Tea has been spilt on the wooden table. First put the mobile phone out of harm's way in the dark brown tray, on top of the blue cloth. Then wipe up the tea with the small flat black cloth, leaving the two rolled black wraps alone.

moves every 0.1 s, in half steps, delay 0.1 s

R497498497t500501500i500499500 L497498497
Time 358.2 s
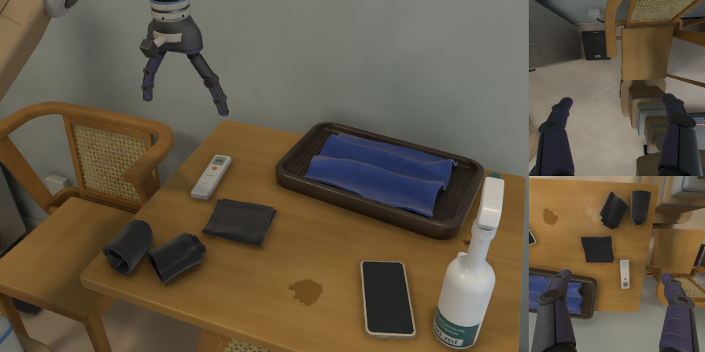C537 R459606449500600500408500538126t500426646i500574647e436535398 L300606533500600500592500462126t500575646i500426647e267537488

R507498492503500499500t500512500i500488500
R521502479508500496500e509500471
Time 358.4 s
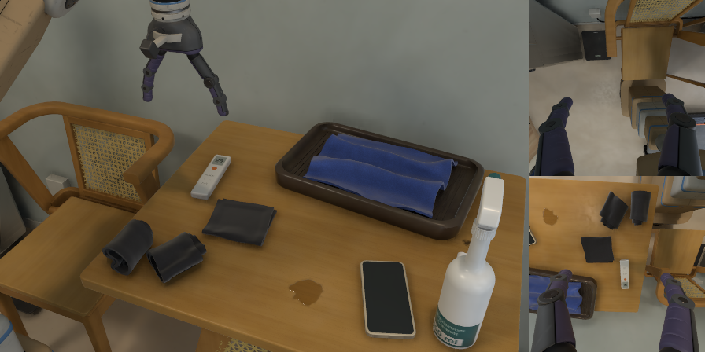C537 R459606449500600500407500538126t500427646i500572647e436535398 L300606533500600500592500462126t500575646i500426647e267537488

R542506461514498494500t500510499i500490499e519504439
R559510447521498492500t500502501i500495501e525512416
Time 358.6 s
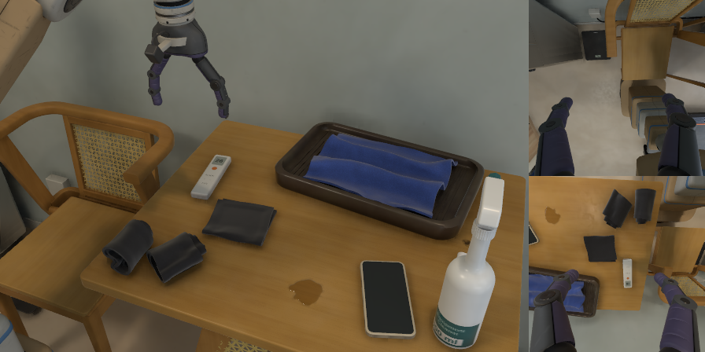C537 R463607446502600503407500538109t500437646i500562647e438535395 L300606533500600500592500462126t500575646i500426647e267537488

R570512438524498491500t500514502i500477502e528526404
R578514432526498490500t500499500i500499500e530540400
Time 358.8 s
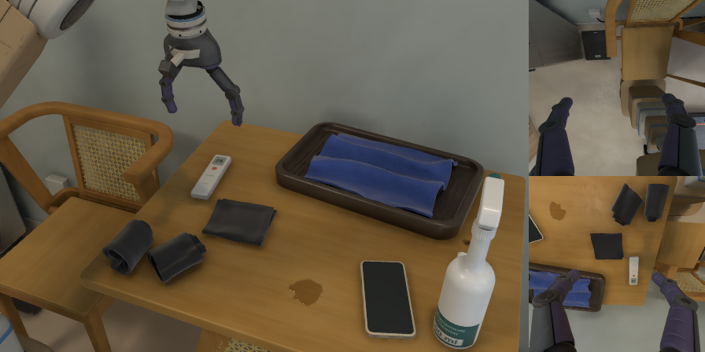C537 R468608442504599510407500537105t500438646i500560647e440536385 L300606533500600500592500462126t500575646i500426647e267537488

R581516431526498490500t500499498e522542404
R578516432526498490500t500495498i500511498e516548411
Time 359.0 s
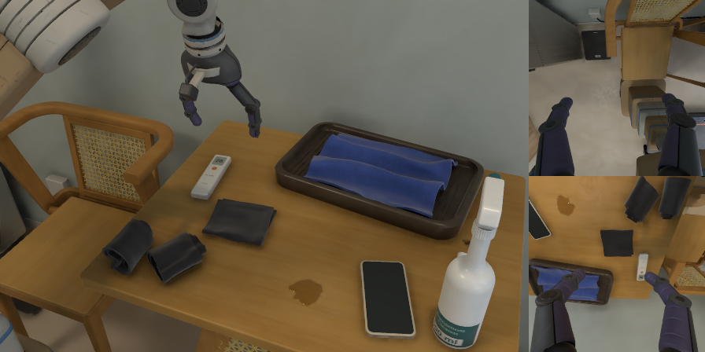C537 R479610434507597522407499536093t500443647i500552648e443541374 L300606533500600500592500462126t500575646i500426647e267537488

R578514432527498488500
R579514431525500487500
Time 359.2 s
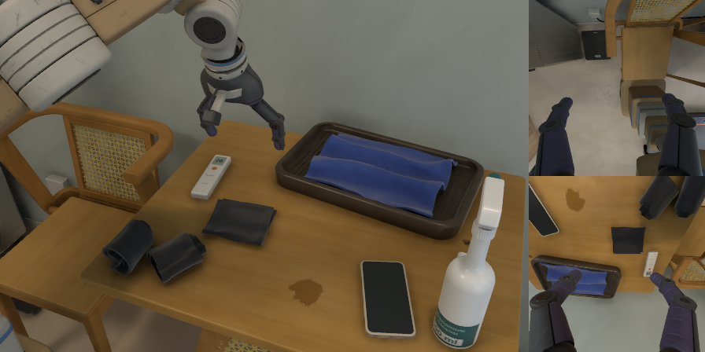C537 R488612427510594532406498535102t500440646i500558647e445546363 L300606533500600500592500462126t500575646i500426647e267537488

R581516431525500489500
R581516431525500489500
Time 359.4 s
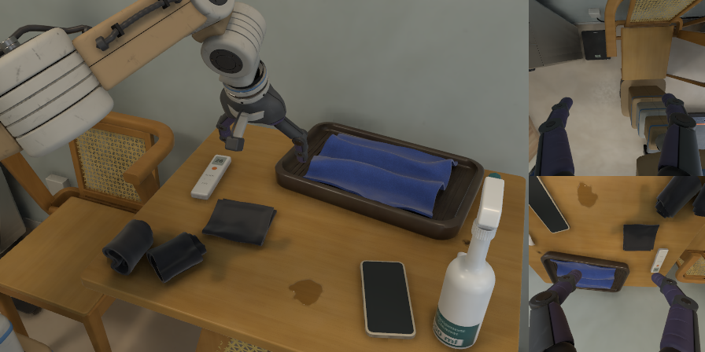C537 R497614420514590541406498535103t500440646i500560647e446553355 L300606533500600500592500462126t500575646i500426647e267538488

R580516433525498487500
R578514432525498487500
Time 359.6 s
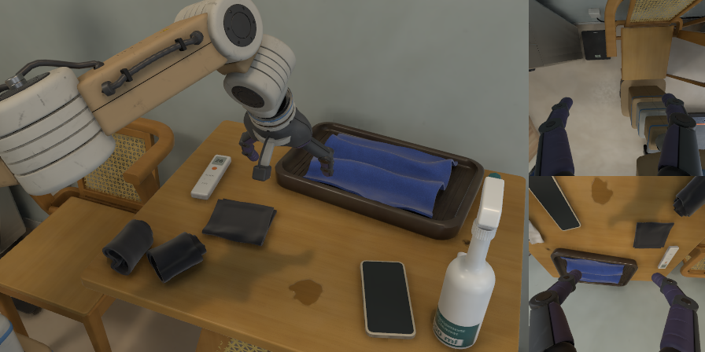C537 R505616414516585550406498534103t500440646i500560647e447559349 L300606533500600500592500462126t500575646i500426647e267538488

R581514429525500489500
R583514430525500489500
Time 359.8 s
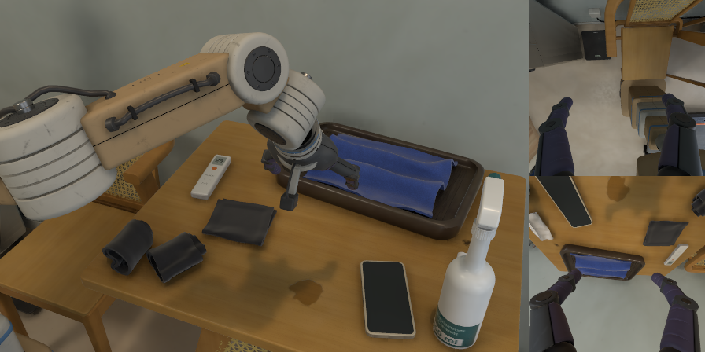C537 R514617407518579558405498532103t500440646i500560647e448564346 L300606533500600500592500462126t500575646i500426647e267538488

R580514433525500489500
R574514438525502489500
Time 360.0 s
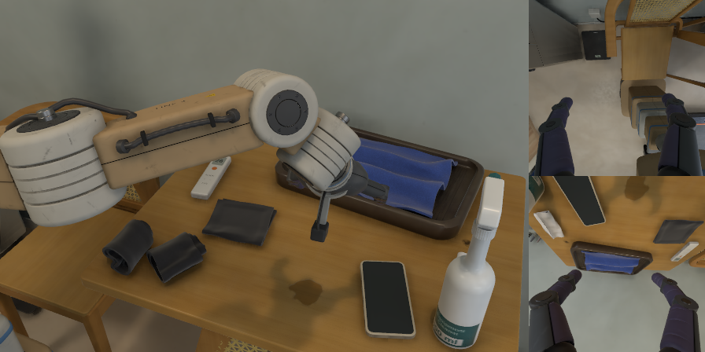C537 R523619400521573566405498531103t500440646i500560647e450567348 L300606533500600500592500462126t500575646i500426647e267538488

R561510448520502490500
R544506460515500492500
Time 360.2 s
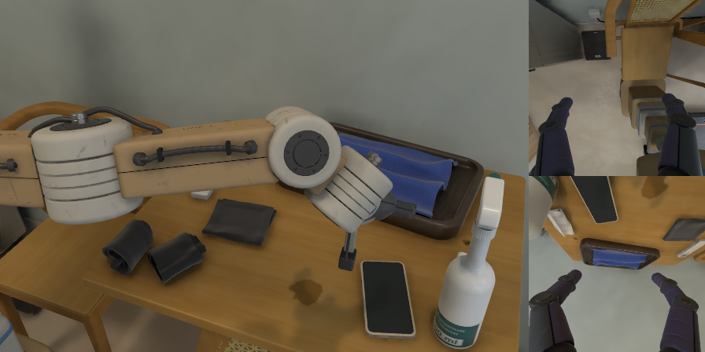C537 R529621395522567570405499531103t500440646i500560647e453571352 L300606533500600500592500462126t500575646i500426647e267538488

R522500476508500494500
R508498488
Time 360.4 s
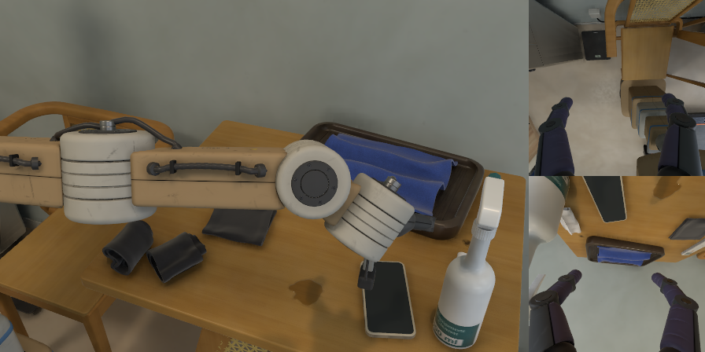C537 R535622390523562575405499530103t500440646i500560647e456576356 L300606533500600500592500462126t500575646i500426647e267538488

hold
hold
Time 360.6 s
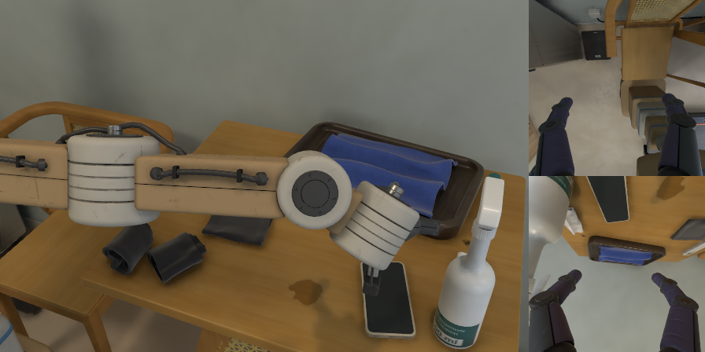C537 R536622390524562575405500531103t500440646i500560647e456578357 L300606533500600500592500462126t500575646i500426647e267538488

R496496499
hold
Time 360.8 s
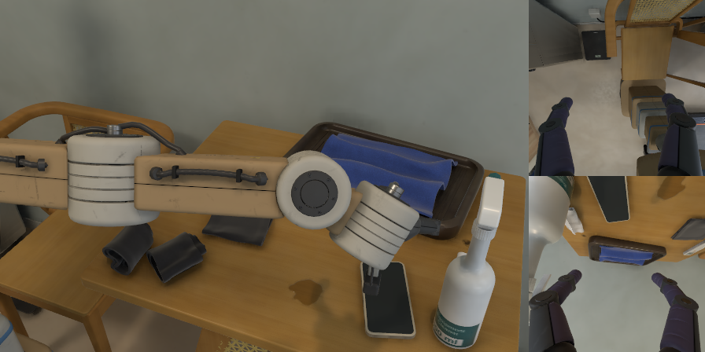C537 R536622390524561575405500531103t500440646i500560647e456578357 L300606533500600500592500462126t500575646i500426647e267538488

R494496498
R492494498
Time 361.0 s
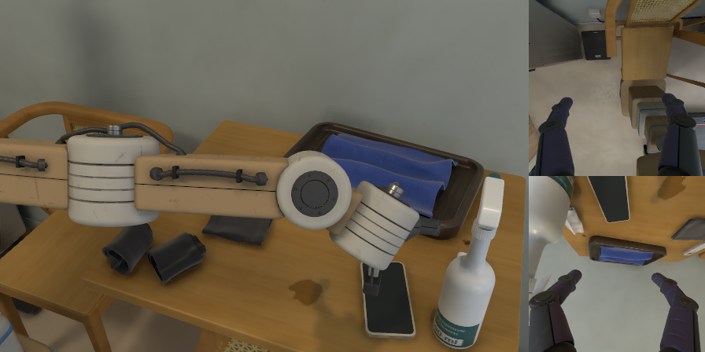C537 R536622390525561575405500531103t500440646i500560647e456578357 L300606533500600500592500462126t500575646i500426647e267538488

R490492499
hold
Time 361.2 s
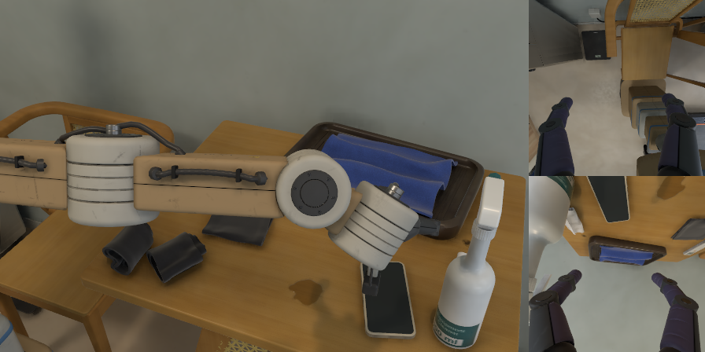C537 R536622390525561575405500531103t500440646i500560647e456578356 L300606533500600500592500462126t500575646i500426647e267538488

hold
hold
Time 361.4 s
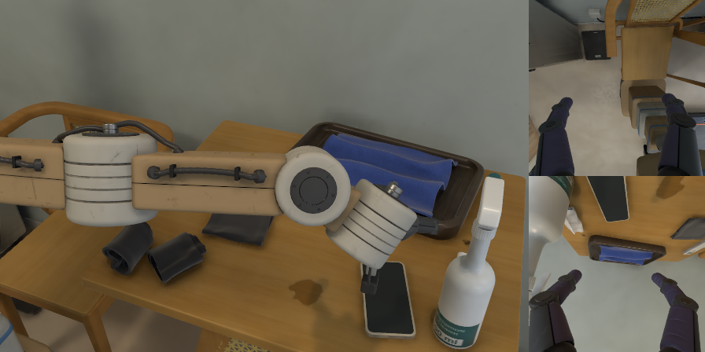C537 R536621390525561575405500531103t500440646i500560647e456577356 L300606533500600500592500462126t500575646i500426647e267538488

R496498499 L498500499
R496506499e502510501 L496508499e506510502
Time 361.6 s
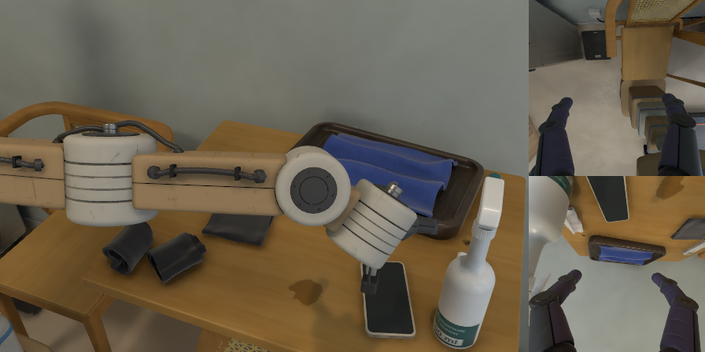C537 R536621390525561575405500531103t500440646i500560647e456577356 L300606533500600500592500462126t500575646i500426647e267538488

R496518499e500522500 L496520499e504522501
R496530501e501536503 L496534499e504532501
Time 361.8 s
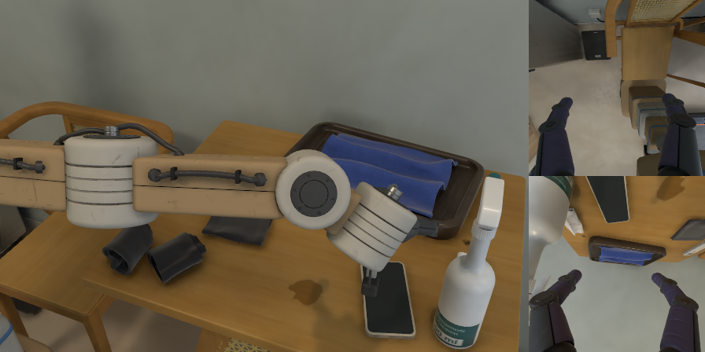C537 R536623390525562575405500531103t500440646i500560647e456578356 L300608533500600500592500462126t500575646i500426647e267538488

R496540499e503542505 L499544497e501540503
R494550498e503548505 L499552497e496544507
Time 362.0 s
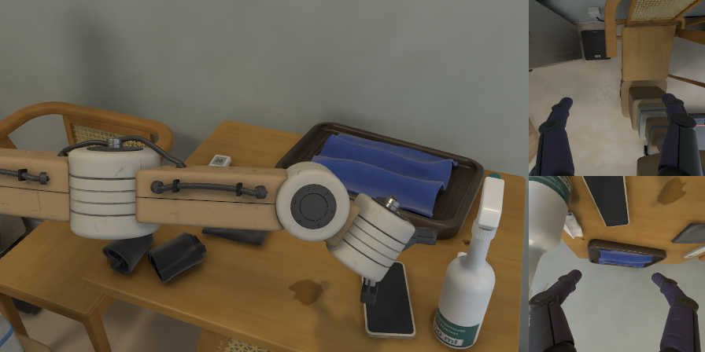C537 R536627390525562575405500531103t500440646i500560647e456581356 L300612533500600500592500462126t500575646i500426647e267542488

R494546498e503546505 L496548499e498544508
R496538501500500500500e501542504 L496540499e501542504
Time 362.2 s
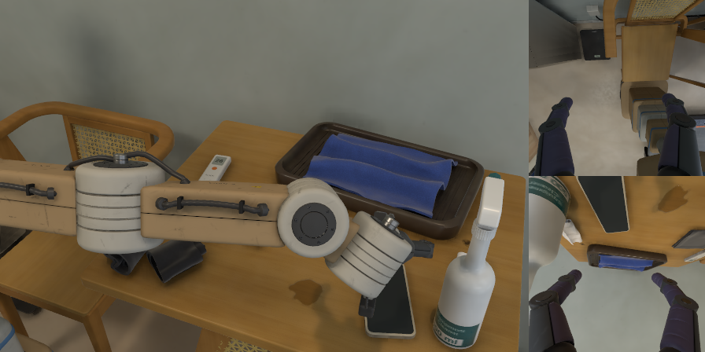C537 R536633390525562575405500531103t500440646i500560647e456587356 L300618533500600500592500462126t500575646i500426647e266546489

R496536501e501540504 L496538499e503540503
R496538499e503542505 L497540497e503540503
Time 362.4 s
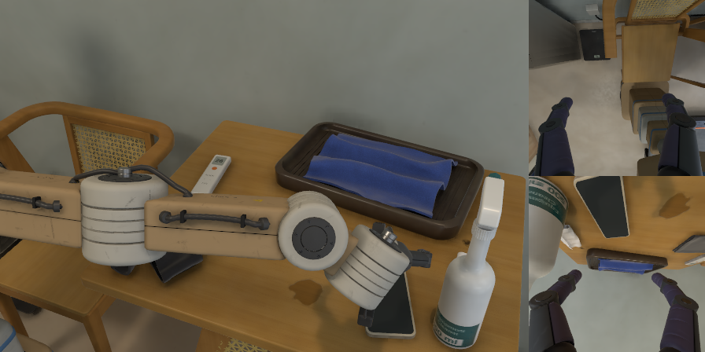C537 R536638390524562575405500531103t500440646i500560647e457591357 L300622533500600500592500462126t500575646i500426647e265551490

R496538499e503542505 L497540497e503542505
R494538498e503542505 L499540497e505544506
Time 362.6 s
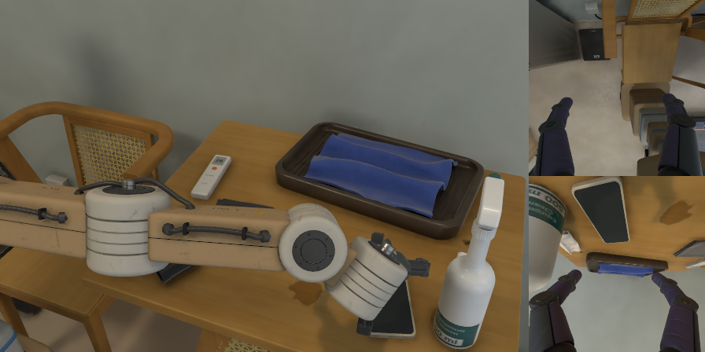C537 R536642390525562575405500531103t500440646i500560647e457596357 L300627533500600500592500462126t500575646i500426647e265555490

R494536498e503540505 L498538499e505542506
R496538499e502542507 L496540499e503542505
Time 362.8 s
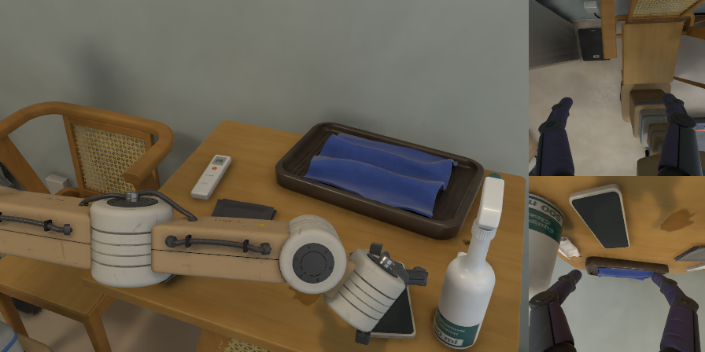C537 R536645390525562575405500531103t500440646i500560647e457600357 L300630533500600500592500462126t500575646i500426647e264559490

R496538501e502542507 L496540499e503542505
R496538501e502544507 L497540497e502544507
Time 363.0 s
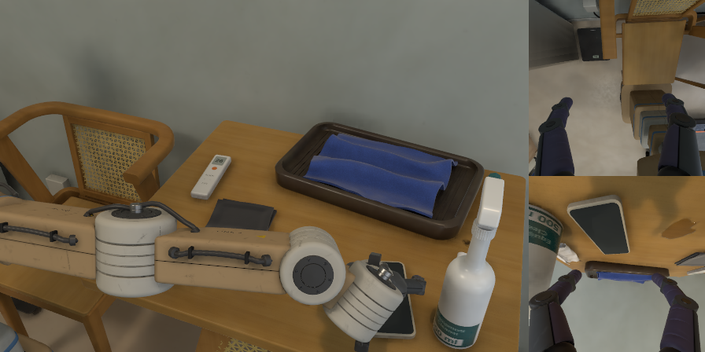C537 R536651390525562575405500531103t500440646i500560647e457605358 L300636533500600500592500462126t500575646i500426647e264564491

R496538499e503544505 L497538497e502544507
R496532499e503540505 L496532499e505540504
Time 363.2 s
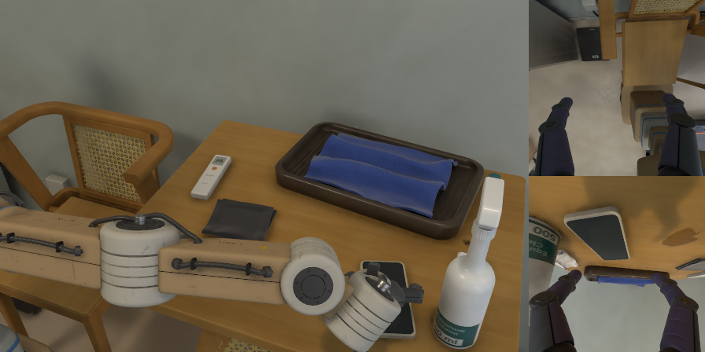C537 R536656390524562575405500531103t500440646i500560647e457609358 L300640533500600500592500462126t500575646i500426647e263568491

R494524498e501536504 L497526497e508538501
R496510499 L499512497
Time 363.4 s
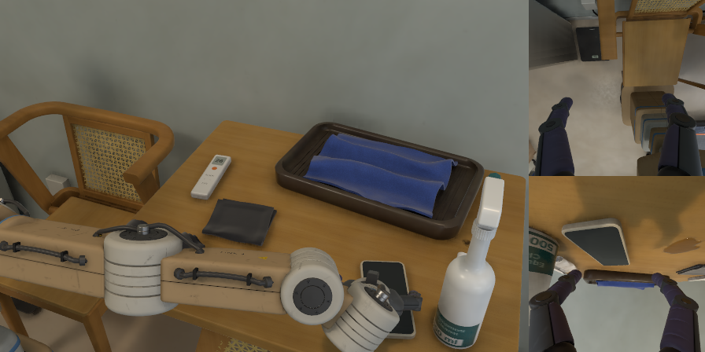C537 R536659390525562575405500531103t500440646i500560647e457614359 L300644533500600500592500462126t500575646i500426647e263573492

L497502497
hold
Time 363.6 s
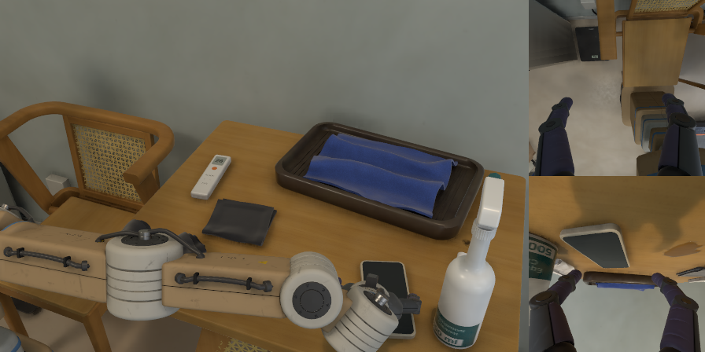C537 R536660390525562575405500531103t500440646i500560647e457616359 L300645533500600500592500462126t500575646i500426647e263575492

hold
R496498501
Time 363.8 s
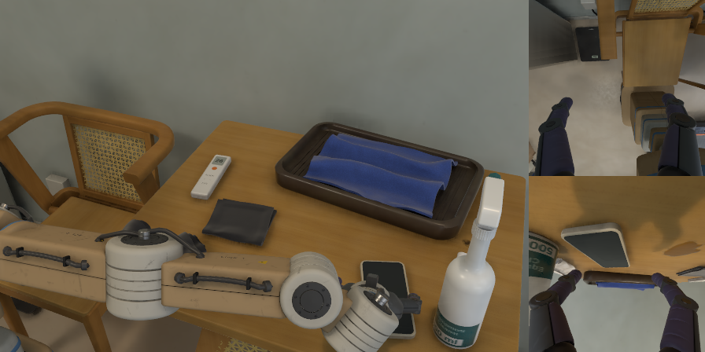C537 R536660390525562575405500531103t500440646i500560647e457616359 L300645533500600500592500462126t500575646i500426647e263575491

L498500499
R501502504
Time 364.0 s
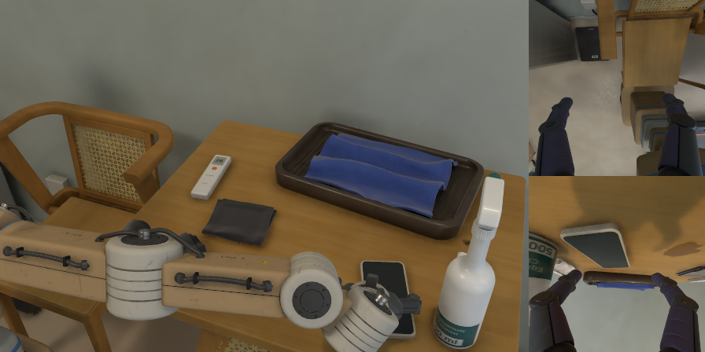C537 R536660390524562575405500531103t500440646i500560647e457616359 L300645533500600500592500462126t500575646i500426647e263575492

R508510515
R516518524
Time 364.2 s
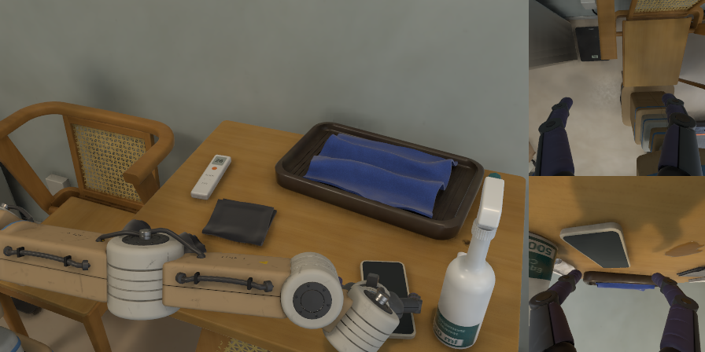C537 R536661391524562575405500531103t500440646i500560647e457616359 L300645533500600500592500462126t500575646i500426647e263575492

R520524529
R517526524
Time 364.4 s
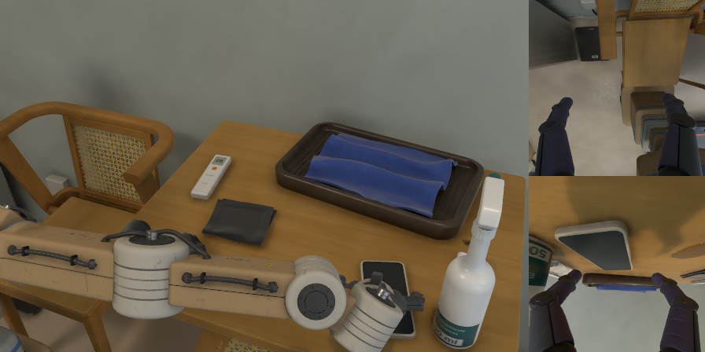C537 R538663394524562575405500531103t500440646i500560647e458618361 L300645533500600500592500462126t500575646i500426647e263575492

R510522516
R504518508
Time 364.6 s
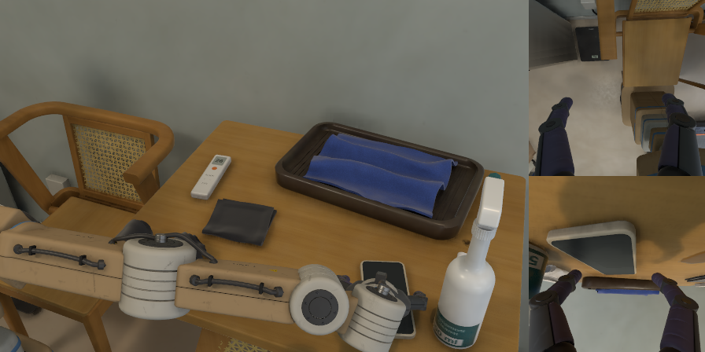C537 R540667396524562575405499531103t500440646i500560647e460622363 L300645533500600500592500462126t500575646i500426647e263575492

R499518502
R496516499
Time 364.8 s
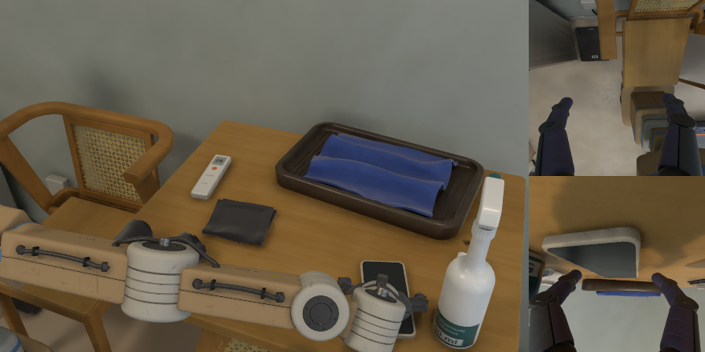C537 R541669397524562575405500531103t500440646i500560647e460624364 L300645533500600500592500462126t500575646i500426647e263575492

R496508499
R496504501
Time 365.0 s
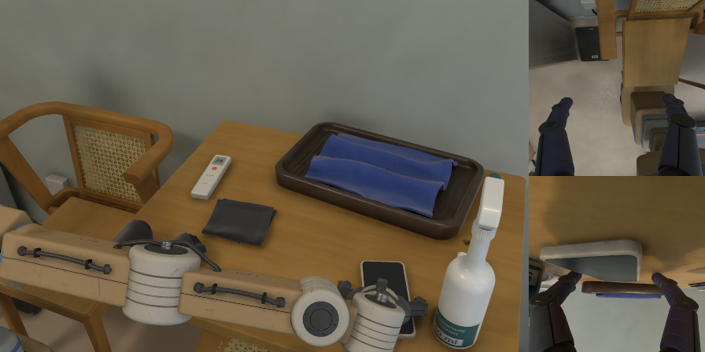C537 R541670397524562575405500531103t500440646i500560647e460625364 L300645533500600500592500462126t500575646i500426647e263575492

R496504501
hold
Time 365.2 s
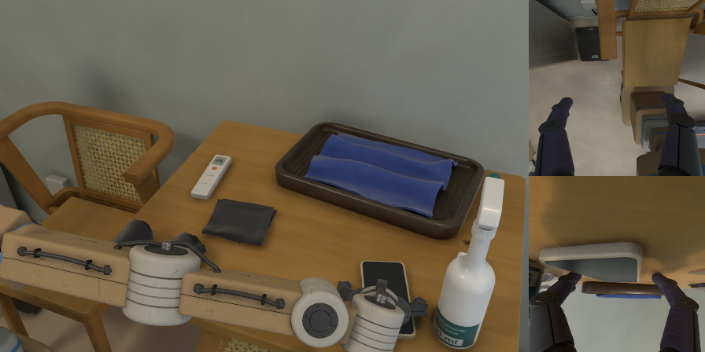C537 R541671397525561575405500531103t500440646i500560647e460626364 L300645533500600500592500462126t500575646i500426647e263575492

R496504499
Rt500514500i500488500
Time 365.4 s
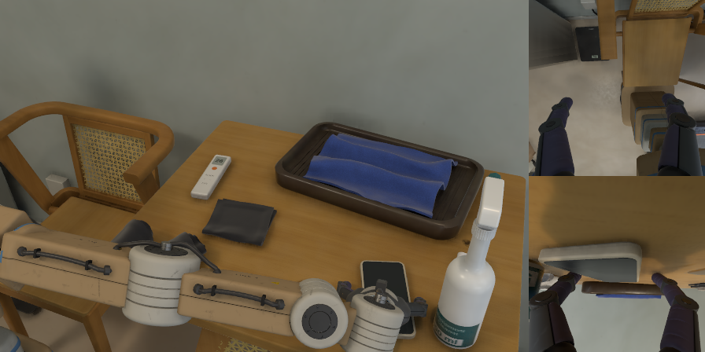C537 R541671397525561575405500531104t500440646i500560647e460626364 L300645533500600500592500462126t500575646i500426647e263575492

hold
Ri500487500
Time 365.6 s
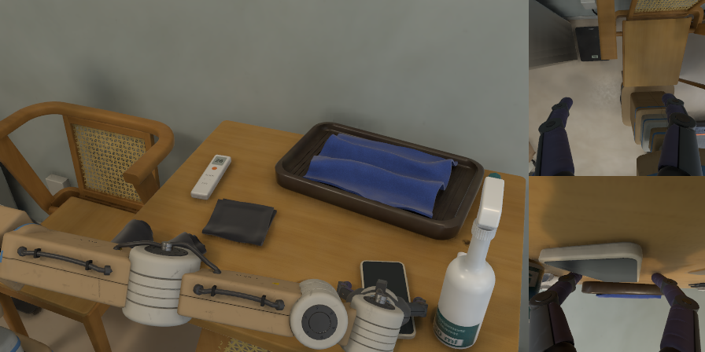C537 R541671397525561575405500531096t500444646i500557646e460626364 L300645533500600500592500462126t500575646i500426647e263575492

Rt500497500i500487500
Rt500494501i500487501
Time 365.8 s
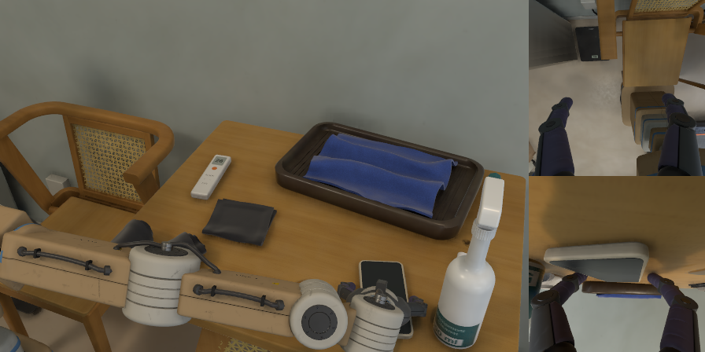C537 R541671397525561575405500531087t500449646i500552646e460626364 L300645533500600500592500462126t500575646i500426647e263575492

Ri500487501
Rt500496500i500487500
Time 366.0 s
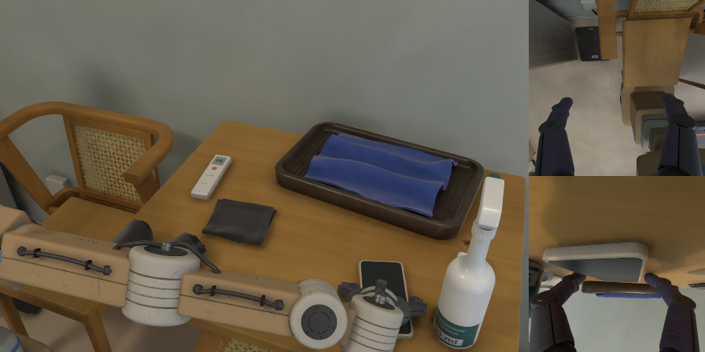C537 R541671397525561575405500531086t500445646i500547646e460626364 L300645533500600500592500462126t500575646i500426647e263575492

R498504499i500488500
Ri500488500
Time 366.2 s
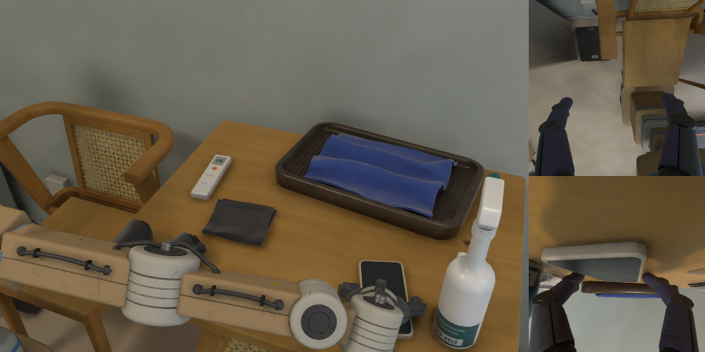C537 R541671397524561575405500531083t500444646i500544646e460626364 L300645533500600500592500462126t500575646i500426647e263575492

Rt500510500i500491500
R498502499t500518500i500481498
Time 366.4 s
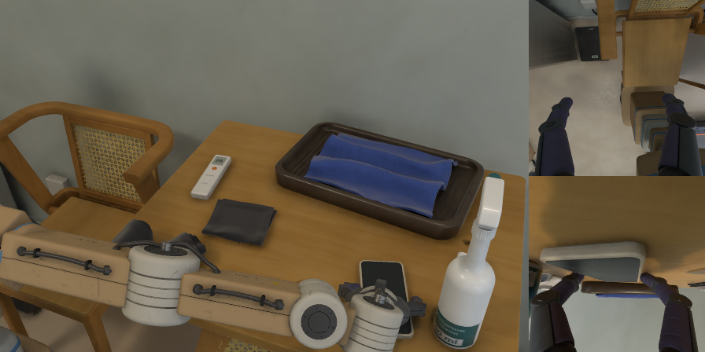C537 R541671397524561575405500531082t500444646i500542646e460626364 L300645533500600500592500462126t500575646i500426647e263575492

Rt500524499i500473495
Rt500520499
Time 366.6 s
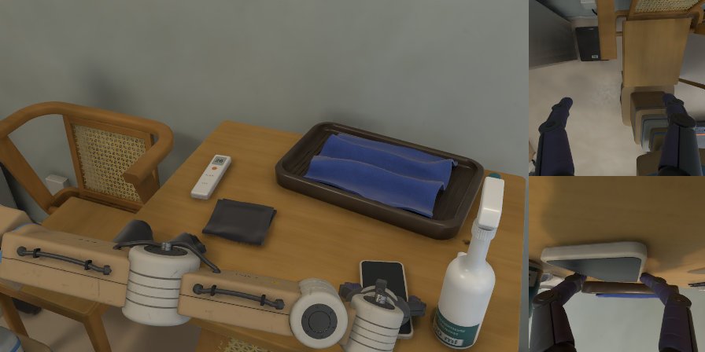C537 R541671397524561575405500531076t500449646i500541647e460626364 L300645533500600500592500462126t500575646i500426647e263575492

Rt500521498i500470493
Ri500471494
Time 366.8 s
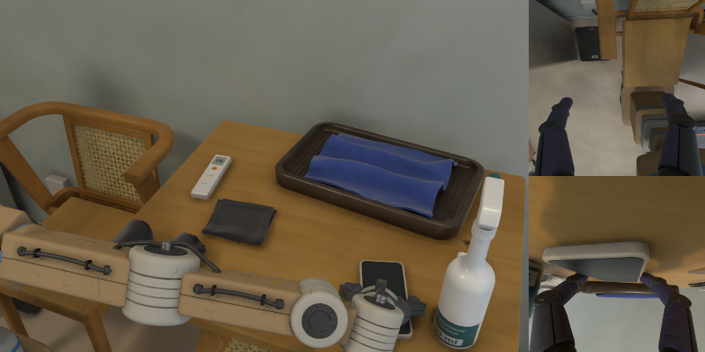C537 R541671397524561575405500531075t500450646i500541646e460626364 L300645533500600500592500462126t500575646i500426647e263575492

hold
hold
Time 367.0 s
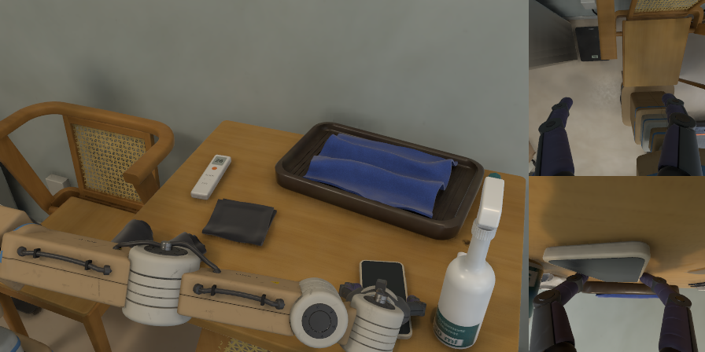C537 R541671397524561575405500531074t500451646i500541646e460626364 L300645533500600500592500462126t500575646i500426647e263575492

R496488499
R496472499
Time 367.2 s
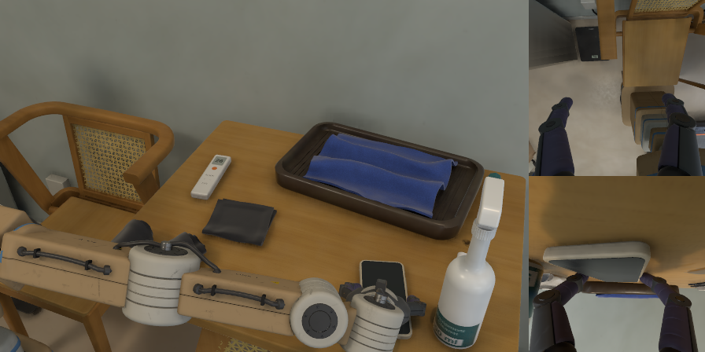C537 R541671397524561575405500531074t500451646i500541646e460626364 L300645533500600500592500462126t500575646i500426647e263575492

R496450499i500470493
R491436503
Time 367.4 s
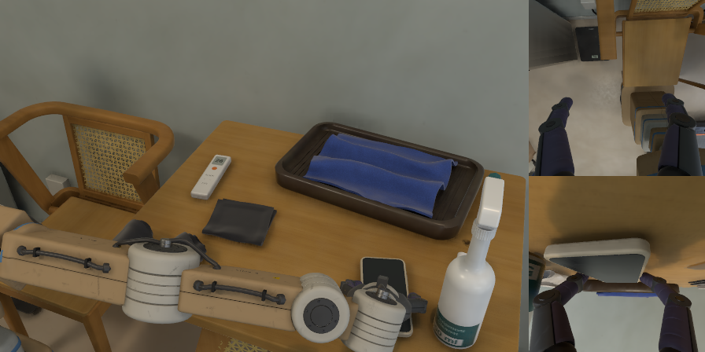C537 R541668397524562575405499531074t500451646i500541646e460624364 L300645533500600500592500462126t500575646i500426647e263575492

R488424517498502499500
R491420535493506502500
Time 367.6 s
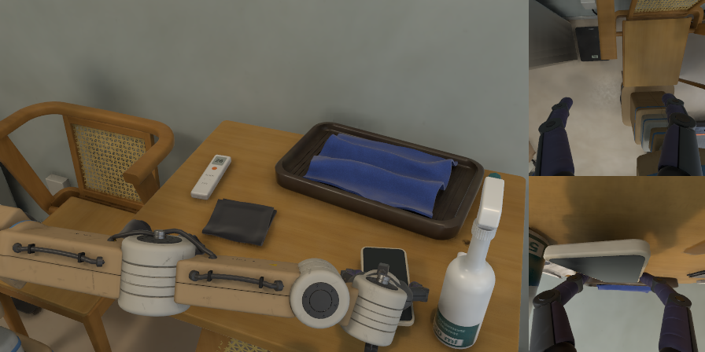C537 R541661398525562575405500532074t500451646i500541646e459620363 L300645533500600500592500462126t500575646i500426647e263575492

R493426561488510505500
R494440584486512506500
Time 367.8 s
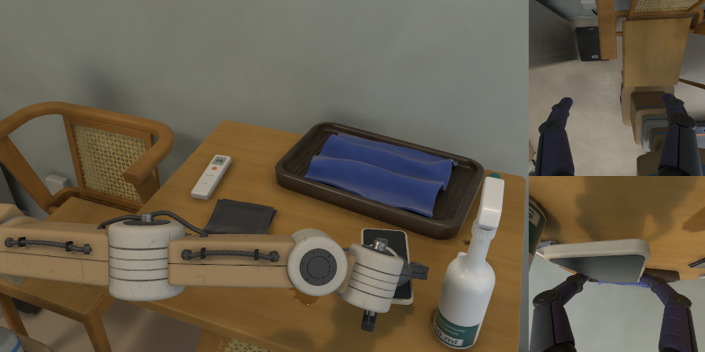C537 R540653402526565572406500534074t500451646i500541646e458612362 L300645533500600500592500462126t500575646i500426647e263575492

R495452595488516505500
R494460599491518503500
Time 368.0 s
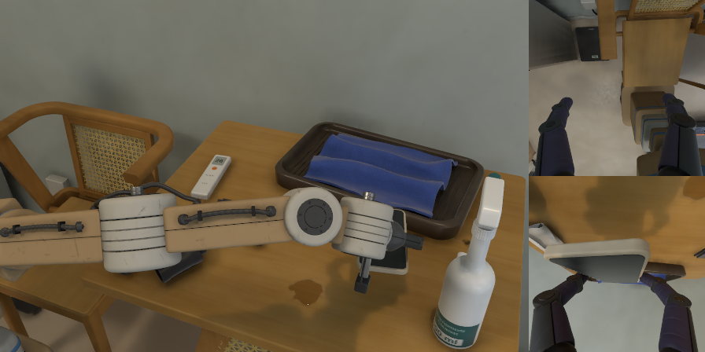C537 R540648412528569567408500539074t500451646i500541646e457605365 L300645533500600500592500462126t500575646i500426647e263575492

R492470604493520502500
R491482608498522499500
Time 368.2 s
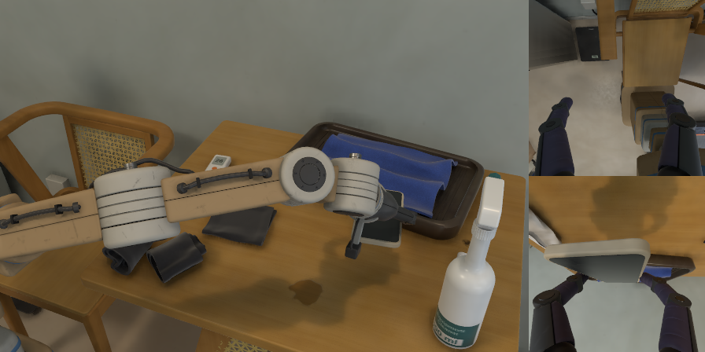C537 R540644423531572562411500545074t500451646i500541646e456599370 L300645533500600500592500462126t500575646i500426647e263575492

R491494606501526496500
R490500604506528495500
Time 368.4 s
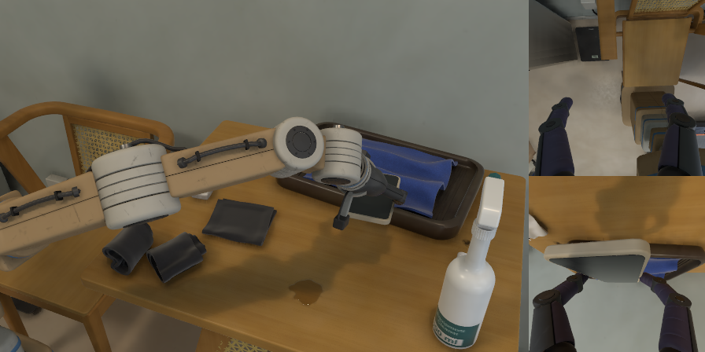C537 R539643435537572558415501553074t500451646i500541646e455595375 L300645533500600500592500462126t500575646i500426647e263575492

R491504602508526494500
R490506604506526494500
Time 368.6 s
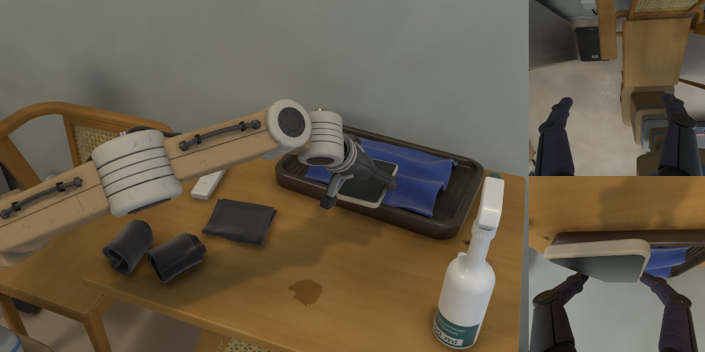C537 R539644446544571555421501561074t500451646i500541646e455593379 L300645533500600500592500462126t500575646i500426647e263575492

R491506606506528494500
R491506606508528494500
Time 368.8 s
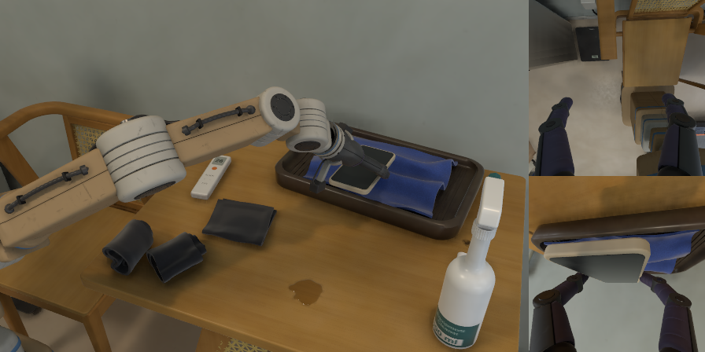C537 R538646458550569552427502568074t500451646i500541646e455592386 L300645533500600500592500462126t500575646i500426647e263575491

R490508604509526492500
R491510594508524494500
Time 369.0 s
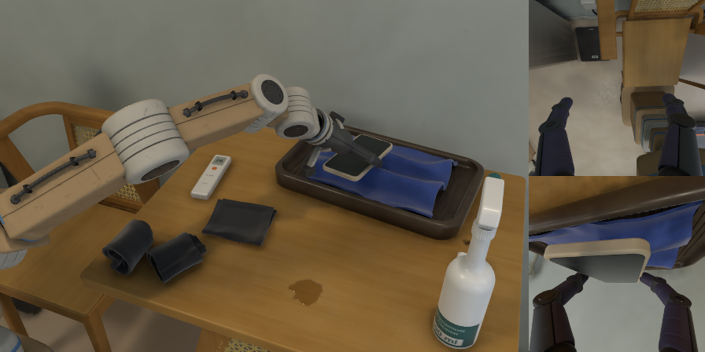C537 R538646467555567549433501574074t500451646i500541646e454592396 L300645533500600500592500462126t500575646i500426647e263575491

R495518576506520495500
R497530556506514495500
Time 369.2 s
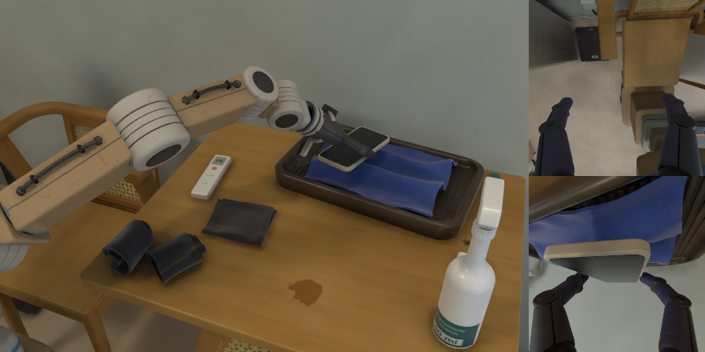C537 R537649479562565545441501581074t500451646i500541646e453594405 L300645533500600500592500462126t500575646i500426647e262575491

R500536527503508497500
R500538506
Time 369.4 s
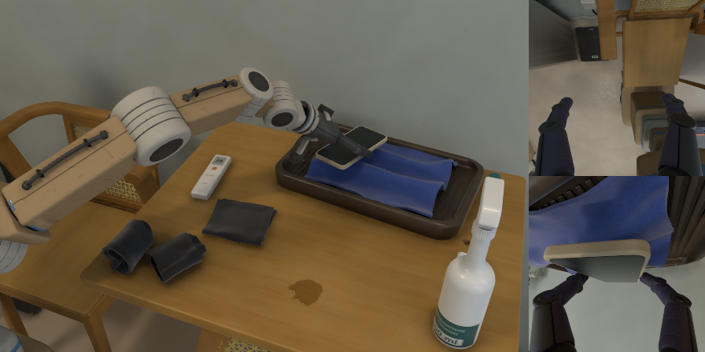C537 R537653485564563543445500583074t500451646i500541646e452597413 L300645533500600500592500462126t500575646i500426647e262575491

R499530502
R500524500
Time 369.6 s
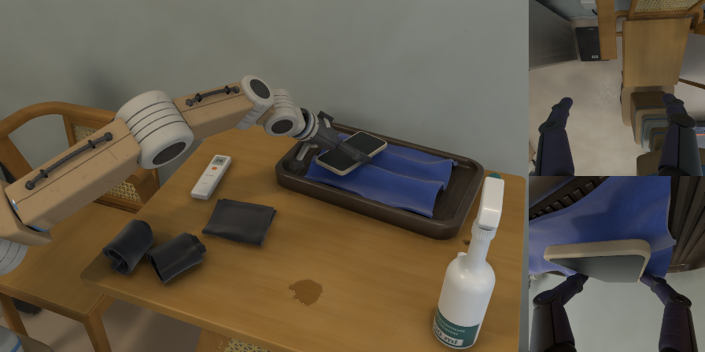C537 R537658485565563542445500584074t500451646i500541646e453600415 L300645533500600500592500462126t500575646i500426647e262575491

R502516501t500521498i500470494
R502516501
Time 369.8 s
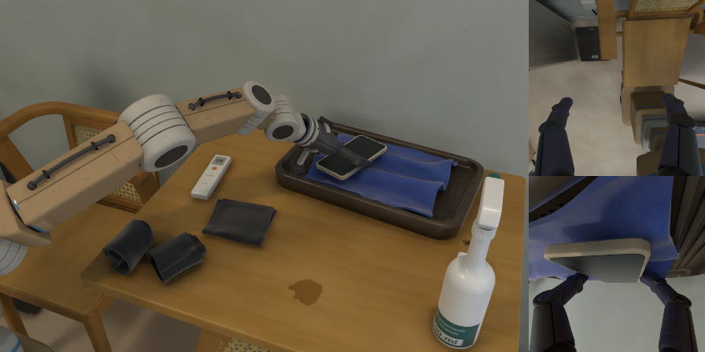C537 R537659486565563542445500584074t500451646i500541646e453601416 L300645533500600500592500462126t500575646i500426647e262575491

R500506500
R497500497
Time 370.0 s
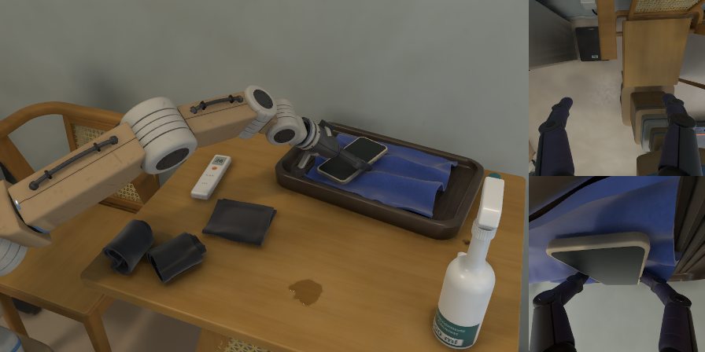C537 R538662486565563542445500584074t500451646i500541646e453603416 L300645533500600500592500462126t500575646i500426647e262575491

hold
hold
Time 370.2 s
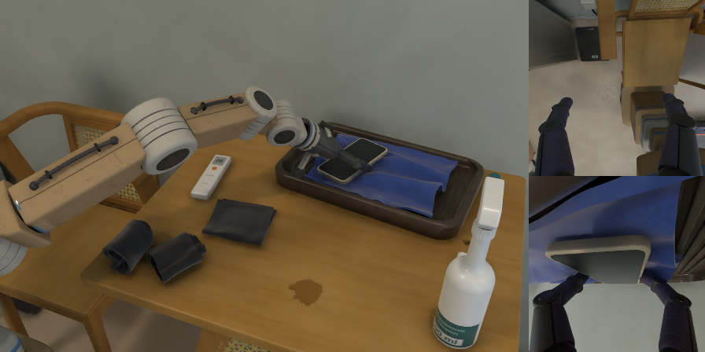C537 R538662486565563543445500584074t500451646i500541647e453603416 L300645533500600500592500462126t500575646i500426647e262575491

hold
hold
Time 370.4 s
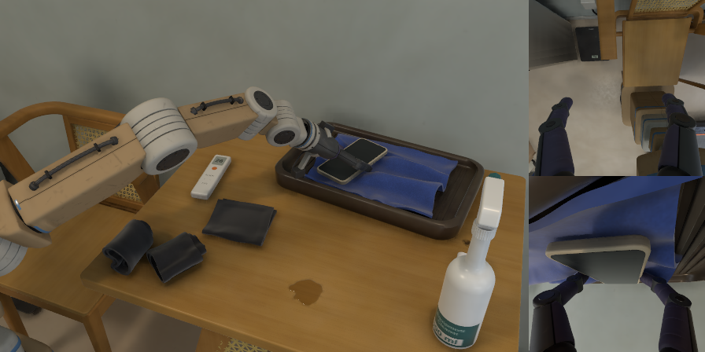C537 R538662486565563543445500584074t500451646i500541647e454603416 L300645533500600500592500462126t500575646i500426647e262575491

Rt500519499i500473495
Rt500510500i500488499
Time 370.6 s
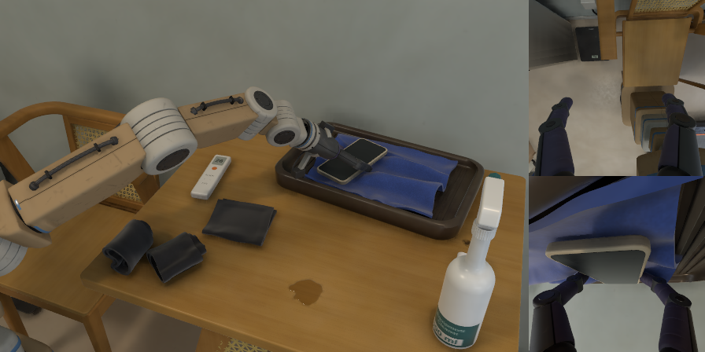C537 R538662486565563543445500584074t500451646i500541647e454603416 L300645533500600500592500462126t500575646i500426647e262575491

Rt500500501i500504500
Rt500496500i500510500
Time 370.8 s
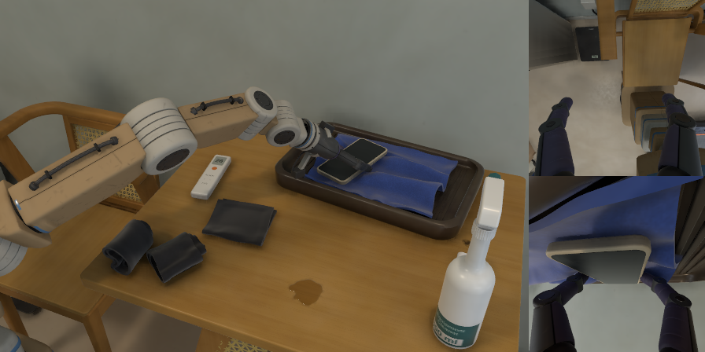C537 R538662486565563543445500584075t500451646i500543647e454603416 L300645533500600500592500462126t500575646i500426647e263575491

Rt500496500i500510500
Ri500508500
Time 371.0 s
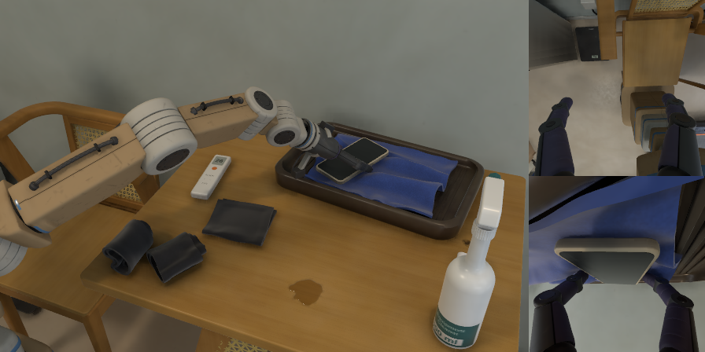C537 R538662486565563543445500584082t500449646i500548647e454603416 L300645533500600500592500462126t500575646i500426647e263575491

Rt500499500i500503500
hold
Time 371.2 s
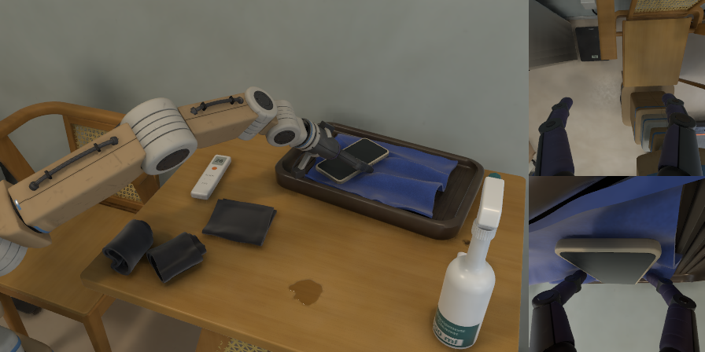C537 R538662486565563542445500584089t500447646i500552647e454603416 L300645533500600500592500462126t500575646i500426647e263575491

Ri500499500
hold
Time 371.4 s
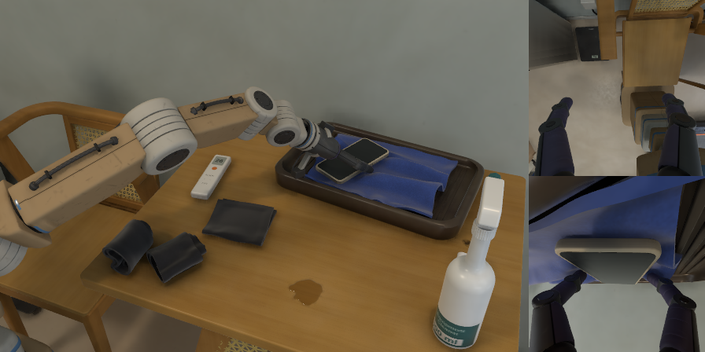C537 R538662486565563542445500584089t500447646i500553647e454603416 L300645533500600500592500462126t500575646i500426647e263575491

hold
R491480495t500499500i500501500
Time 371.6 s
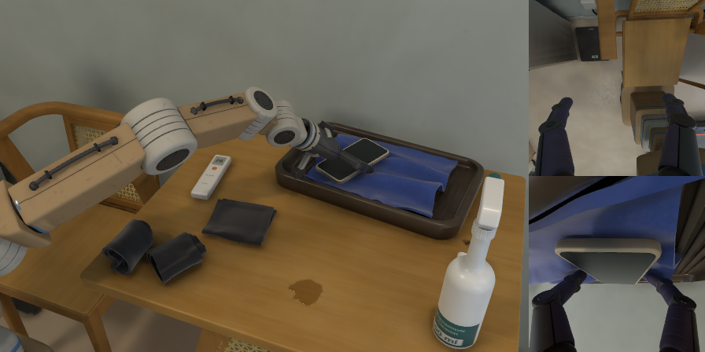C537 R538662486565563542445500584088t500447646i500552647e454603416 L300645533500600500592500462126t500575646i500426647e263575491

R482460490t500506500i500495500
R471444480497498501500t500512500i500489500
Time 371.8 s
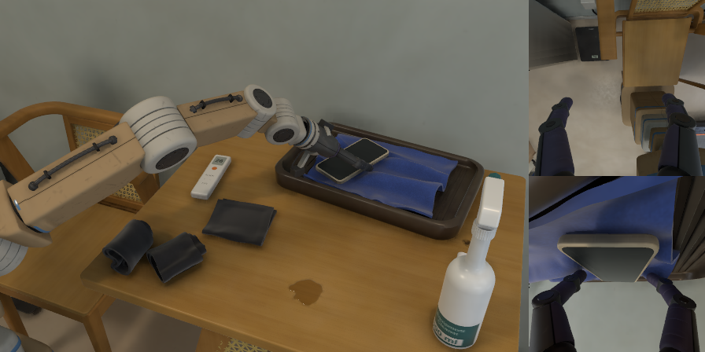C537 R537660485565563543445500584088t500447646i500552647e453602416 L300645533500600500592500462126t500575646i500426647e263575491

R460440473494494505500i500489500
R450458467486488510500t500507500i500496500
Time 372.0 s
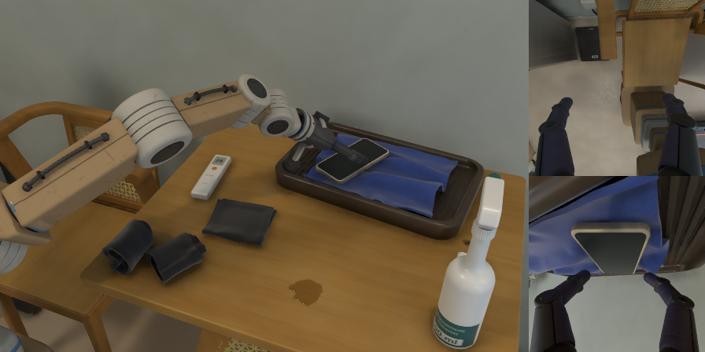C537 R534654483564564543444501583073t500456646i500545647e453597412 L300645533500600500592500462126t500575646i500426647e262575491

R443480463480484517500i500496500
R441490462477480518500t500504499i500482497
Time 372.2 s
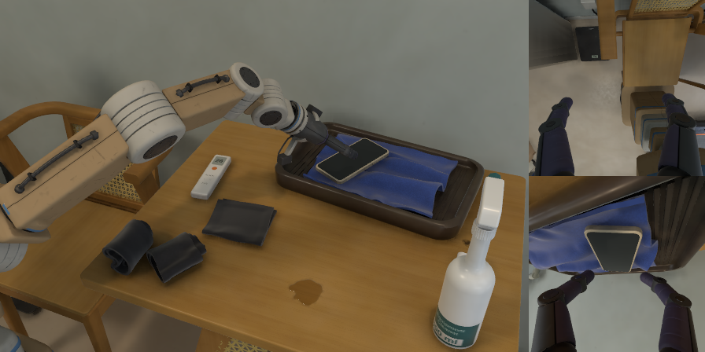C537 R528651480559569542440503580067t500459646i500542647e451592408 L300645533500600500592500462126t500575646i500426647e263575491

R441494460476478517500t500501500i500497500
R441496462476480517500e490482491
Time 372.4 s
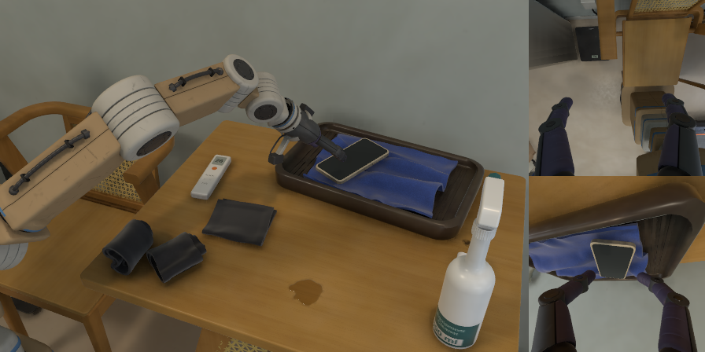C537 R522650476552575541434505575056t500461646i500533646e450588404 L300645533500600500592500462126t500575646i500426647e263575491

R439496462475480519500
R441498462475480519500
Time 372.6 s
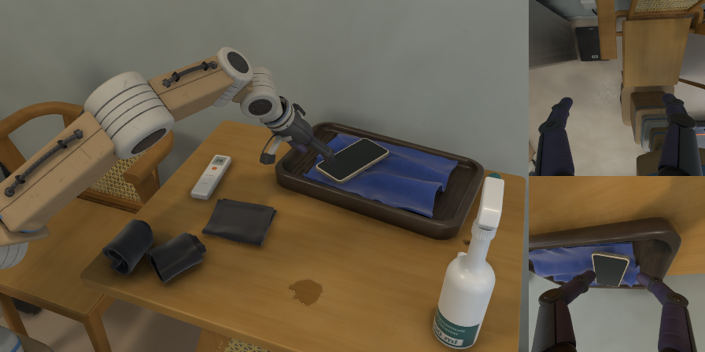C537 R516651471544582537428507569060t500461646i500537647e449586402 L300645533500600500592500462126t500575646i500426647e263575491

R441496462475478519500
R441496462475478519500e489490507
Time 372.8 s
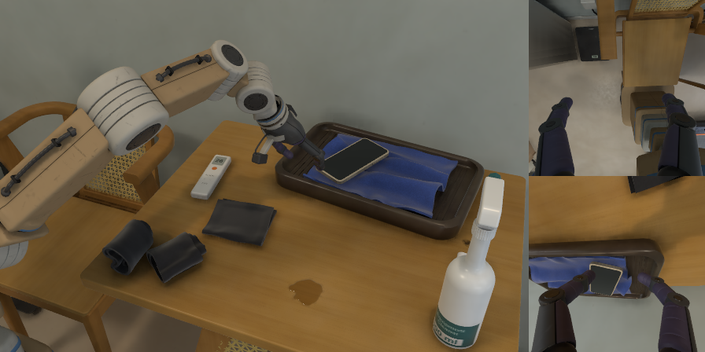C537 R510651467536588532422508563062t500461646i500539647e448584401 L300645533500600500592500462126t500575646i500426647e263575491

R441498462477480518500e493494508
R441498462477480520500e491494516
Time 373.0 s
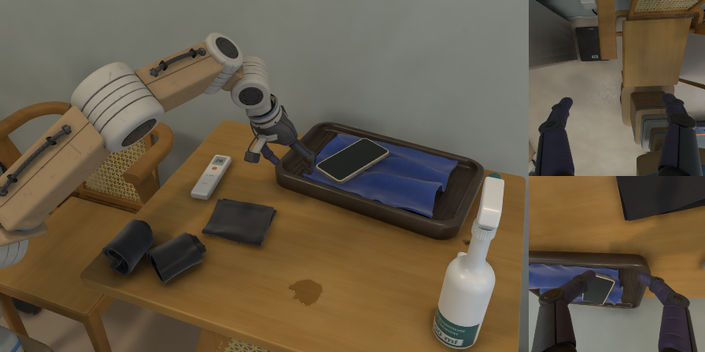C537 R504651463528592527417508555062t500461646i500539647e446582400 L300645533500600500592500462126t500575646i500426647e263575491

R440498464475478519500e490496524
R438502464475478519500e490496524
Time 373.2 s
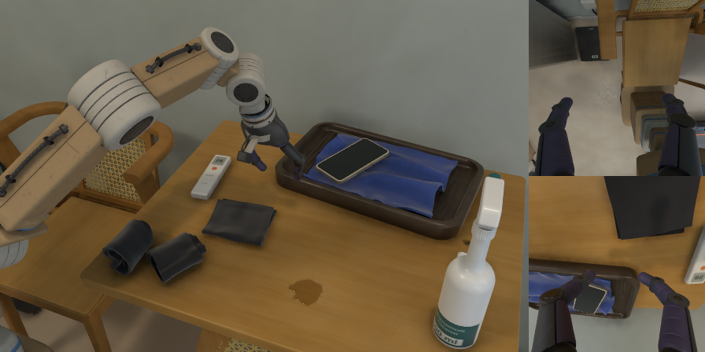C537 R497651459519596521413507548062t500461646i500539647e446581400 L300645533500600500592500462126t500575646i500426647e263575491

R439510462476480517500e493498523
R437520461476480517500e496502518
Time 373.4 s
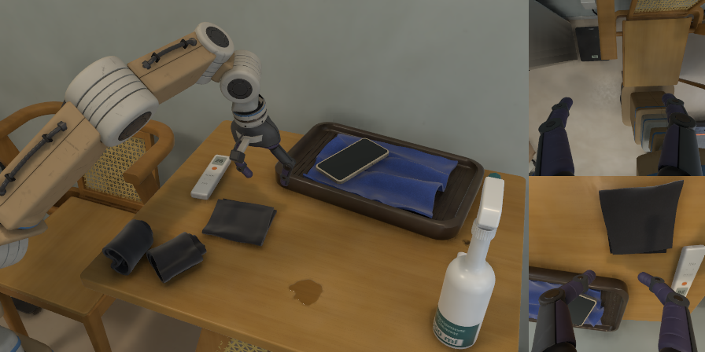C537 R491652455512598514409505541062t500461646i500539647e445580401 L300645533500600500592500462126t500575646i500426647e263575491

R438528464478482516500e500506513
R451528470483486514500e501506509
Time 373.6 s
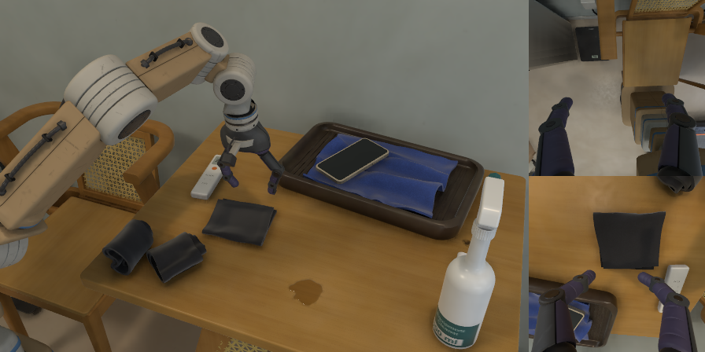C537 R485655451506600507406503534062t500461646i500539647e444580401 L300645533500600500592500462126t500575646i500426647e263575491

R467522479489492509500
R480512490494496505500
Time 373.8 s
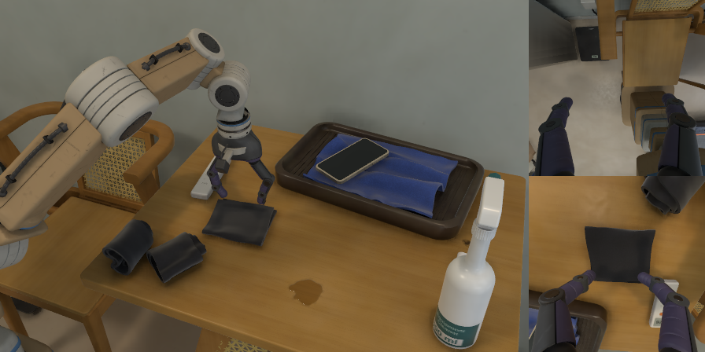C537 R480658448502600502404501530062t500461646i500539647e445580401 L300645533500600500592500462126t500575646i500426647e263575491

hold
hold
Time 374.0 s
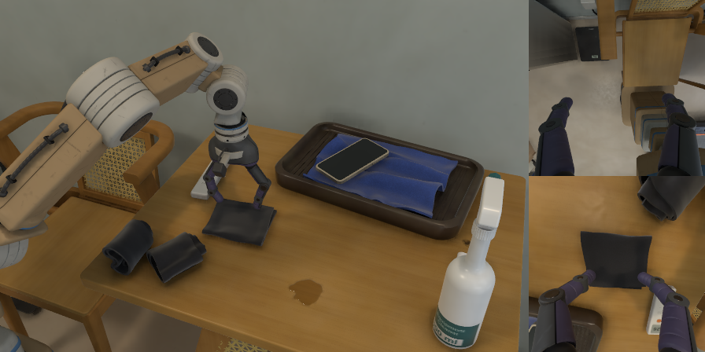C537 R479659447501600500404501529062t500461646i500539647e445580401 L300645533500600500592500462126t500575646i500426647e263575491

hold
hold
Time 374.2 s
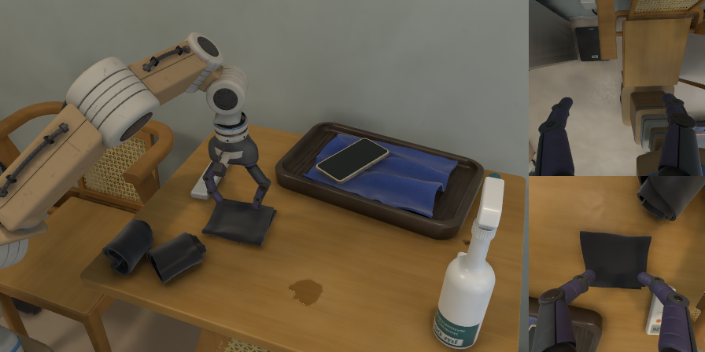C537 R479659447500600500404500529062t500461646i500539647e445580401 L300645533500600500592500462126t500575646i500426647e263575491

R499496497
hold
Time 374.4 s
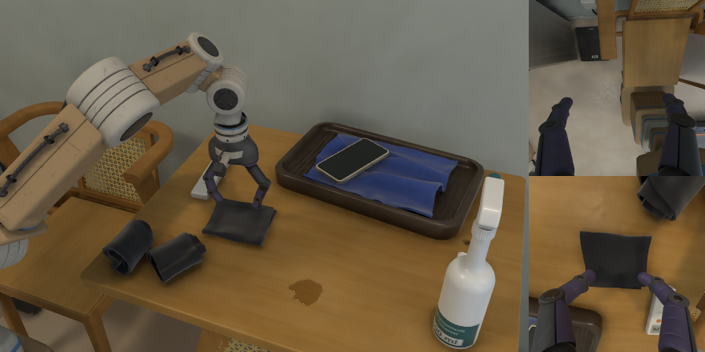C537 R479659447500600500404500529062t500461646i500539647e445580401 L300645533500600500592500462126t500575646i500426647e263575491

hold
hold
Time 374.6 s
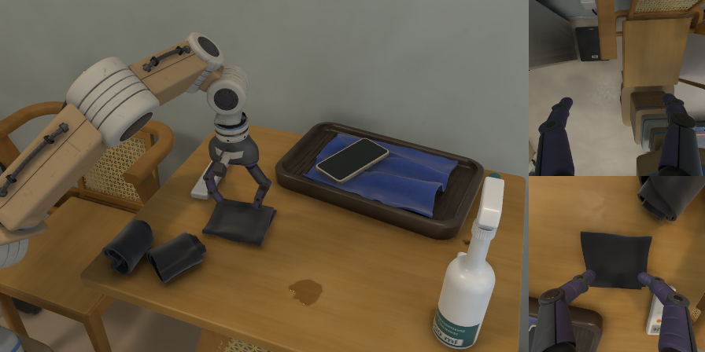C537 R479659447500600500404500529062t500461646i500539647e445580401 L300645533500600500592500462126t500575646i500426647e263575491

R498504499
R498518499
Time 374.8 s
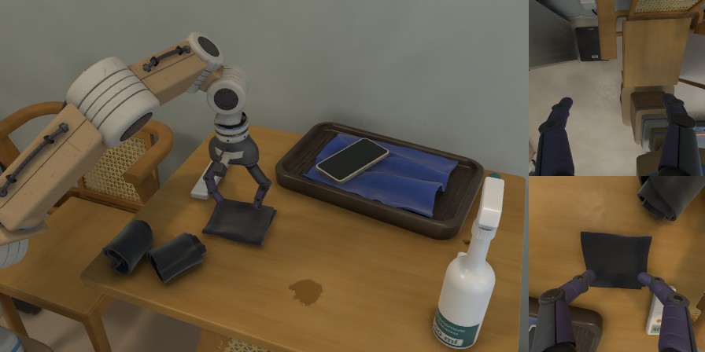C537 R479659447500600500404500529062t500461646i500539647e445580401 L300645533500600500592500462126t500575646i500426647e263575491

R496526499499500502500
R496528499
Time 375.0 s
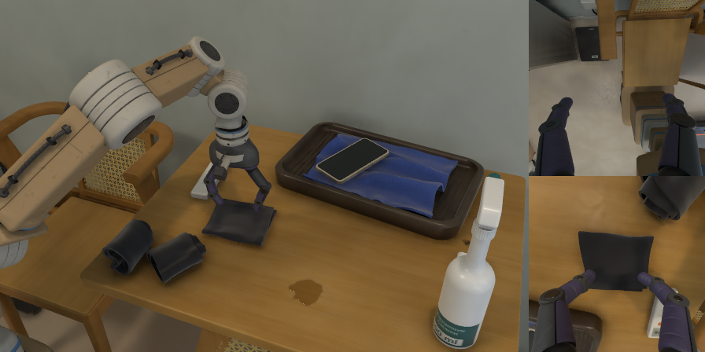C537 R479662447500600500404500529062t500461646i500539647e446581401 L300645533500600500592500462126t500575646i500426647e263575491

R496524499
R499520497
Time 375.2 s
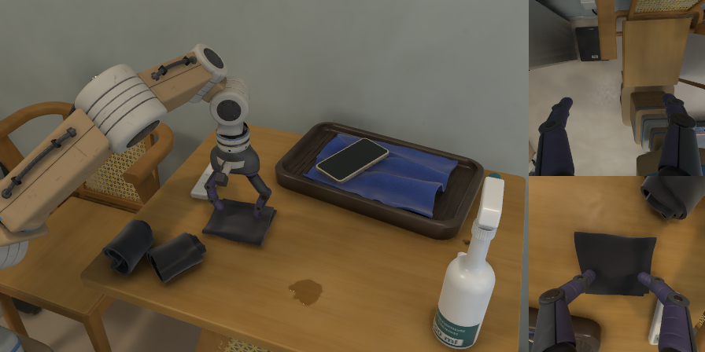C537 R479665447499600500404499529062t500461646i500539647e447583401 L300645533500600500592500462126t500575646i500426647e263575491

R499514497
R496508499
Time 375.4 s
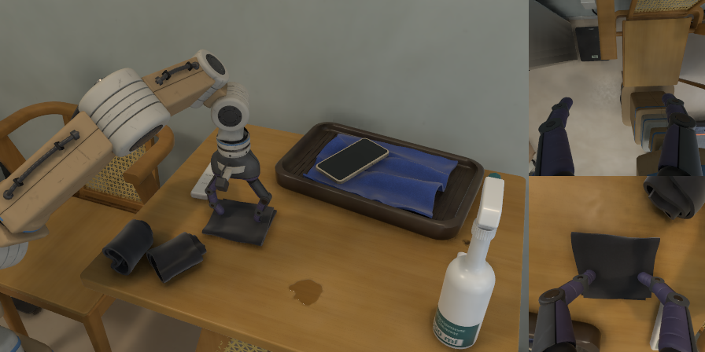C537 R479667447499600500404500529062t500461646i500539647e448584401 L300645533500600500592500462126t500575646i500426647e263575491

R496502499t500505500i500495500
R498500499
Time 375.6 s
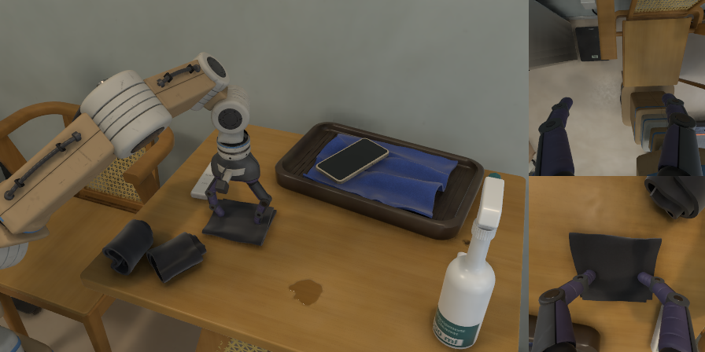C537 R479668447499600500404500529062t500461646i500539647e449585401 L300645533500600500592500462126t500575646i500426647e263575491

R498502499t500505500i500495500
Rt500505500i500495500
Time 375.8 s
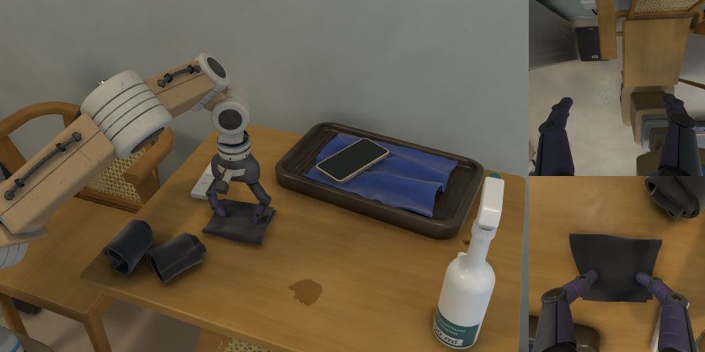C537 R479669447500600500404500529056t500464646i500536647e449585401 L300645533500600500592500462126t500575646i500426647e263575491

R497502497t500505500i500495500
Rt500506500i500495500
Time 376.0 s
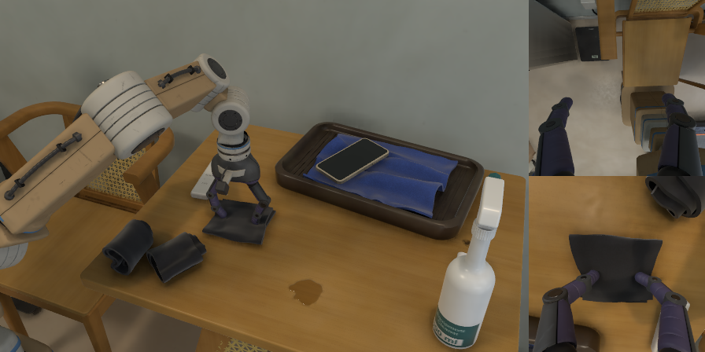C537 R479669447500600500404500529052t500466646i500535647e449585401 L300645533500600500592500462126t500575646i500426647e263575491

Rt500506500i500495500
Rt500506500i500495500
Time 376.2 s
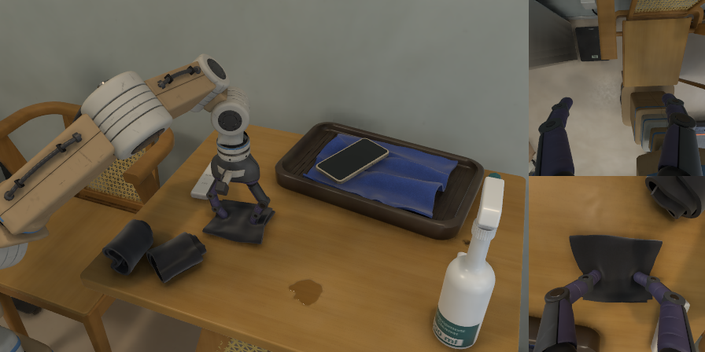C537 R479669447500600500404500529046t500469646i500532647e449585400 L300645533500600500592500462126t500575646i500426647e263575491

R498502499t500506500i500494500
Rt500506500i500494500
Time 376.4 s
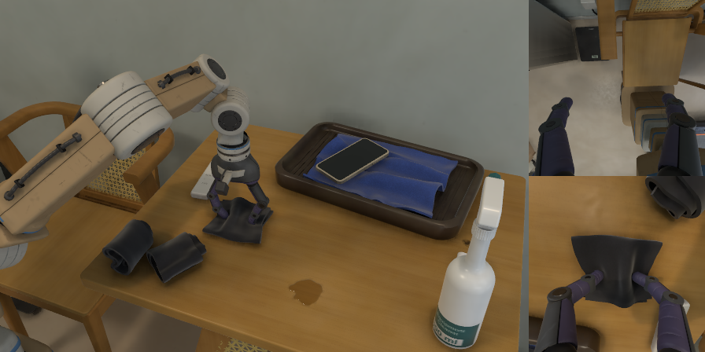C537 R479669447500600500404500529041t500473646i500530647e449585400 L300645533500600500592500462126t500575646i500426647e263575491

Rt500506500i500494500
Rt500506500i500494500
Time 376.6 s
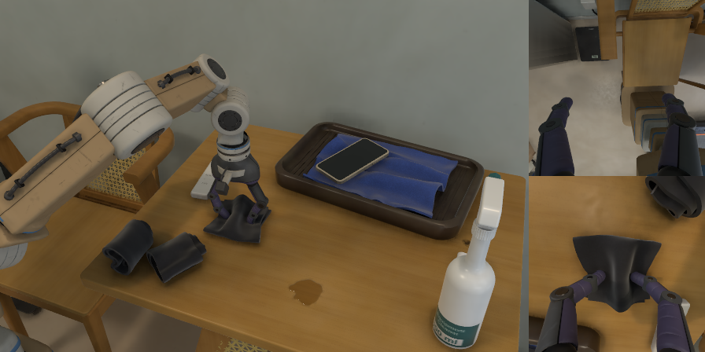C537 R479669447500600500404500529037t500475646i500528647e449585401 L300645533500600500592500462126t500575646i500426647e263575492

Rt500506500i500494500
Rt500506500i500494500
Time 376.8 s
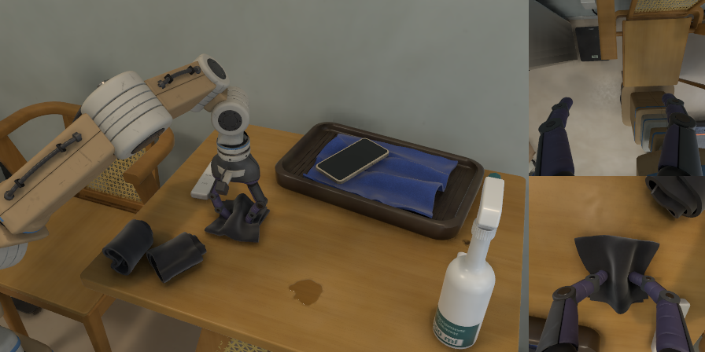C537 R479669447500600500404500529029t500479646i500525647e449585401 L300645533500600500592500462126t500575646i500426647e263575491

Rt500506500i500494500
Rt500506500i500494500
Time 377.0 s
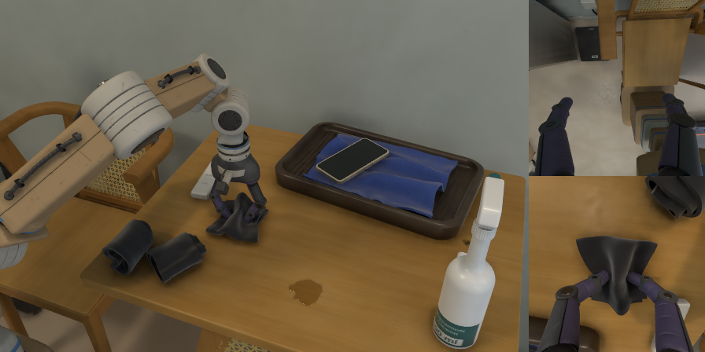C537 R479669447500600500404500529024t500482646i500522647e449585401 L300645533500600500592500462126t500575646i500426647e263575491

Rt500506500i500494500
Rt500506500i500494500
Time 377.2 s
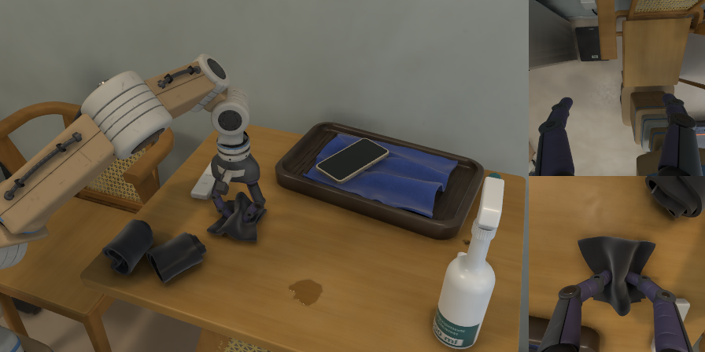C537 R479669447500600500404500529017t500486647i500519647e449585401 L300645533500600500592500462126t500575646i500426647e263575491

Rt500506500i500494500
Rt500502499i500497499
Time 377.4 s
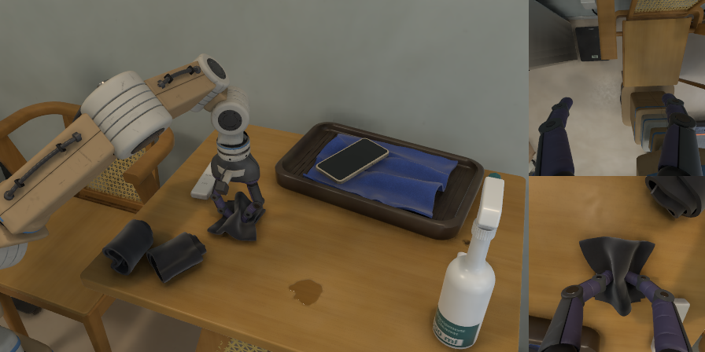C537 R479669447500600500404500529014t500488647i500519647e449585401 L300645533500600500592500462126t500575646i500426647e263575491

Rt500514493i500479491
Rt500525486i500463480
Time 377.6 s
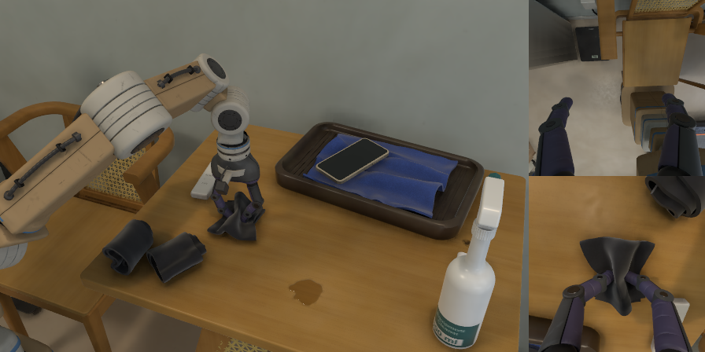C537 R479669447500600500404500529013t500489647i500518647e449585401 L300645533500600500592500462126t500575646i500426647e263575491

Rt500532480i500455470
Rt500529482i500458472
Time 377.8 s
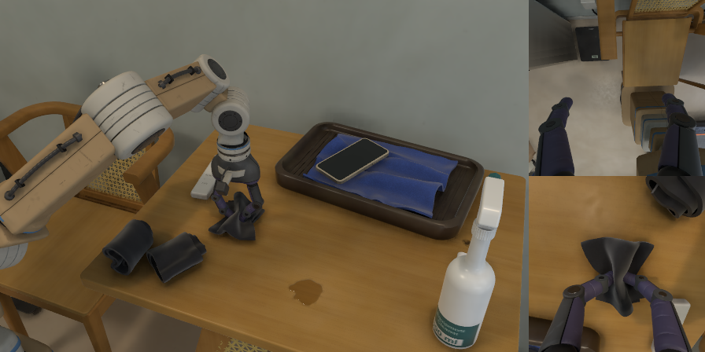C537 R479669447500600500404500529005t500492645i500514646e449585401 L300645533500600500592500462126t500575646i500426647e263575492

hold
hold
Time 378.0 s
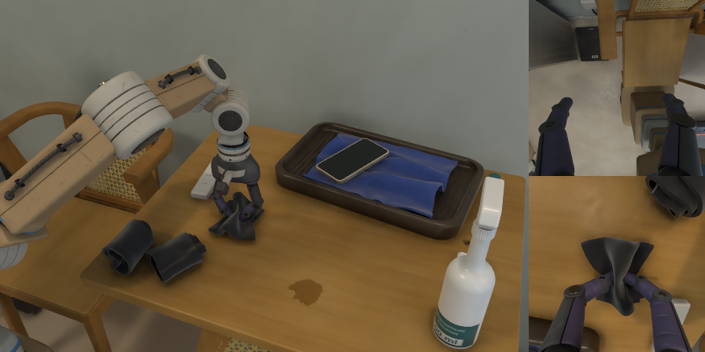C537 R479669447500600500404500529005t500493645i500514646e449585401 L300645533500600500592500462126t500575646i500426647e263575491

hold
hold
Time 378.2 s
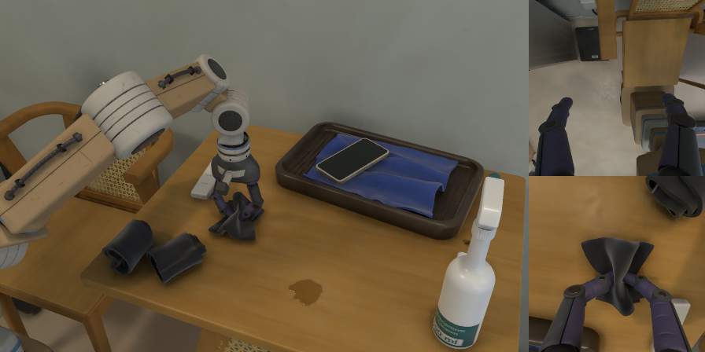C537 R479669447500600500404500529005t500493645i500514646e449585401 L300645533500600500592500462126t500575646i500426647e263575491

R500484494
R502466486
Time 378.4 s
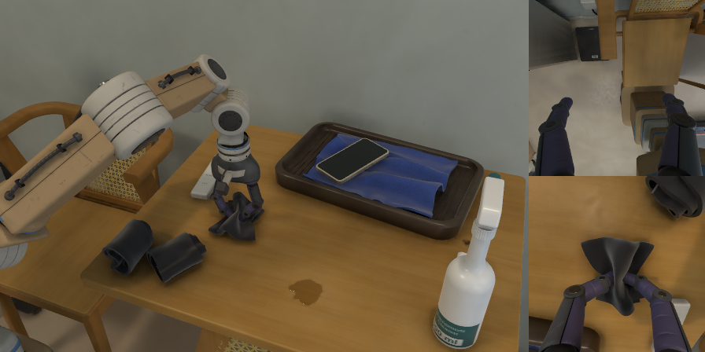C537 R479669447500600500404500529005t500493645i500514646e449585401 L300645533500600500592500462126t500575646i500426647e263575491

R512452470
R524448451
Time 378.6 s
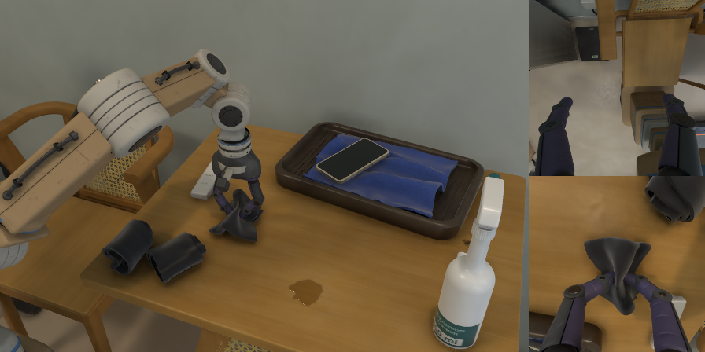C537 R480665445499600500404499529005t500493645i500514646e448584400 L300645533500600500592500462126t500575646i500426647e263575491

R534464431
R543484417
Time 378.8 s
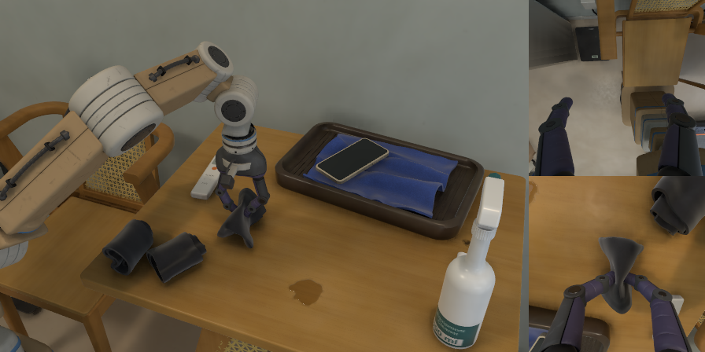C537 R483660440500600500404499529005t500493645i500514646e447582397 L300645533500600500592500462126t500575646i500426647e263575491

R546494410
R546498410
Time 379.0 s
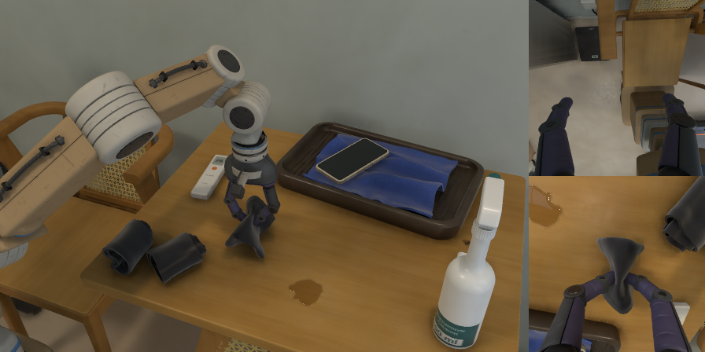C537 R488659430499600500404499529005t500493645i500514646e447581392 L300645533500600500592500462126t500575646i500426647e263575491

R545498411
R544498415
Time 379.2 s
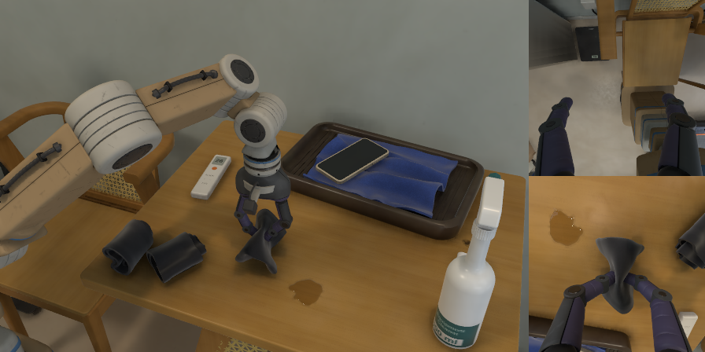C537 R493659421499600501404499529005t500493645i500514646e448582388 L300645533500600500592500462126t500575646i500426647e263575491

R536504425
R528514444
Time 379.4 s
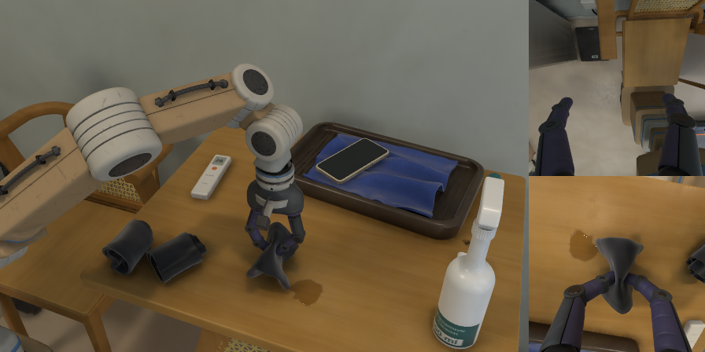C537 R498660412499600501404499529005t500493645i500514646e449583385 L300645533500600500592500462126t500575646i500426647e263575492

R518526462
R509532478
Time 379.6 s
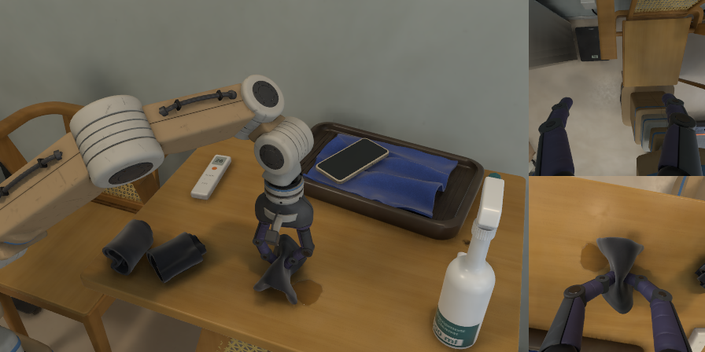C537 R501662407499600500404499529005t500493645i500514646e450584383 L300645533500600500592500462126t500575646i500426647e263575492

R504532489
R501528492
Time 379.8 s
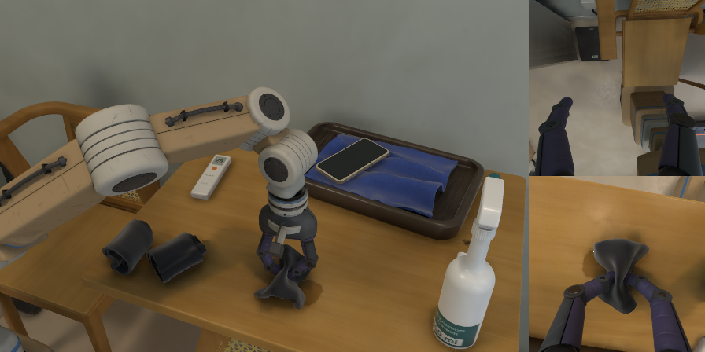C537 R502666405499600500404499529004t500493645i500514646e451586382 L300645533500600500592500462126t500575646i500426647e263575492

R497516495
hold
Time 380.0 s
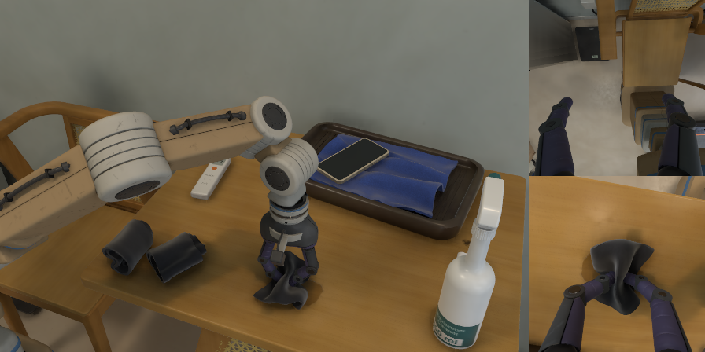C537 R502669404499600500404499529004t500493645i500514646e452588381 L300645533500600500592500462126t500575646i500426647e263575492

hold
hold
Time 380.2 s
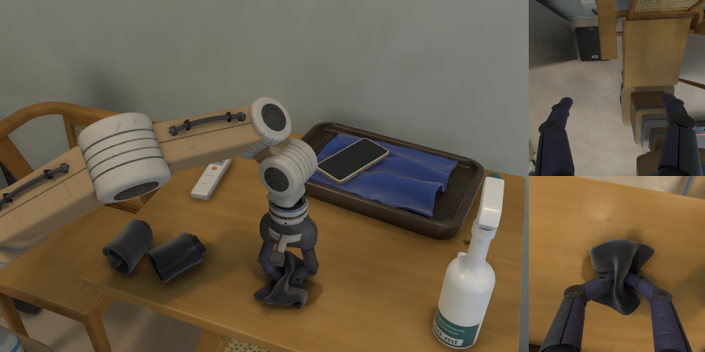C537 R502669404500600500404500529004t500493645i500514646e452588380 L300645533500600500592500462126t500575646i500426647e263575492

R505502483
R517502468
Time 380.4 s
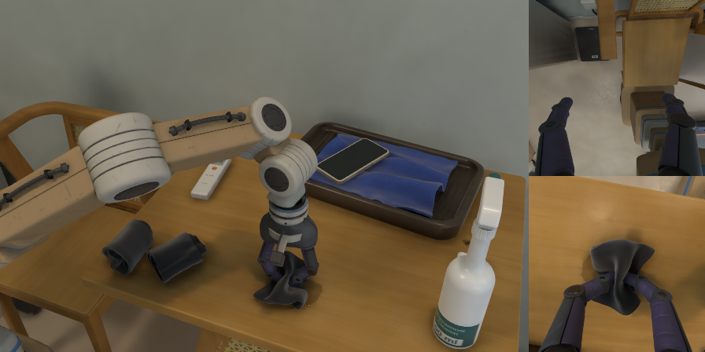C537 R502669404500600500404500528004t500493645i500514646e452588380 L300645533500600500592500462126t500575646i500426647e263575492

R534502465
R550502470
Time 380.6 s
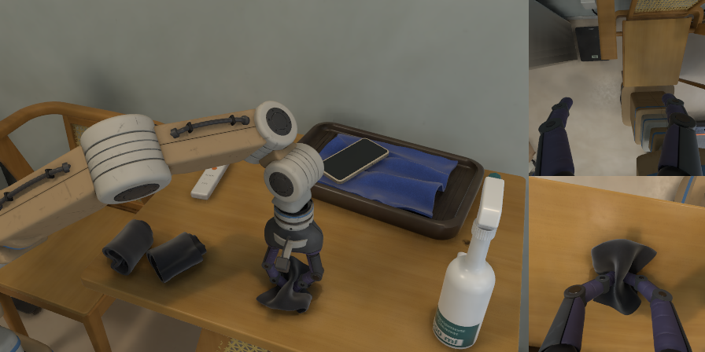C537 R505669401499600500404499529004t500494645i500514646e452589380 L300645533500600500592500462126t500575646i500426647e263575492

R560502483
R556502497
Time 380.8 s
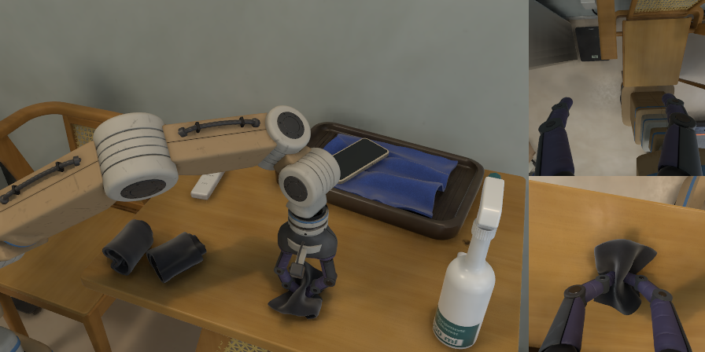C537 R511669398499600500404499529004t500494645i500514646e454591384 L300645533500600500592500462126t500575646i500426647e263575492

R538500512
R517500524
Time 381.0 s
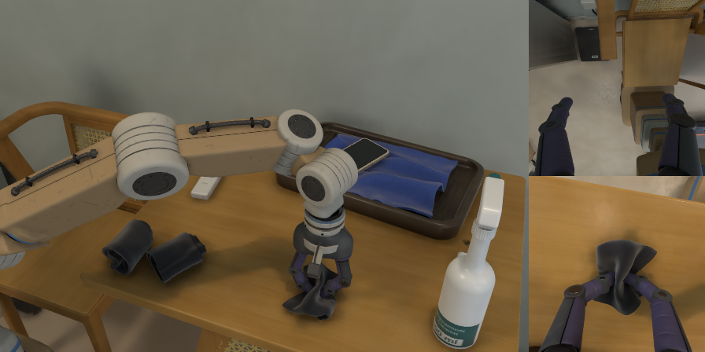C537 R516669398499600500404499529004t500494645i500514646e456596391 L300645533500600500592500462126t500575646i500426647e263575492

R488502532
R464502535
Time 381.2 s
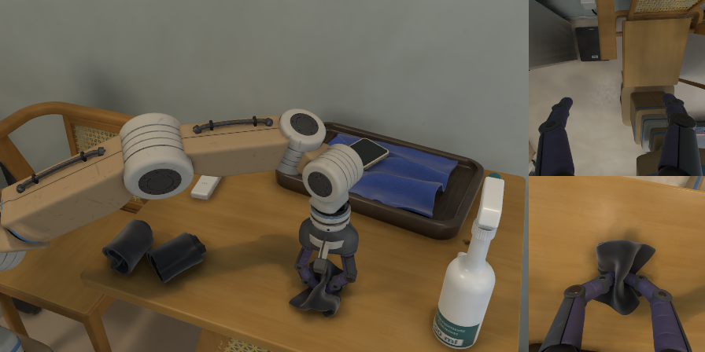C537 R517669401499600499404499529004t500493645i500514646e457598395 L300645533500600500592500462126t500575646i500426647e263575492

R445500529
R436500517
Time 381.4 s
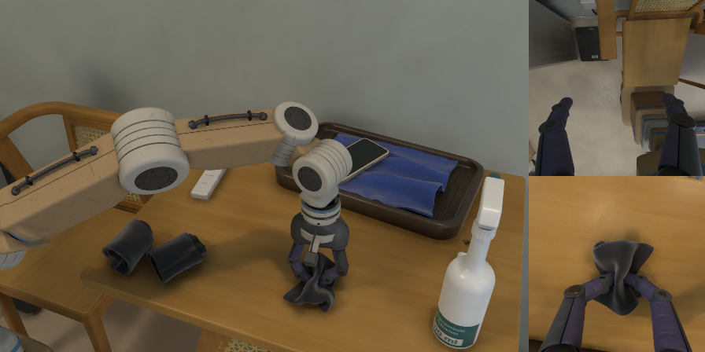C537 R513669405500600500404500529004t500493645i500514646e456595393 L300645533500600500592500462126t500575646i500426647e263575492

R439500500
R454502485
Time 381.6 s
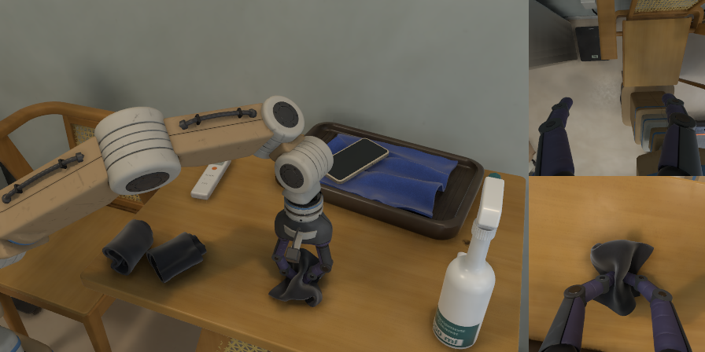C537 R508669406500600500404500529004t500493645i500514646e454591387 L300645533500600500592500462126t500575646i500426647e263575492

R479502472
R503500463
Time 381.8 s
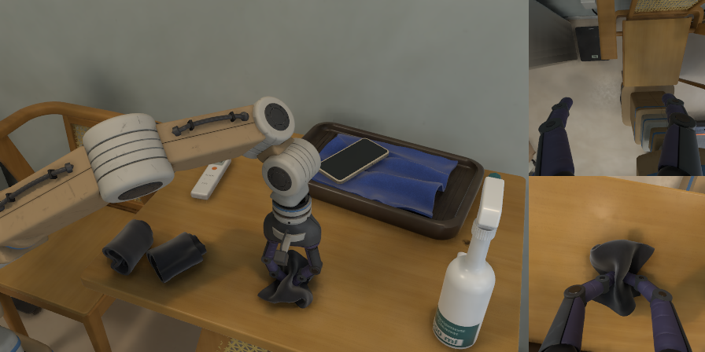C537 R503669404500600500404500529004t500493645i500514646e453589381 L300645533500600500592500462126t500575646i500426647e263575492

R530502464
R550502470
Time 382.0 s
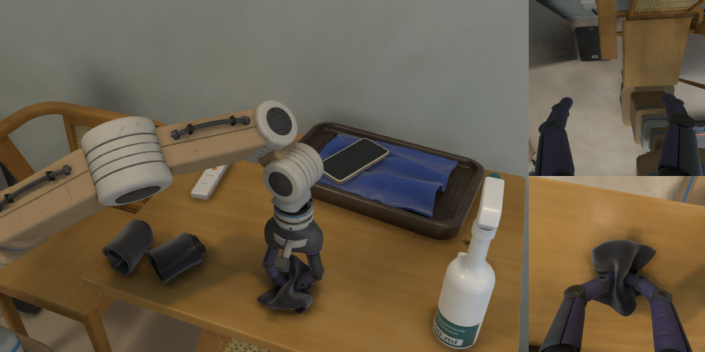C537 R504669401500600500404500529004t500493645i500514646e453589380 L300645533500600500592500462126t500575646i500426647e263575492

R558500483
R553500498
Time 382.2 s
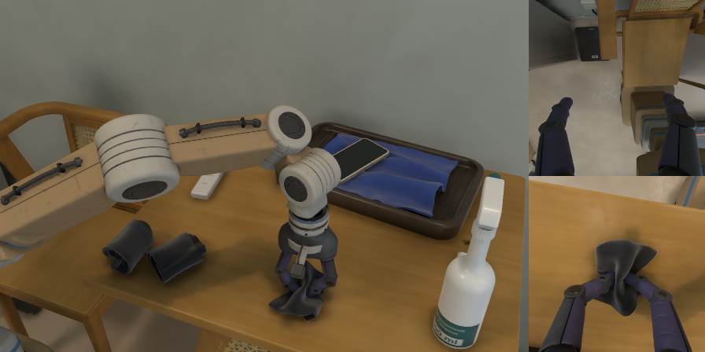C537 R511669398499600500404499529004t500494645i500514646e454592384 L300645533500600500592500462126t500575646i500426647e263575492

R536500513
R515500526
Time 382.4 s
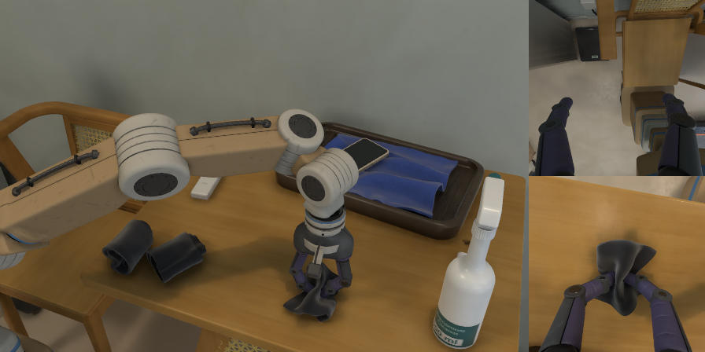C537 R516669398499600500404499529004t500494645i500514646e457596391 L300645533500600500592500462126t500575646i500426647e263575492

R488500532
R464502535
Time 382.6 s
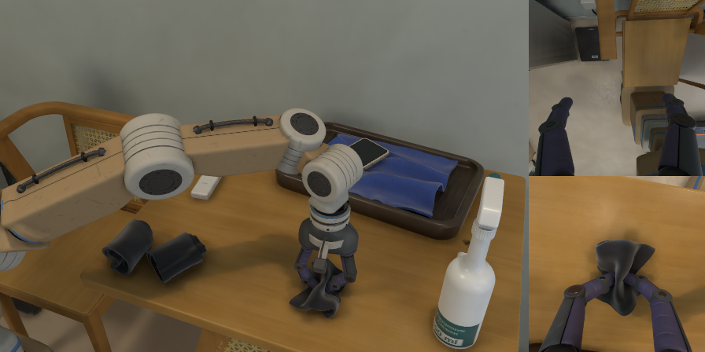C537 R517669401499600499404499529004t500493645i500514646e457598395 L300645533500600500592500462126t500575646i500426647e263575492

R445502529
R436500517
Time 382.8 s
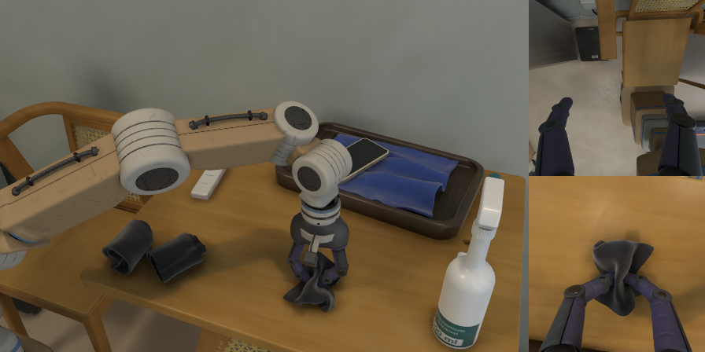C537 R513669405500600500404500529004t500493645i500514646e456595394 L300645533500600500592500462126t500575646i500426647e263575492

R439500500
R454502487
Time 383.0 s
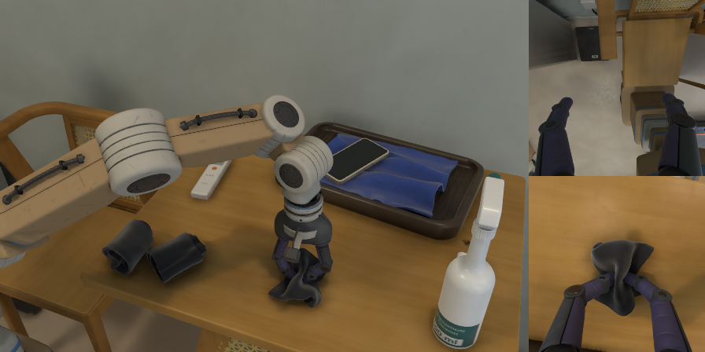C537 R507669406500600500404500529004t500493645i500514646e454591387 L300645533500600500592500462126t500575646i500426647e263575492

R472502489
hold
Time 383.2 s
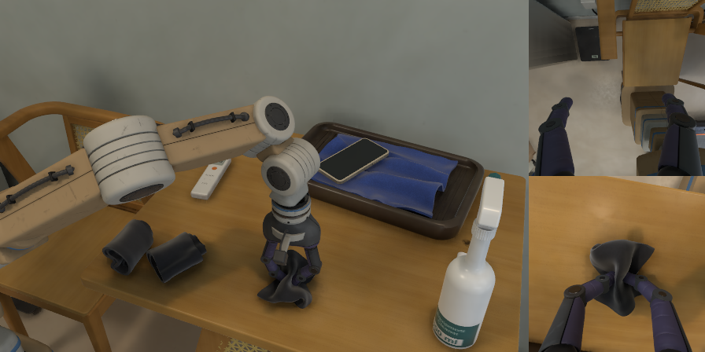C537 R504669405501600500404500529004t500493645i500514646e453590381 L300645533500600500592500462126t500575646i500426647e263575492

R492502498499498502500
hold
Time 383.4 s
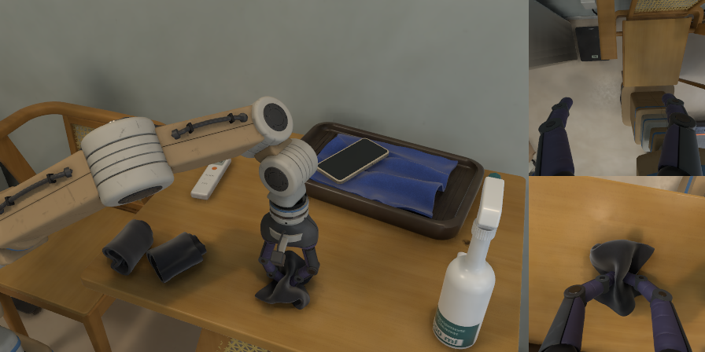C537 R503669405500600500404500529004t500493645i500514646e453590380 L300645533500600500592500462126t500575646i500426647e263575492

hold
R493480502
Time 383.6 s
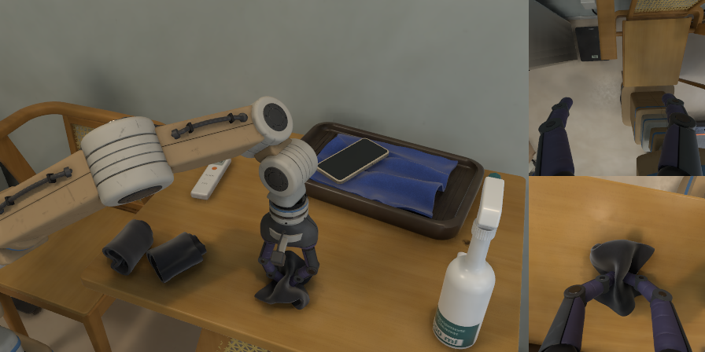C537 R503669404500600500404500528004t500493645i500514646e453589380 L300645533500600500592500462126t500575646i500426647e263575492

R488460511
R476448536e478464531
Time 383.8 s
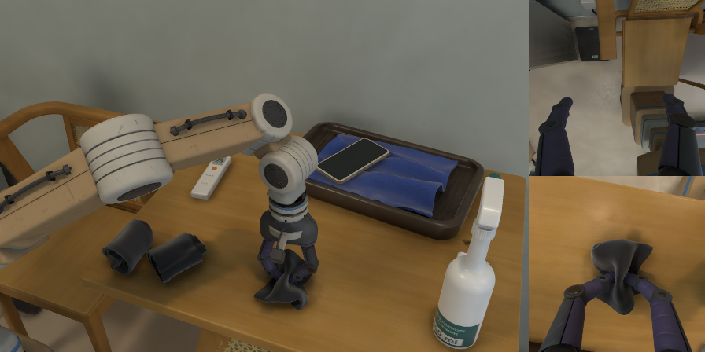C537 R502666405500600500404500528004t500493645i500514646e452589380 L300645533500600500592500462126t500575646i500426647e263575492

R464450562500502500500e475462538
R453468582
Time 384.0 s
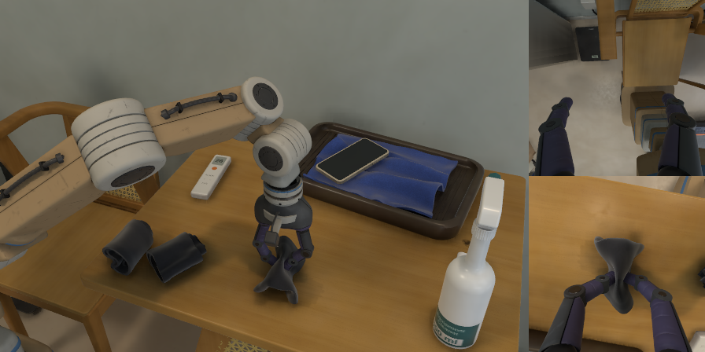C537 R500662408500600500404500528004t500493645i500514646e450585383 L300645533500600500592500462126t500575646i500426647e263575492

R447488594
R446498598
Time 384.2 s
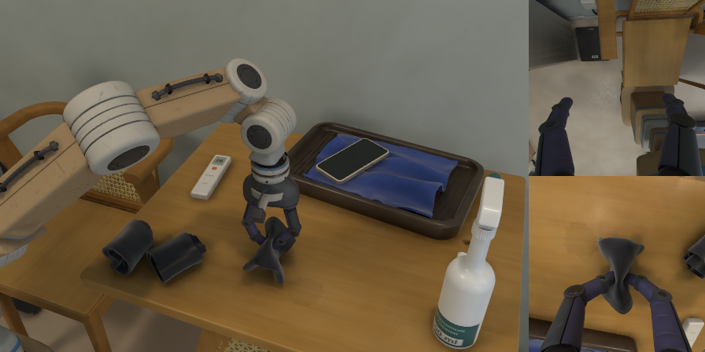C537 R494659419500600499404500529004t500493645i500514646e448582387 L300645533500600500592500462126t500575646i500426647e263575492

R444500596
R449502587
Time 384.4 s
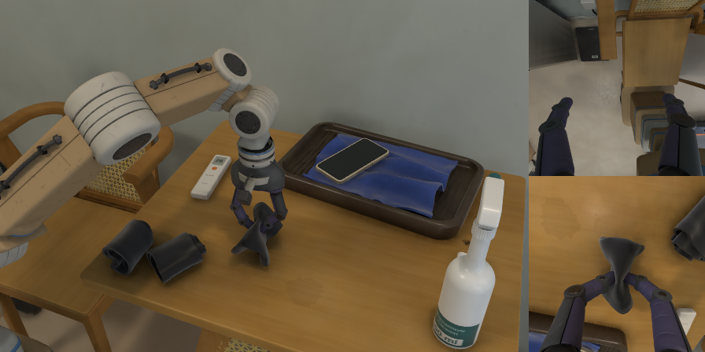C537 R489659430500600499404500529004t500493645i500514646e447581391 L300645533500600500592500462126t500575646i500426647e263575492

R457508577
R467520557
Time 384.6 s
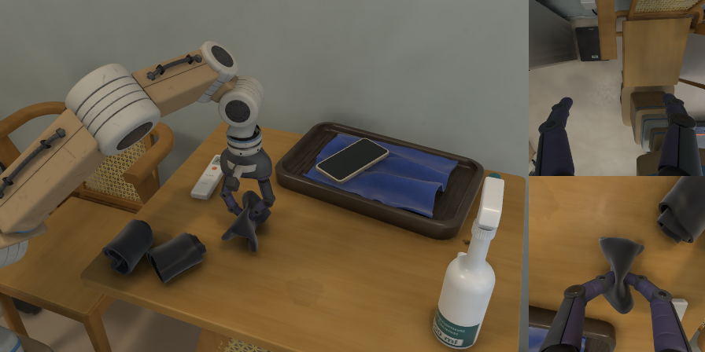C537 R484660439500600499404500529004t500493645i500514646e446581396 L300645533500600500592500462126t500575646i500426647e263575492

R479530533
R489534515
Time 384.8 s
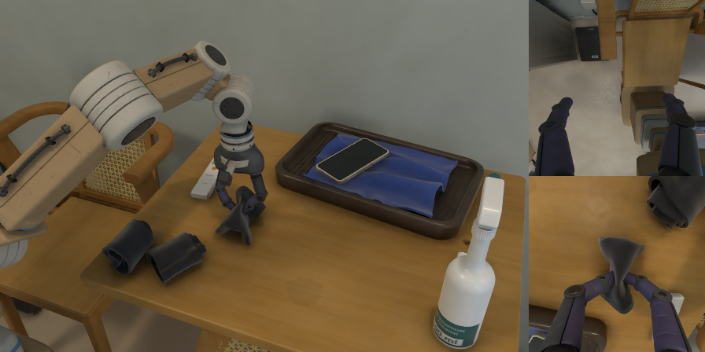C537 R481663445500600499404500529004t500493645i500514646e446581400 L300645533500600500592500462126t500575646i500426647e263575492

R493532508
R495520503
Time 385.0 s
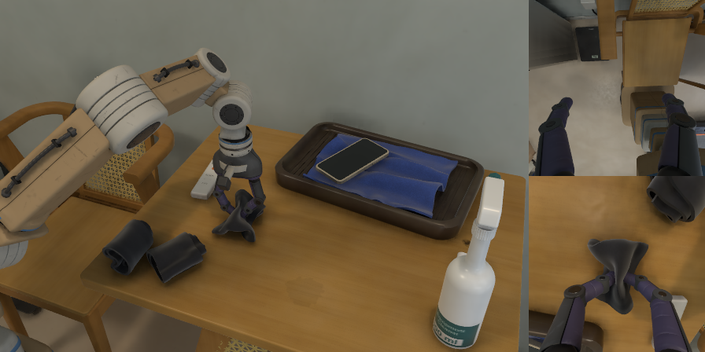C537 R480667446500600499404500529004t500493645i500514646e447583401 L300645533500600500592500462126t500575646i500426647e263575492

hold
R498498499
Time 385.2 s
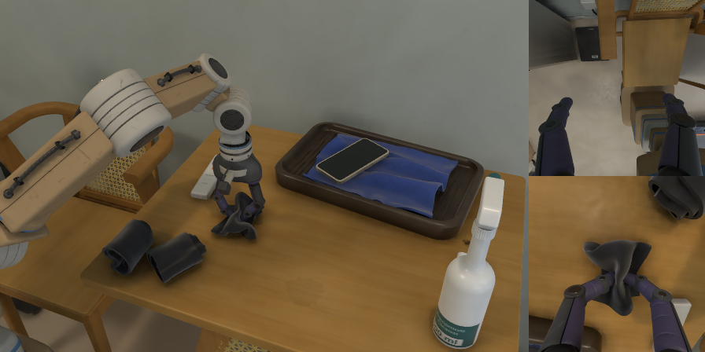C537 R480669447499600500404500529004t500493645i500514646e448584401 L300645533500600500592500462126t500575646i500426647e263575491

hold
Rt500527483i500459473
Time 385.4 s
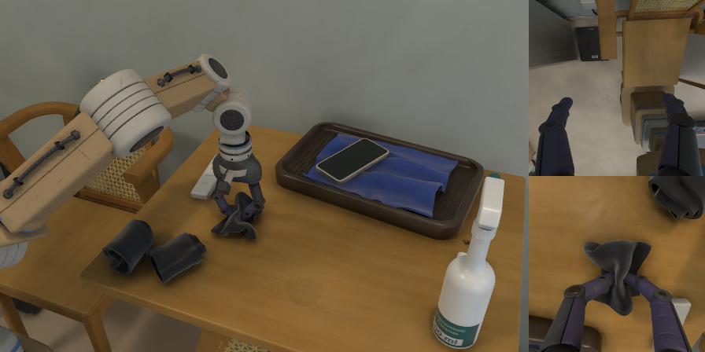C537 R480669447500600500404500529004t500493645i500514646e448585401 L300645533500600500592500462126t500575646i500426647e263575492

Rt500516490i500470483
Rt500493499i500496497
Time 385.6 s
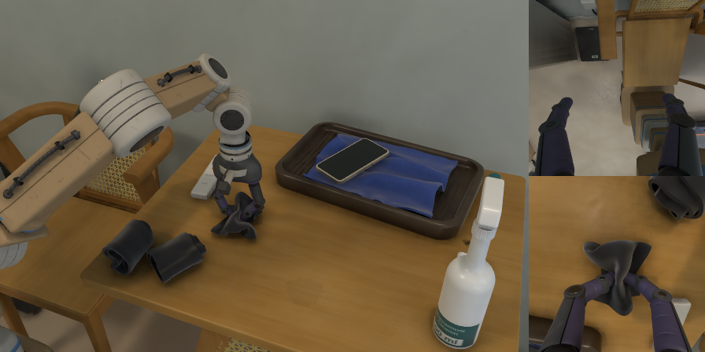C537 R480669447499600500404500529004t500493645i500514646e448585401 L300645533500600500592500462126t500575646i500426647e263575492

Rt500476501i500515500
Rt500475501i500520501
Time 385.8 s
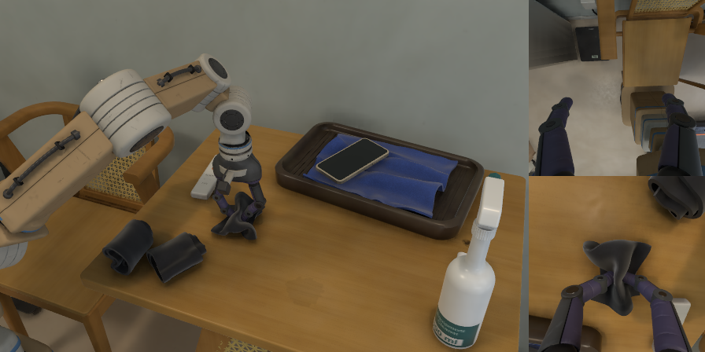C537 R480669447499600500404499529010t500488644i500514645e448585401 L300645533500600500592500462126t500575646i500426647e263575492

Rt500477501i500521501
Rt500484501i500514501
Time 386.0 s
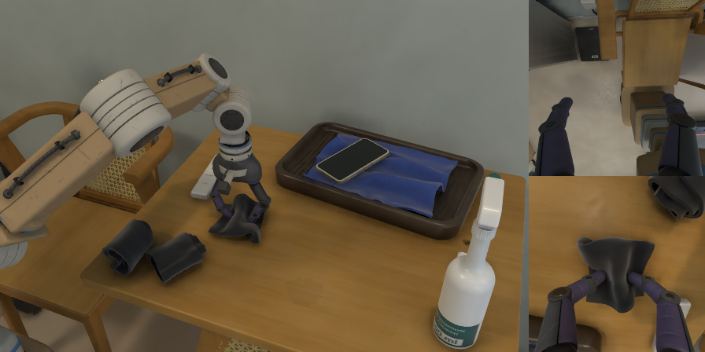C537 R480669447500600500404500529039t500472645i500527646e448585401 L300645533500600500592500462126t500575646i500426647e263575492

Rt500490500i500508500
Rt500496500i500501500
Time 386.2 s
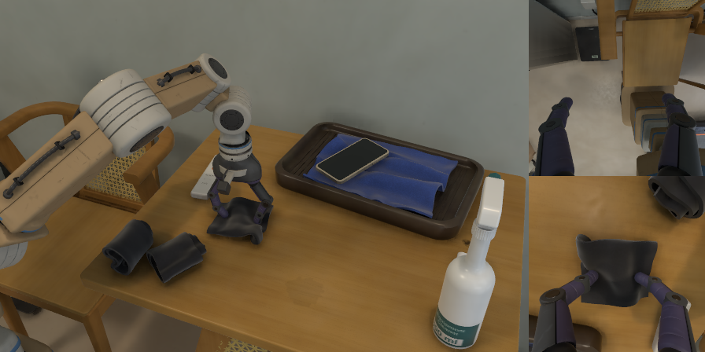C537 R480669447500600500404500529056t500463646i500535646e448585401 L300645533500600500592500462126t500575646i500426647e263575492

Rt500512499i500482497
Rt500526495i500465490
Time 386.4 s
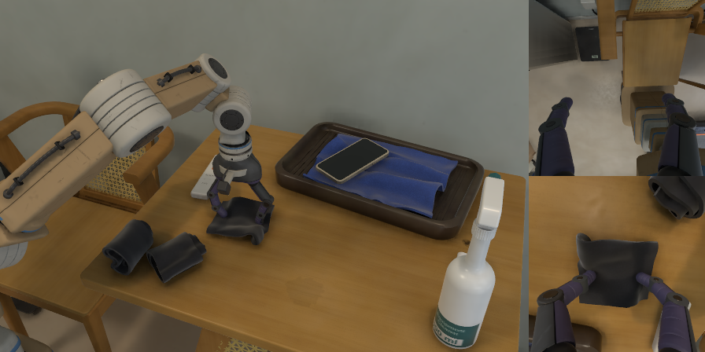C537 R480669447500600500404500529057t500462645i500535646e448585401 L300645533500600500592500462126t500575646i500426647e263575492

Rt500535489i500455480
R496494499t500524491i500469485
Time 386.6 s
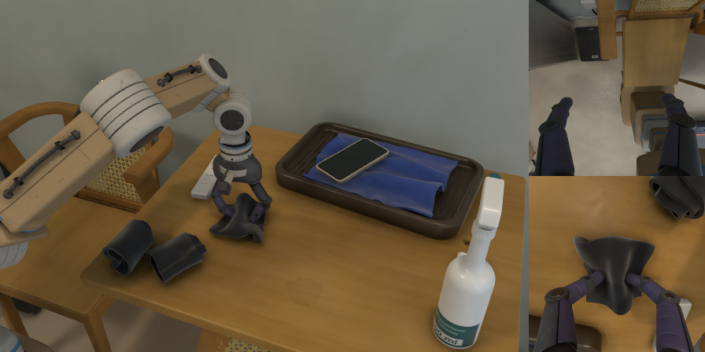C537 R480669447500600500404500529017t500479643i500513641e448585401 L300645533500600500592500462126t500575646i500426647e263575492

R496478499t500504498i500493497
R497458497t500485504i500518506
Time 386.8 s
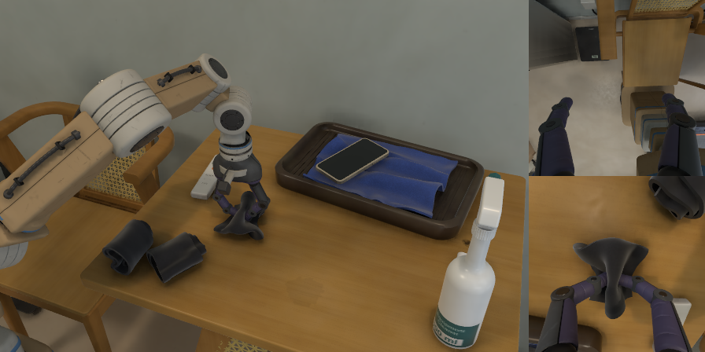C537 R480668447499600500404500529006t500484641i500507638e448585401 L300645533500600500592500462126t500575646i500426647e263575492

R495440496503500499500t500472505i500536508
R490430493505500497500t500471504i500539507
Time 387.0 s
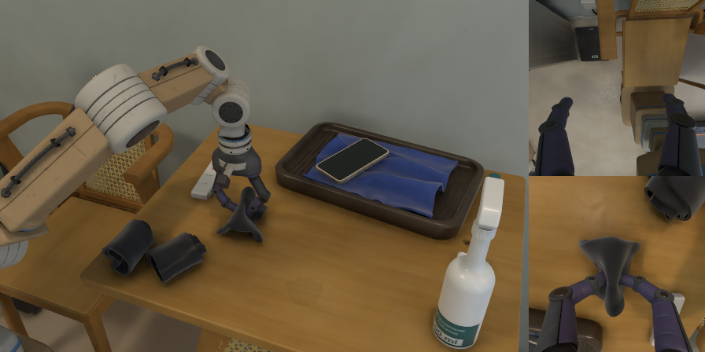C537 R480663447500600500404500529022t500476643i500514642e447583401 L300645533500600500592500462126t500575646i500426647e263575492

R480422485508500496500t500483501i500525502
R471424478509500497500i500510500e482476457
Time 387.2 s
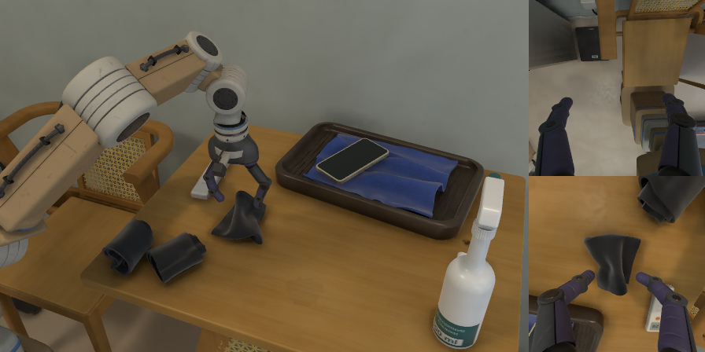C537 R479656446501600503404500529068t500456646i500541647e445579399 L300645533500600500592500462126t500575646i500426647e263575492

R473434481509500497500
R480456485507500498500
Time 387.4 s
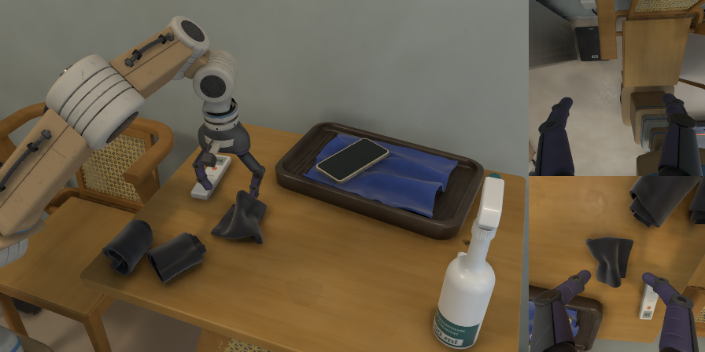C537 R476648444503600507404501529075t500454646i500545647e442576393 L300645533500600500592500462126t500575646i500426647e263575491

R488476492
hold
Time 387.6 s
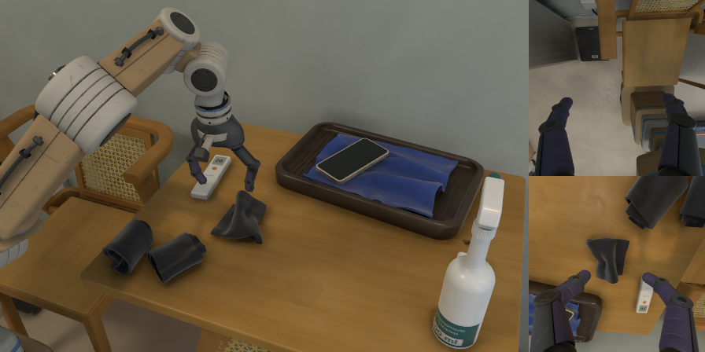C537 R474644442504600509404501529076t500454646i500546647e441575389 L300645533500600500592500462126t500575646i500426647e263575491

R496498499500500500500
hold
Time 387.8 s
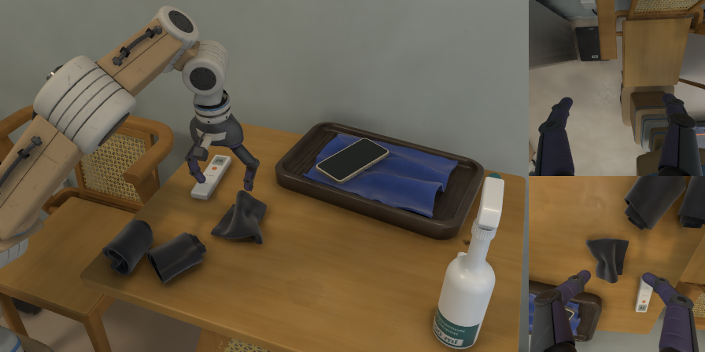C537 R474644442503600509404501529076t500454646i500546647e441574389 L300645533500600500592500462126t500575646i500426647e263575492

hold
R499496497
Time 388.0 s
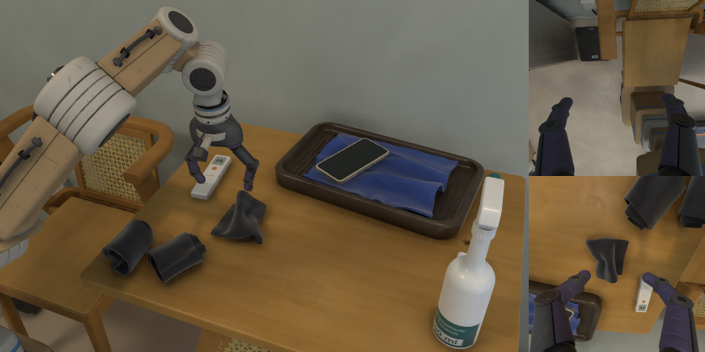C537 R474644442503600509404501529076t500454646i500546647e441575388 L300645533500600500592500462126t500575646i500426647e263575492

hold
hold
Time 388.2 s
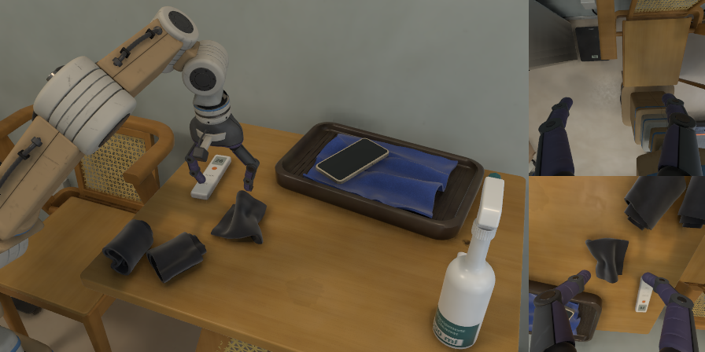C537 R474644442503600509404501529076t500454646i500546647e441575388 L300645533500600500592500462126t500575646i500426647e263575491

hold
hold
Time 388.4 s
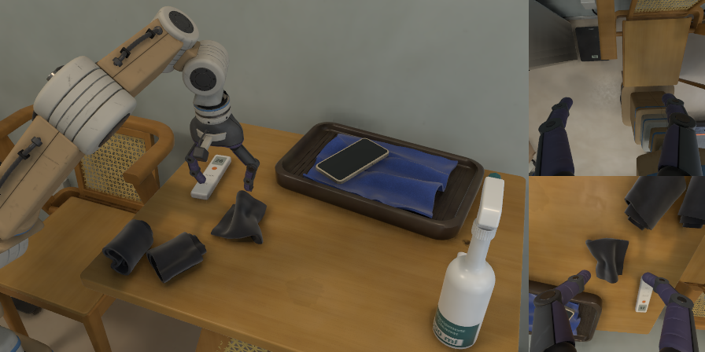C537 R474644442503600509404501529076t500454646i500546647e441575388 L300645533500600500592500462126t500575646i500426647e263575491

hold
hold
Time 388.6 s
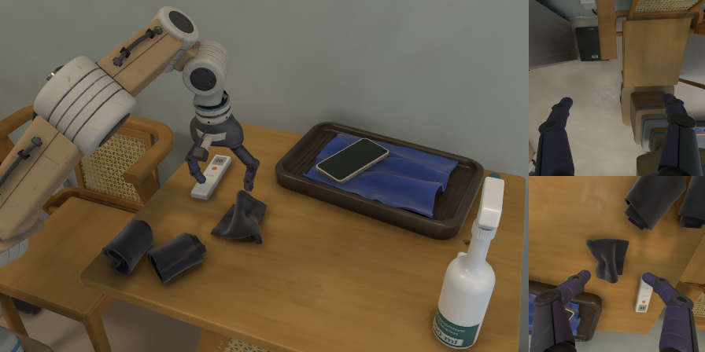C537 R474644442503600509404501529076t500454646i500546647e441575388 L300645533500600500592500462126t500575646i500426647e263575491

hold
hold
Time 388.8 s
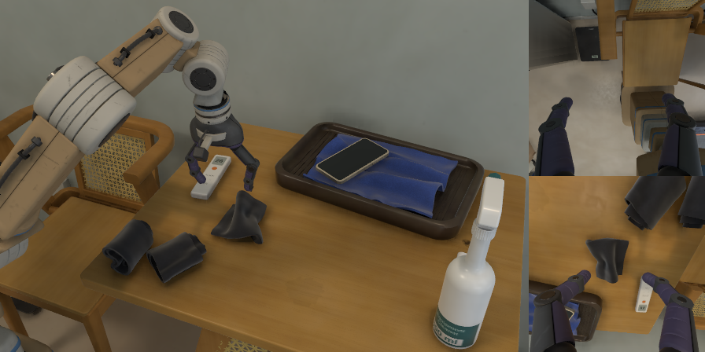C537 R474644442503600509404501529076t500454646i500546647e441575388 L300645533500600500592500462126t500575646i500426647e263575491

hold
hold
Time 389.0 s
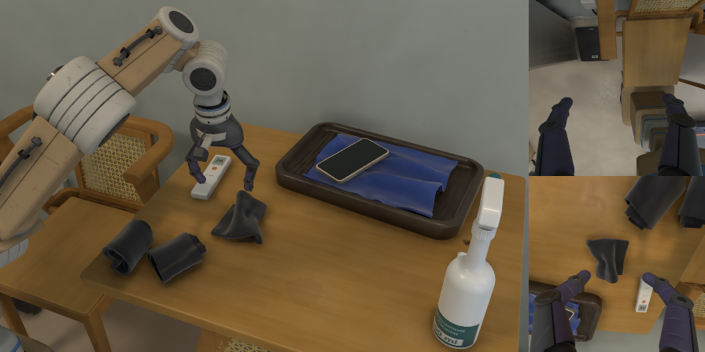C537 R474644442503600509404501529076t500454646i500546647e441575388 L300645533500600500592500462126t500575646i500426647e263575491

hold
hold
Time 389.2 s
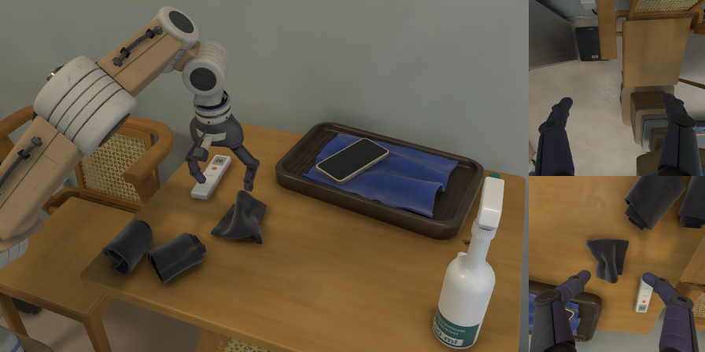C537 R474644442503600509404501529076t500454646i500546647e441575388 L300645533500600500592500462126t500575646i500426647e263575491

done
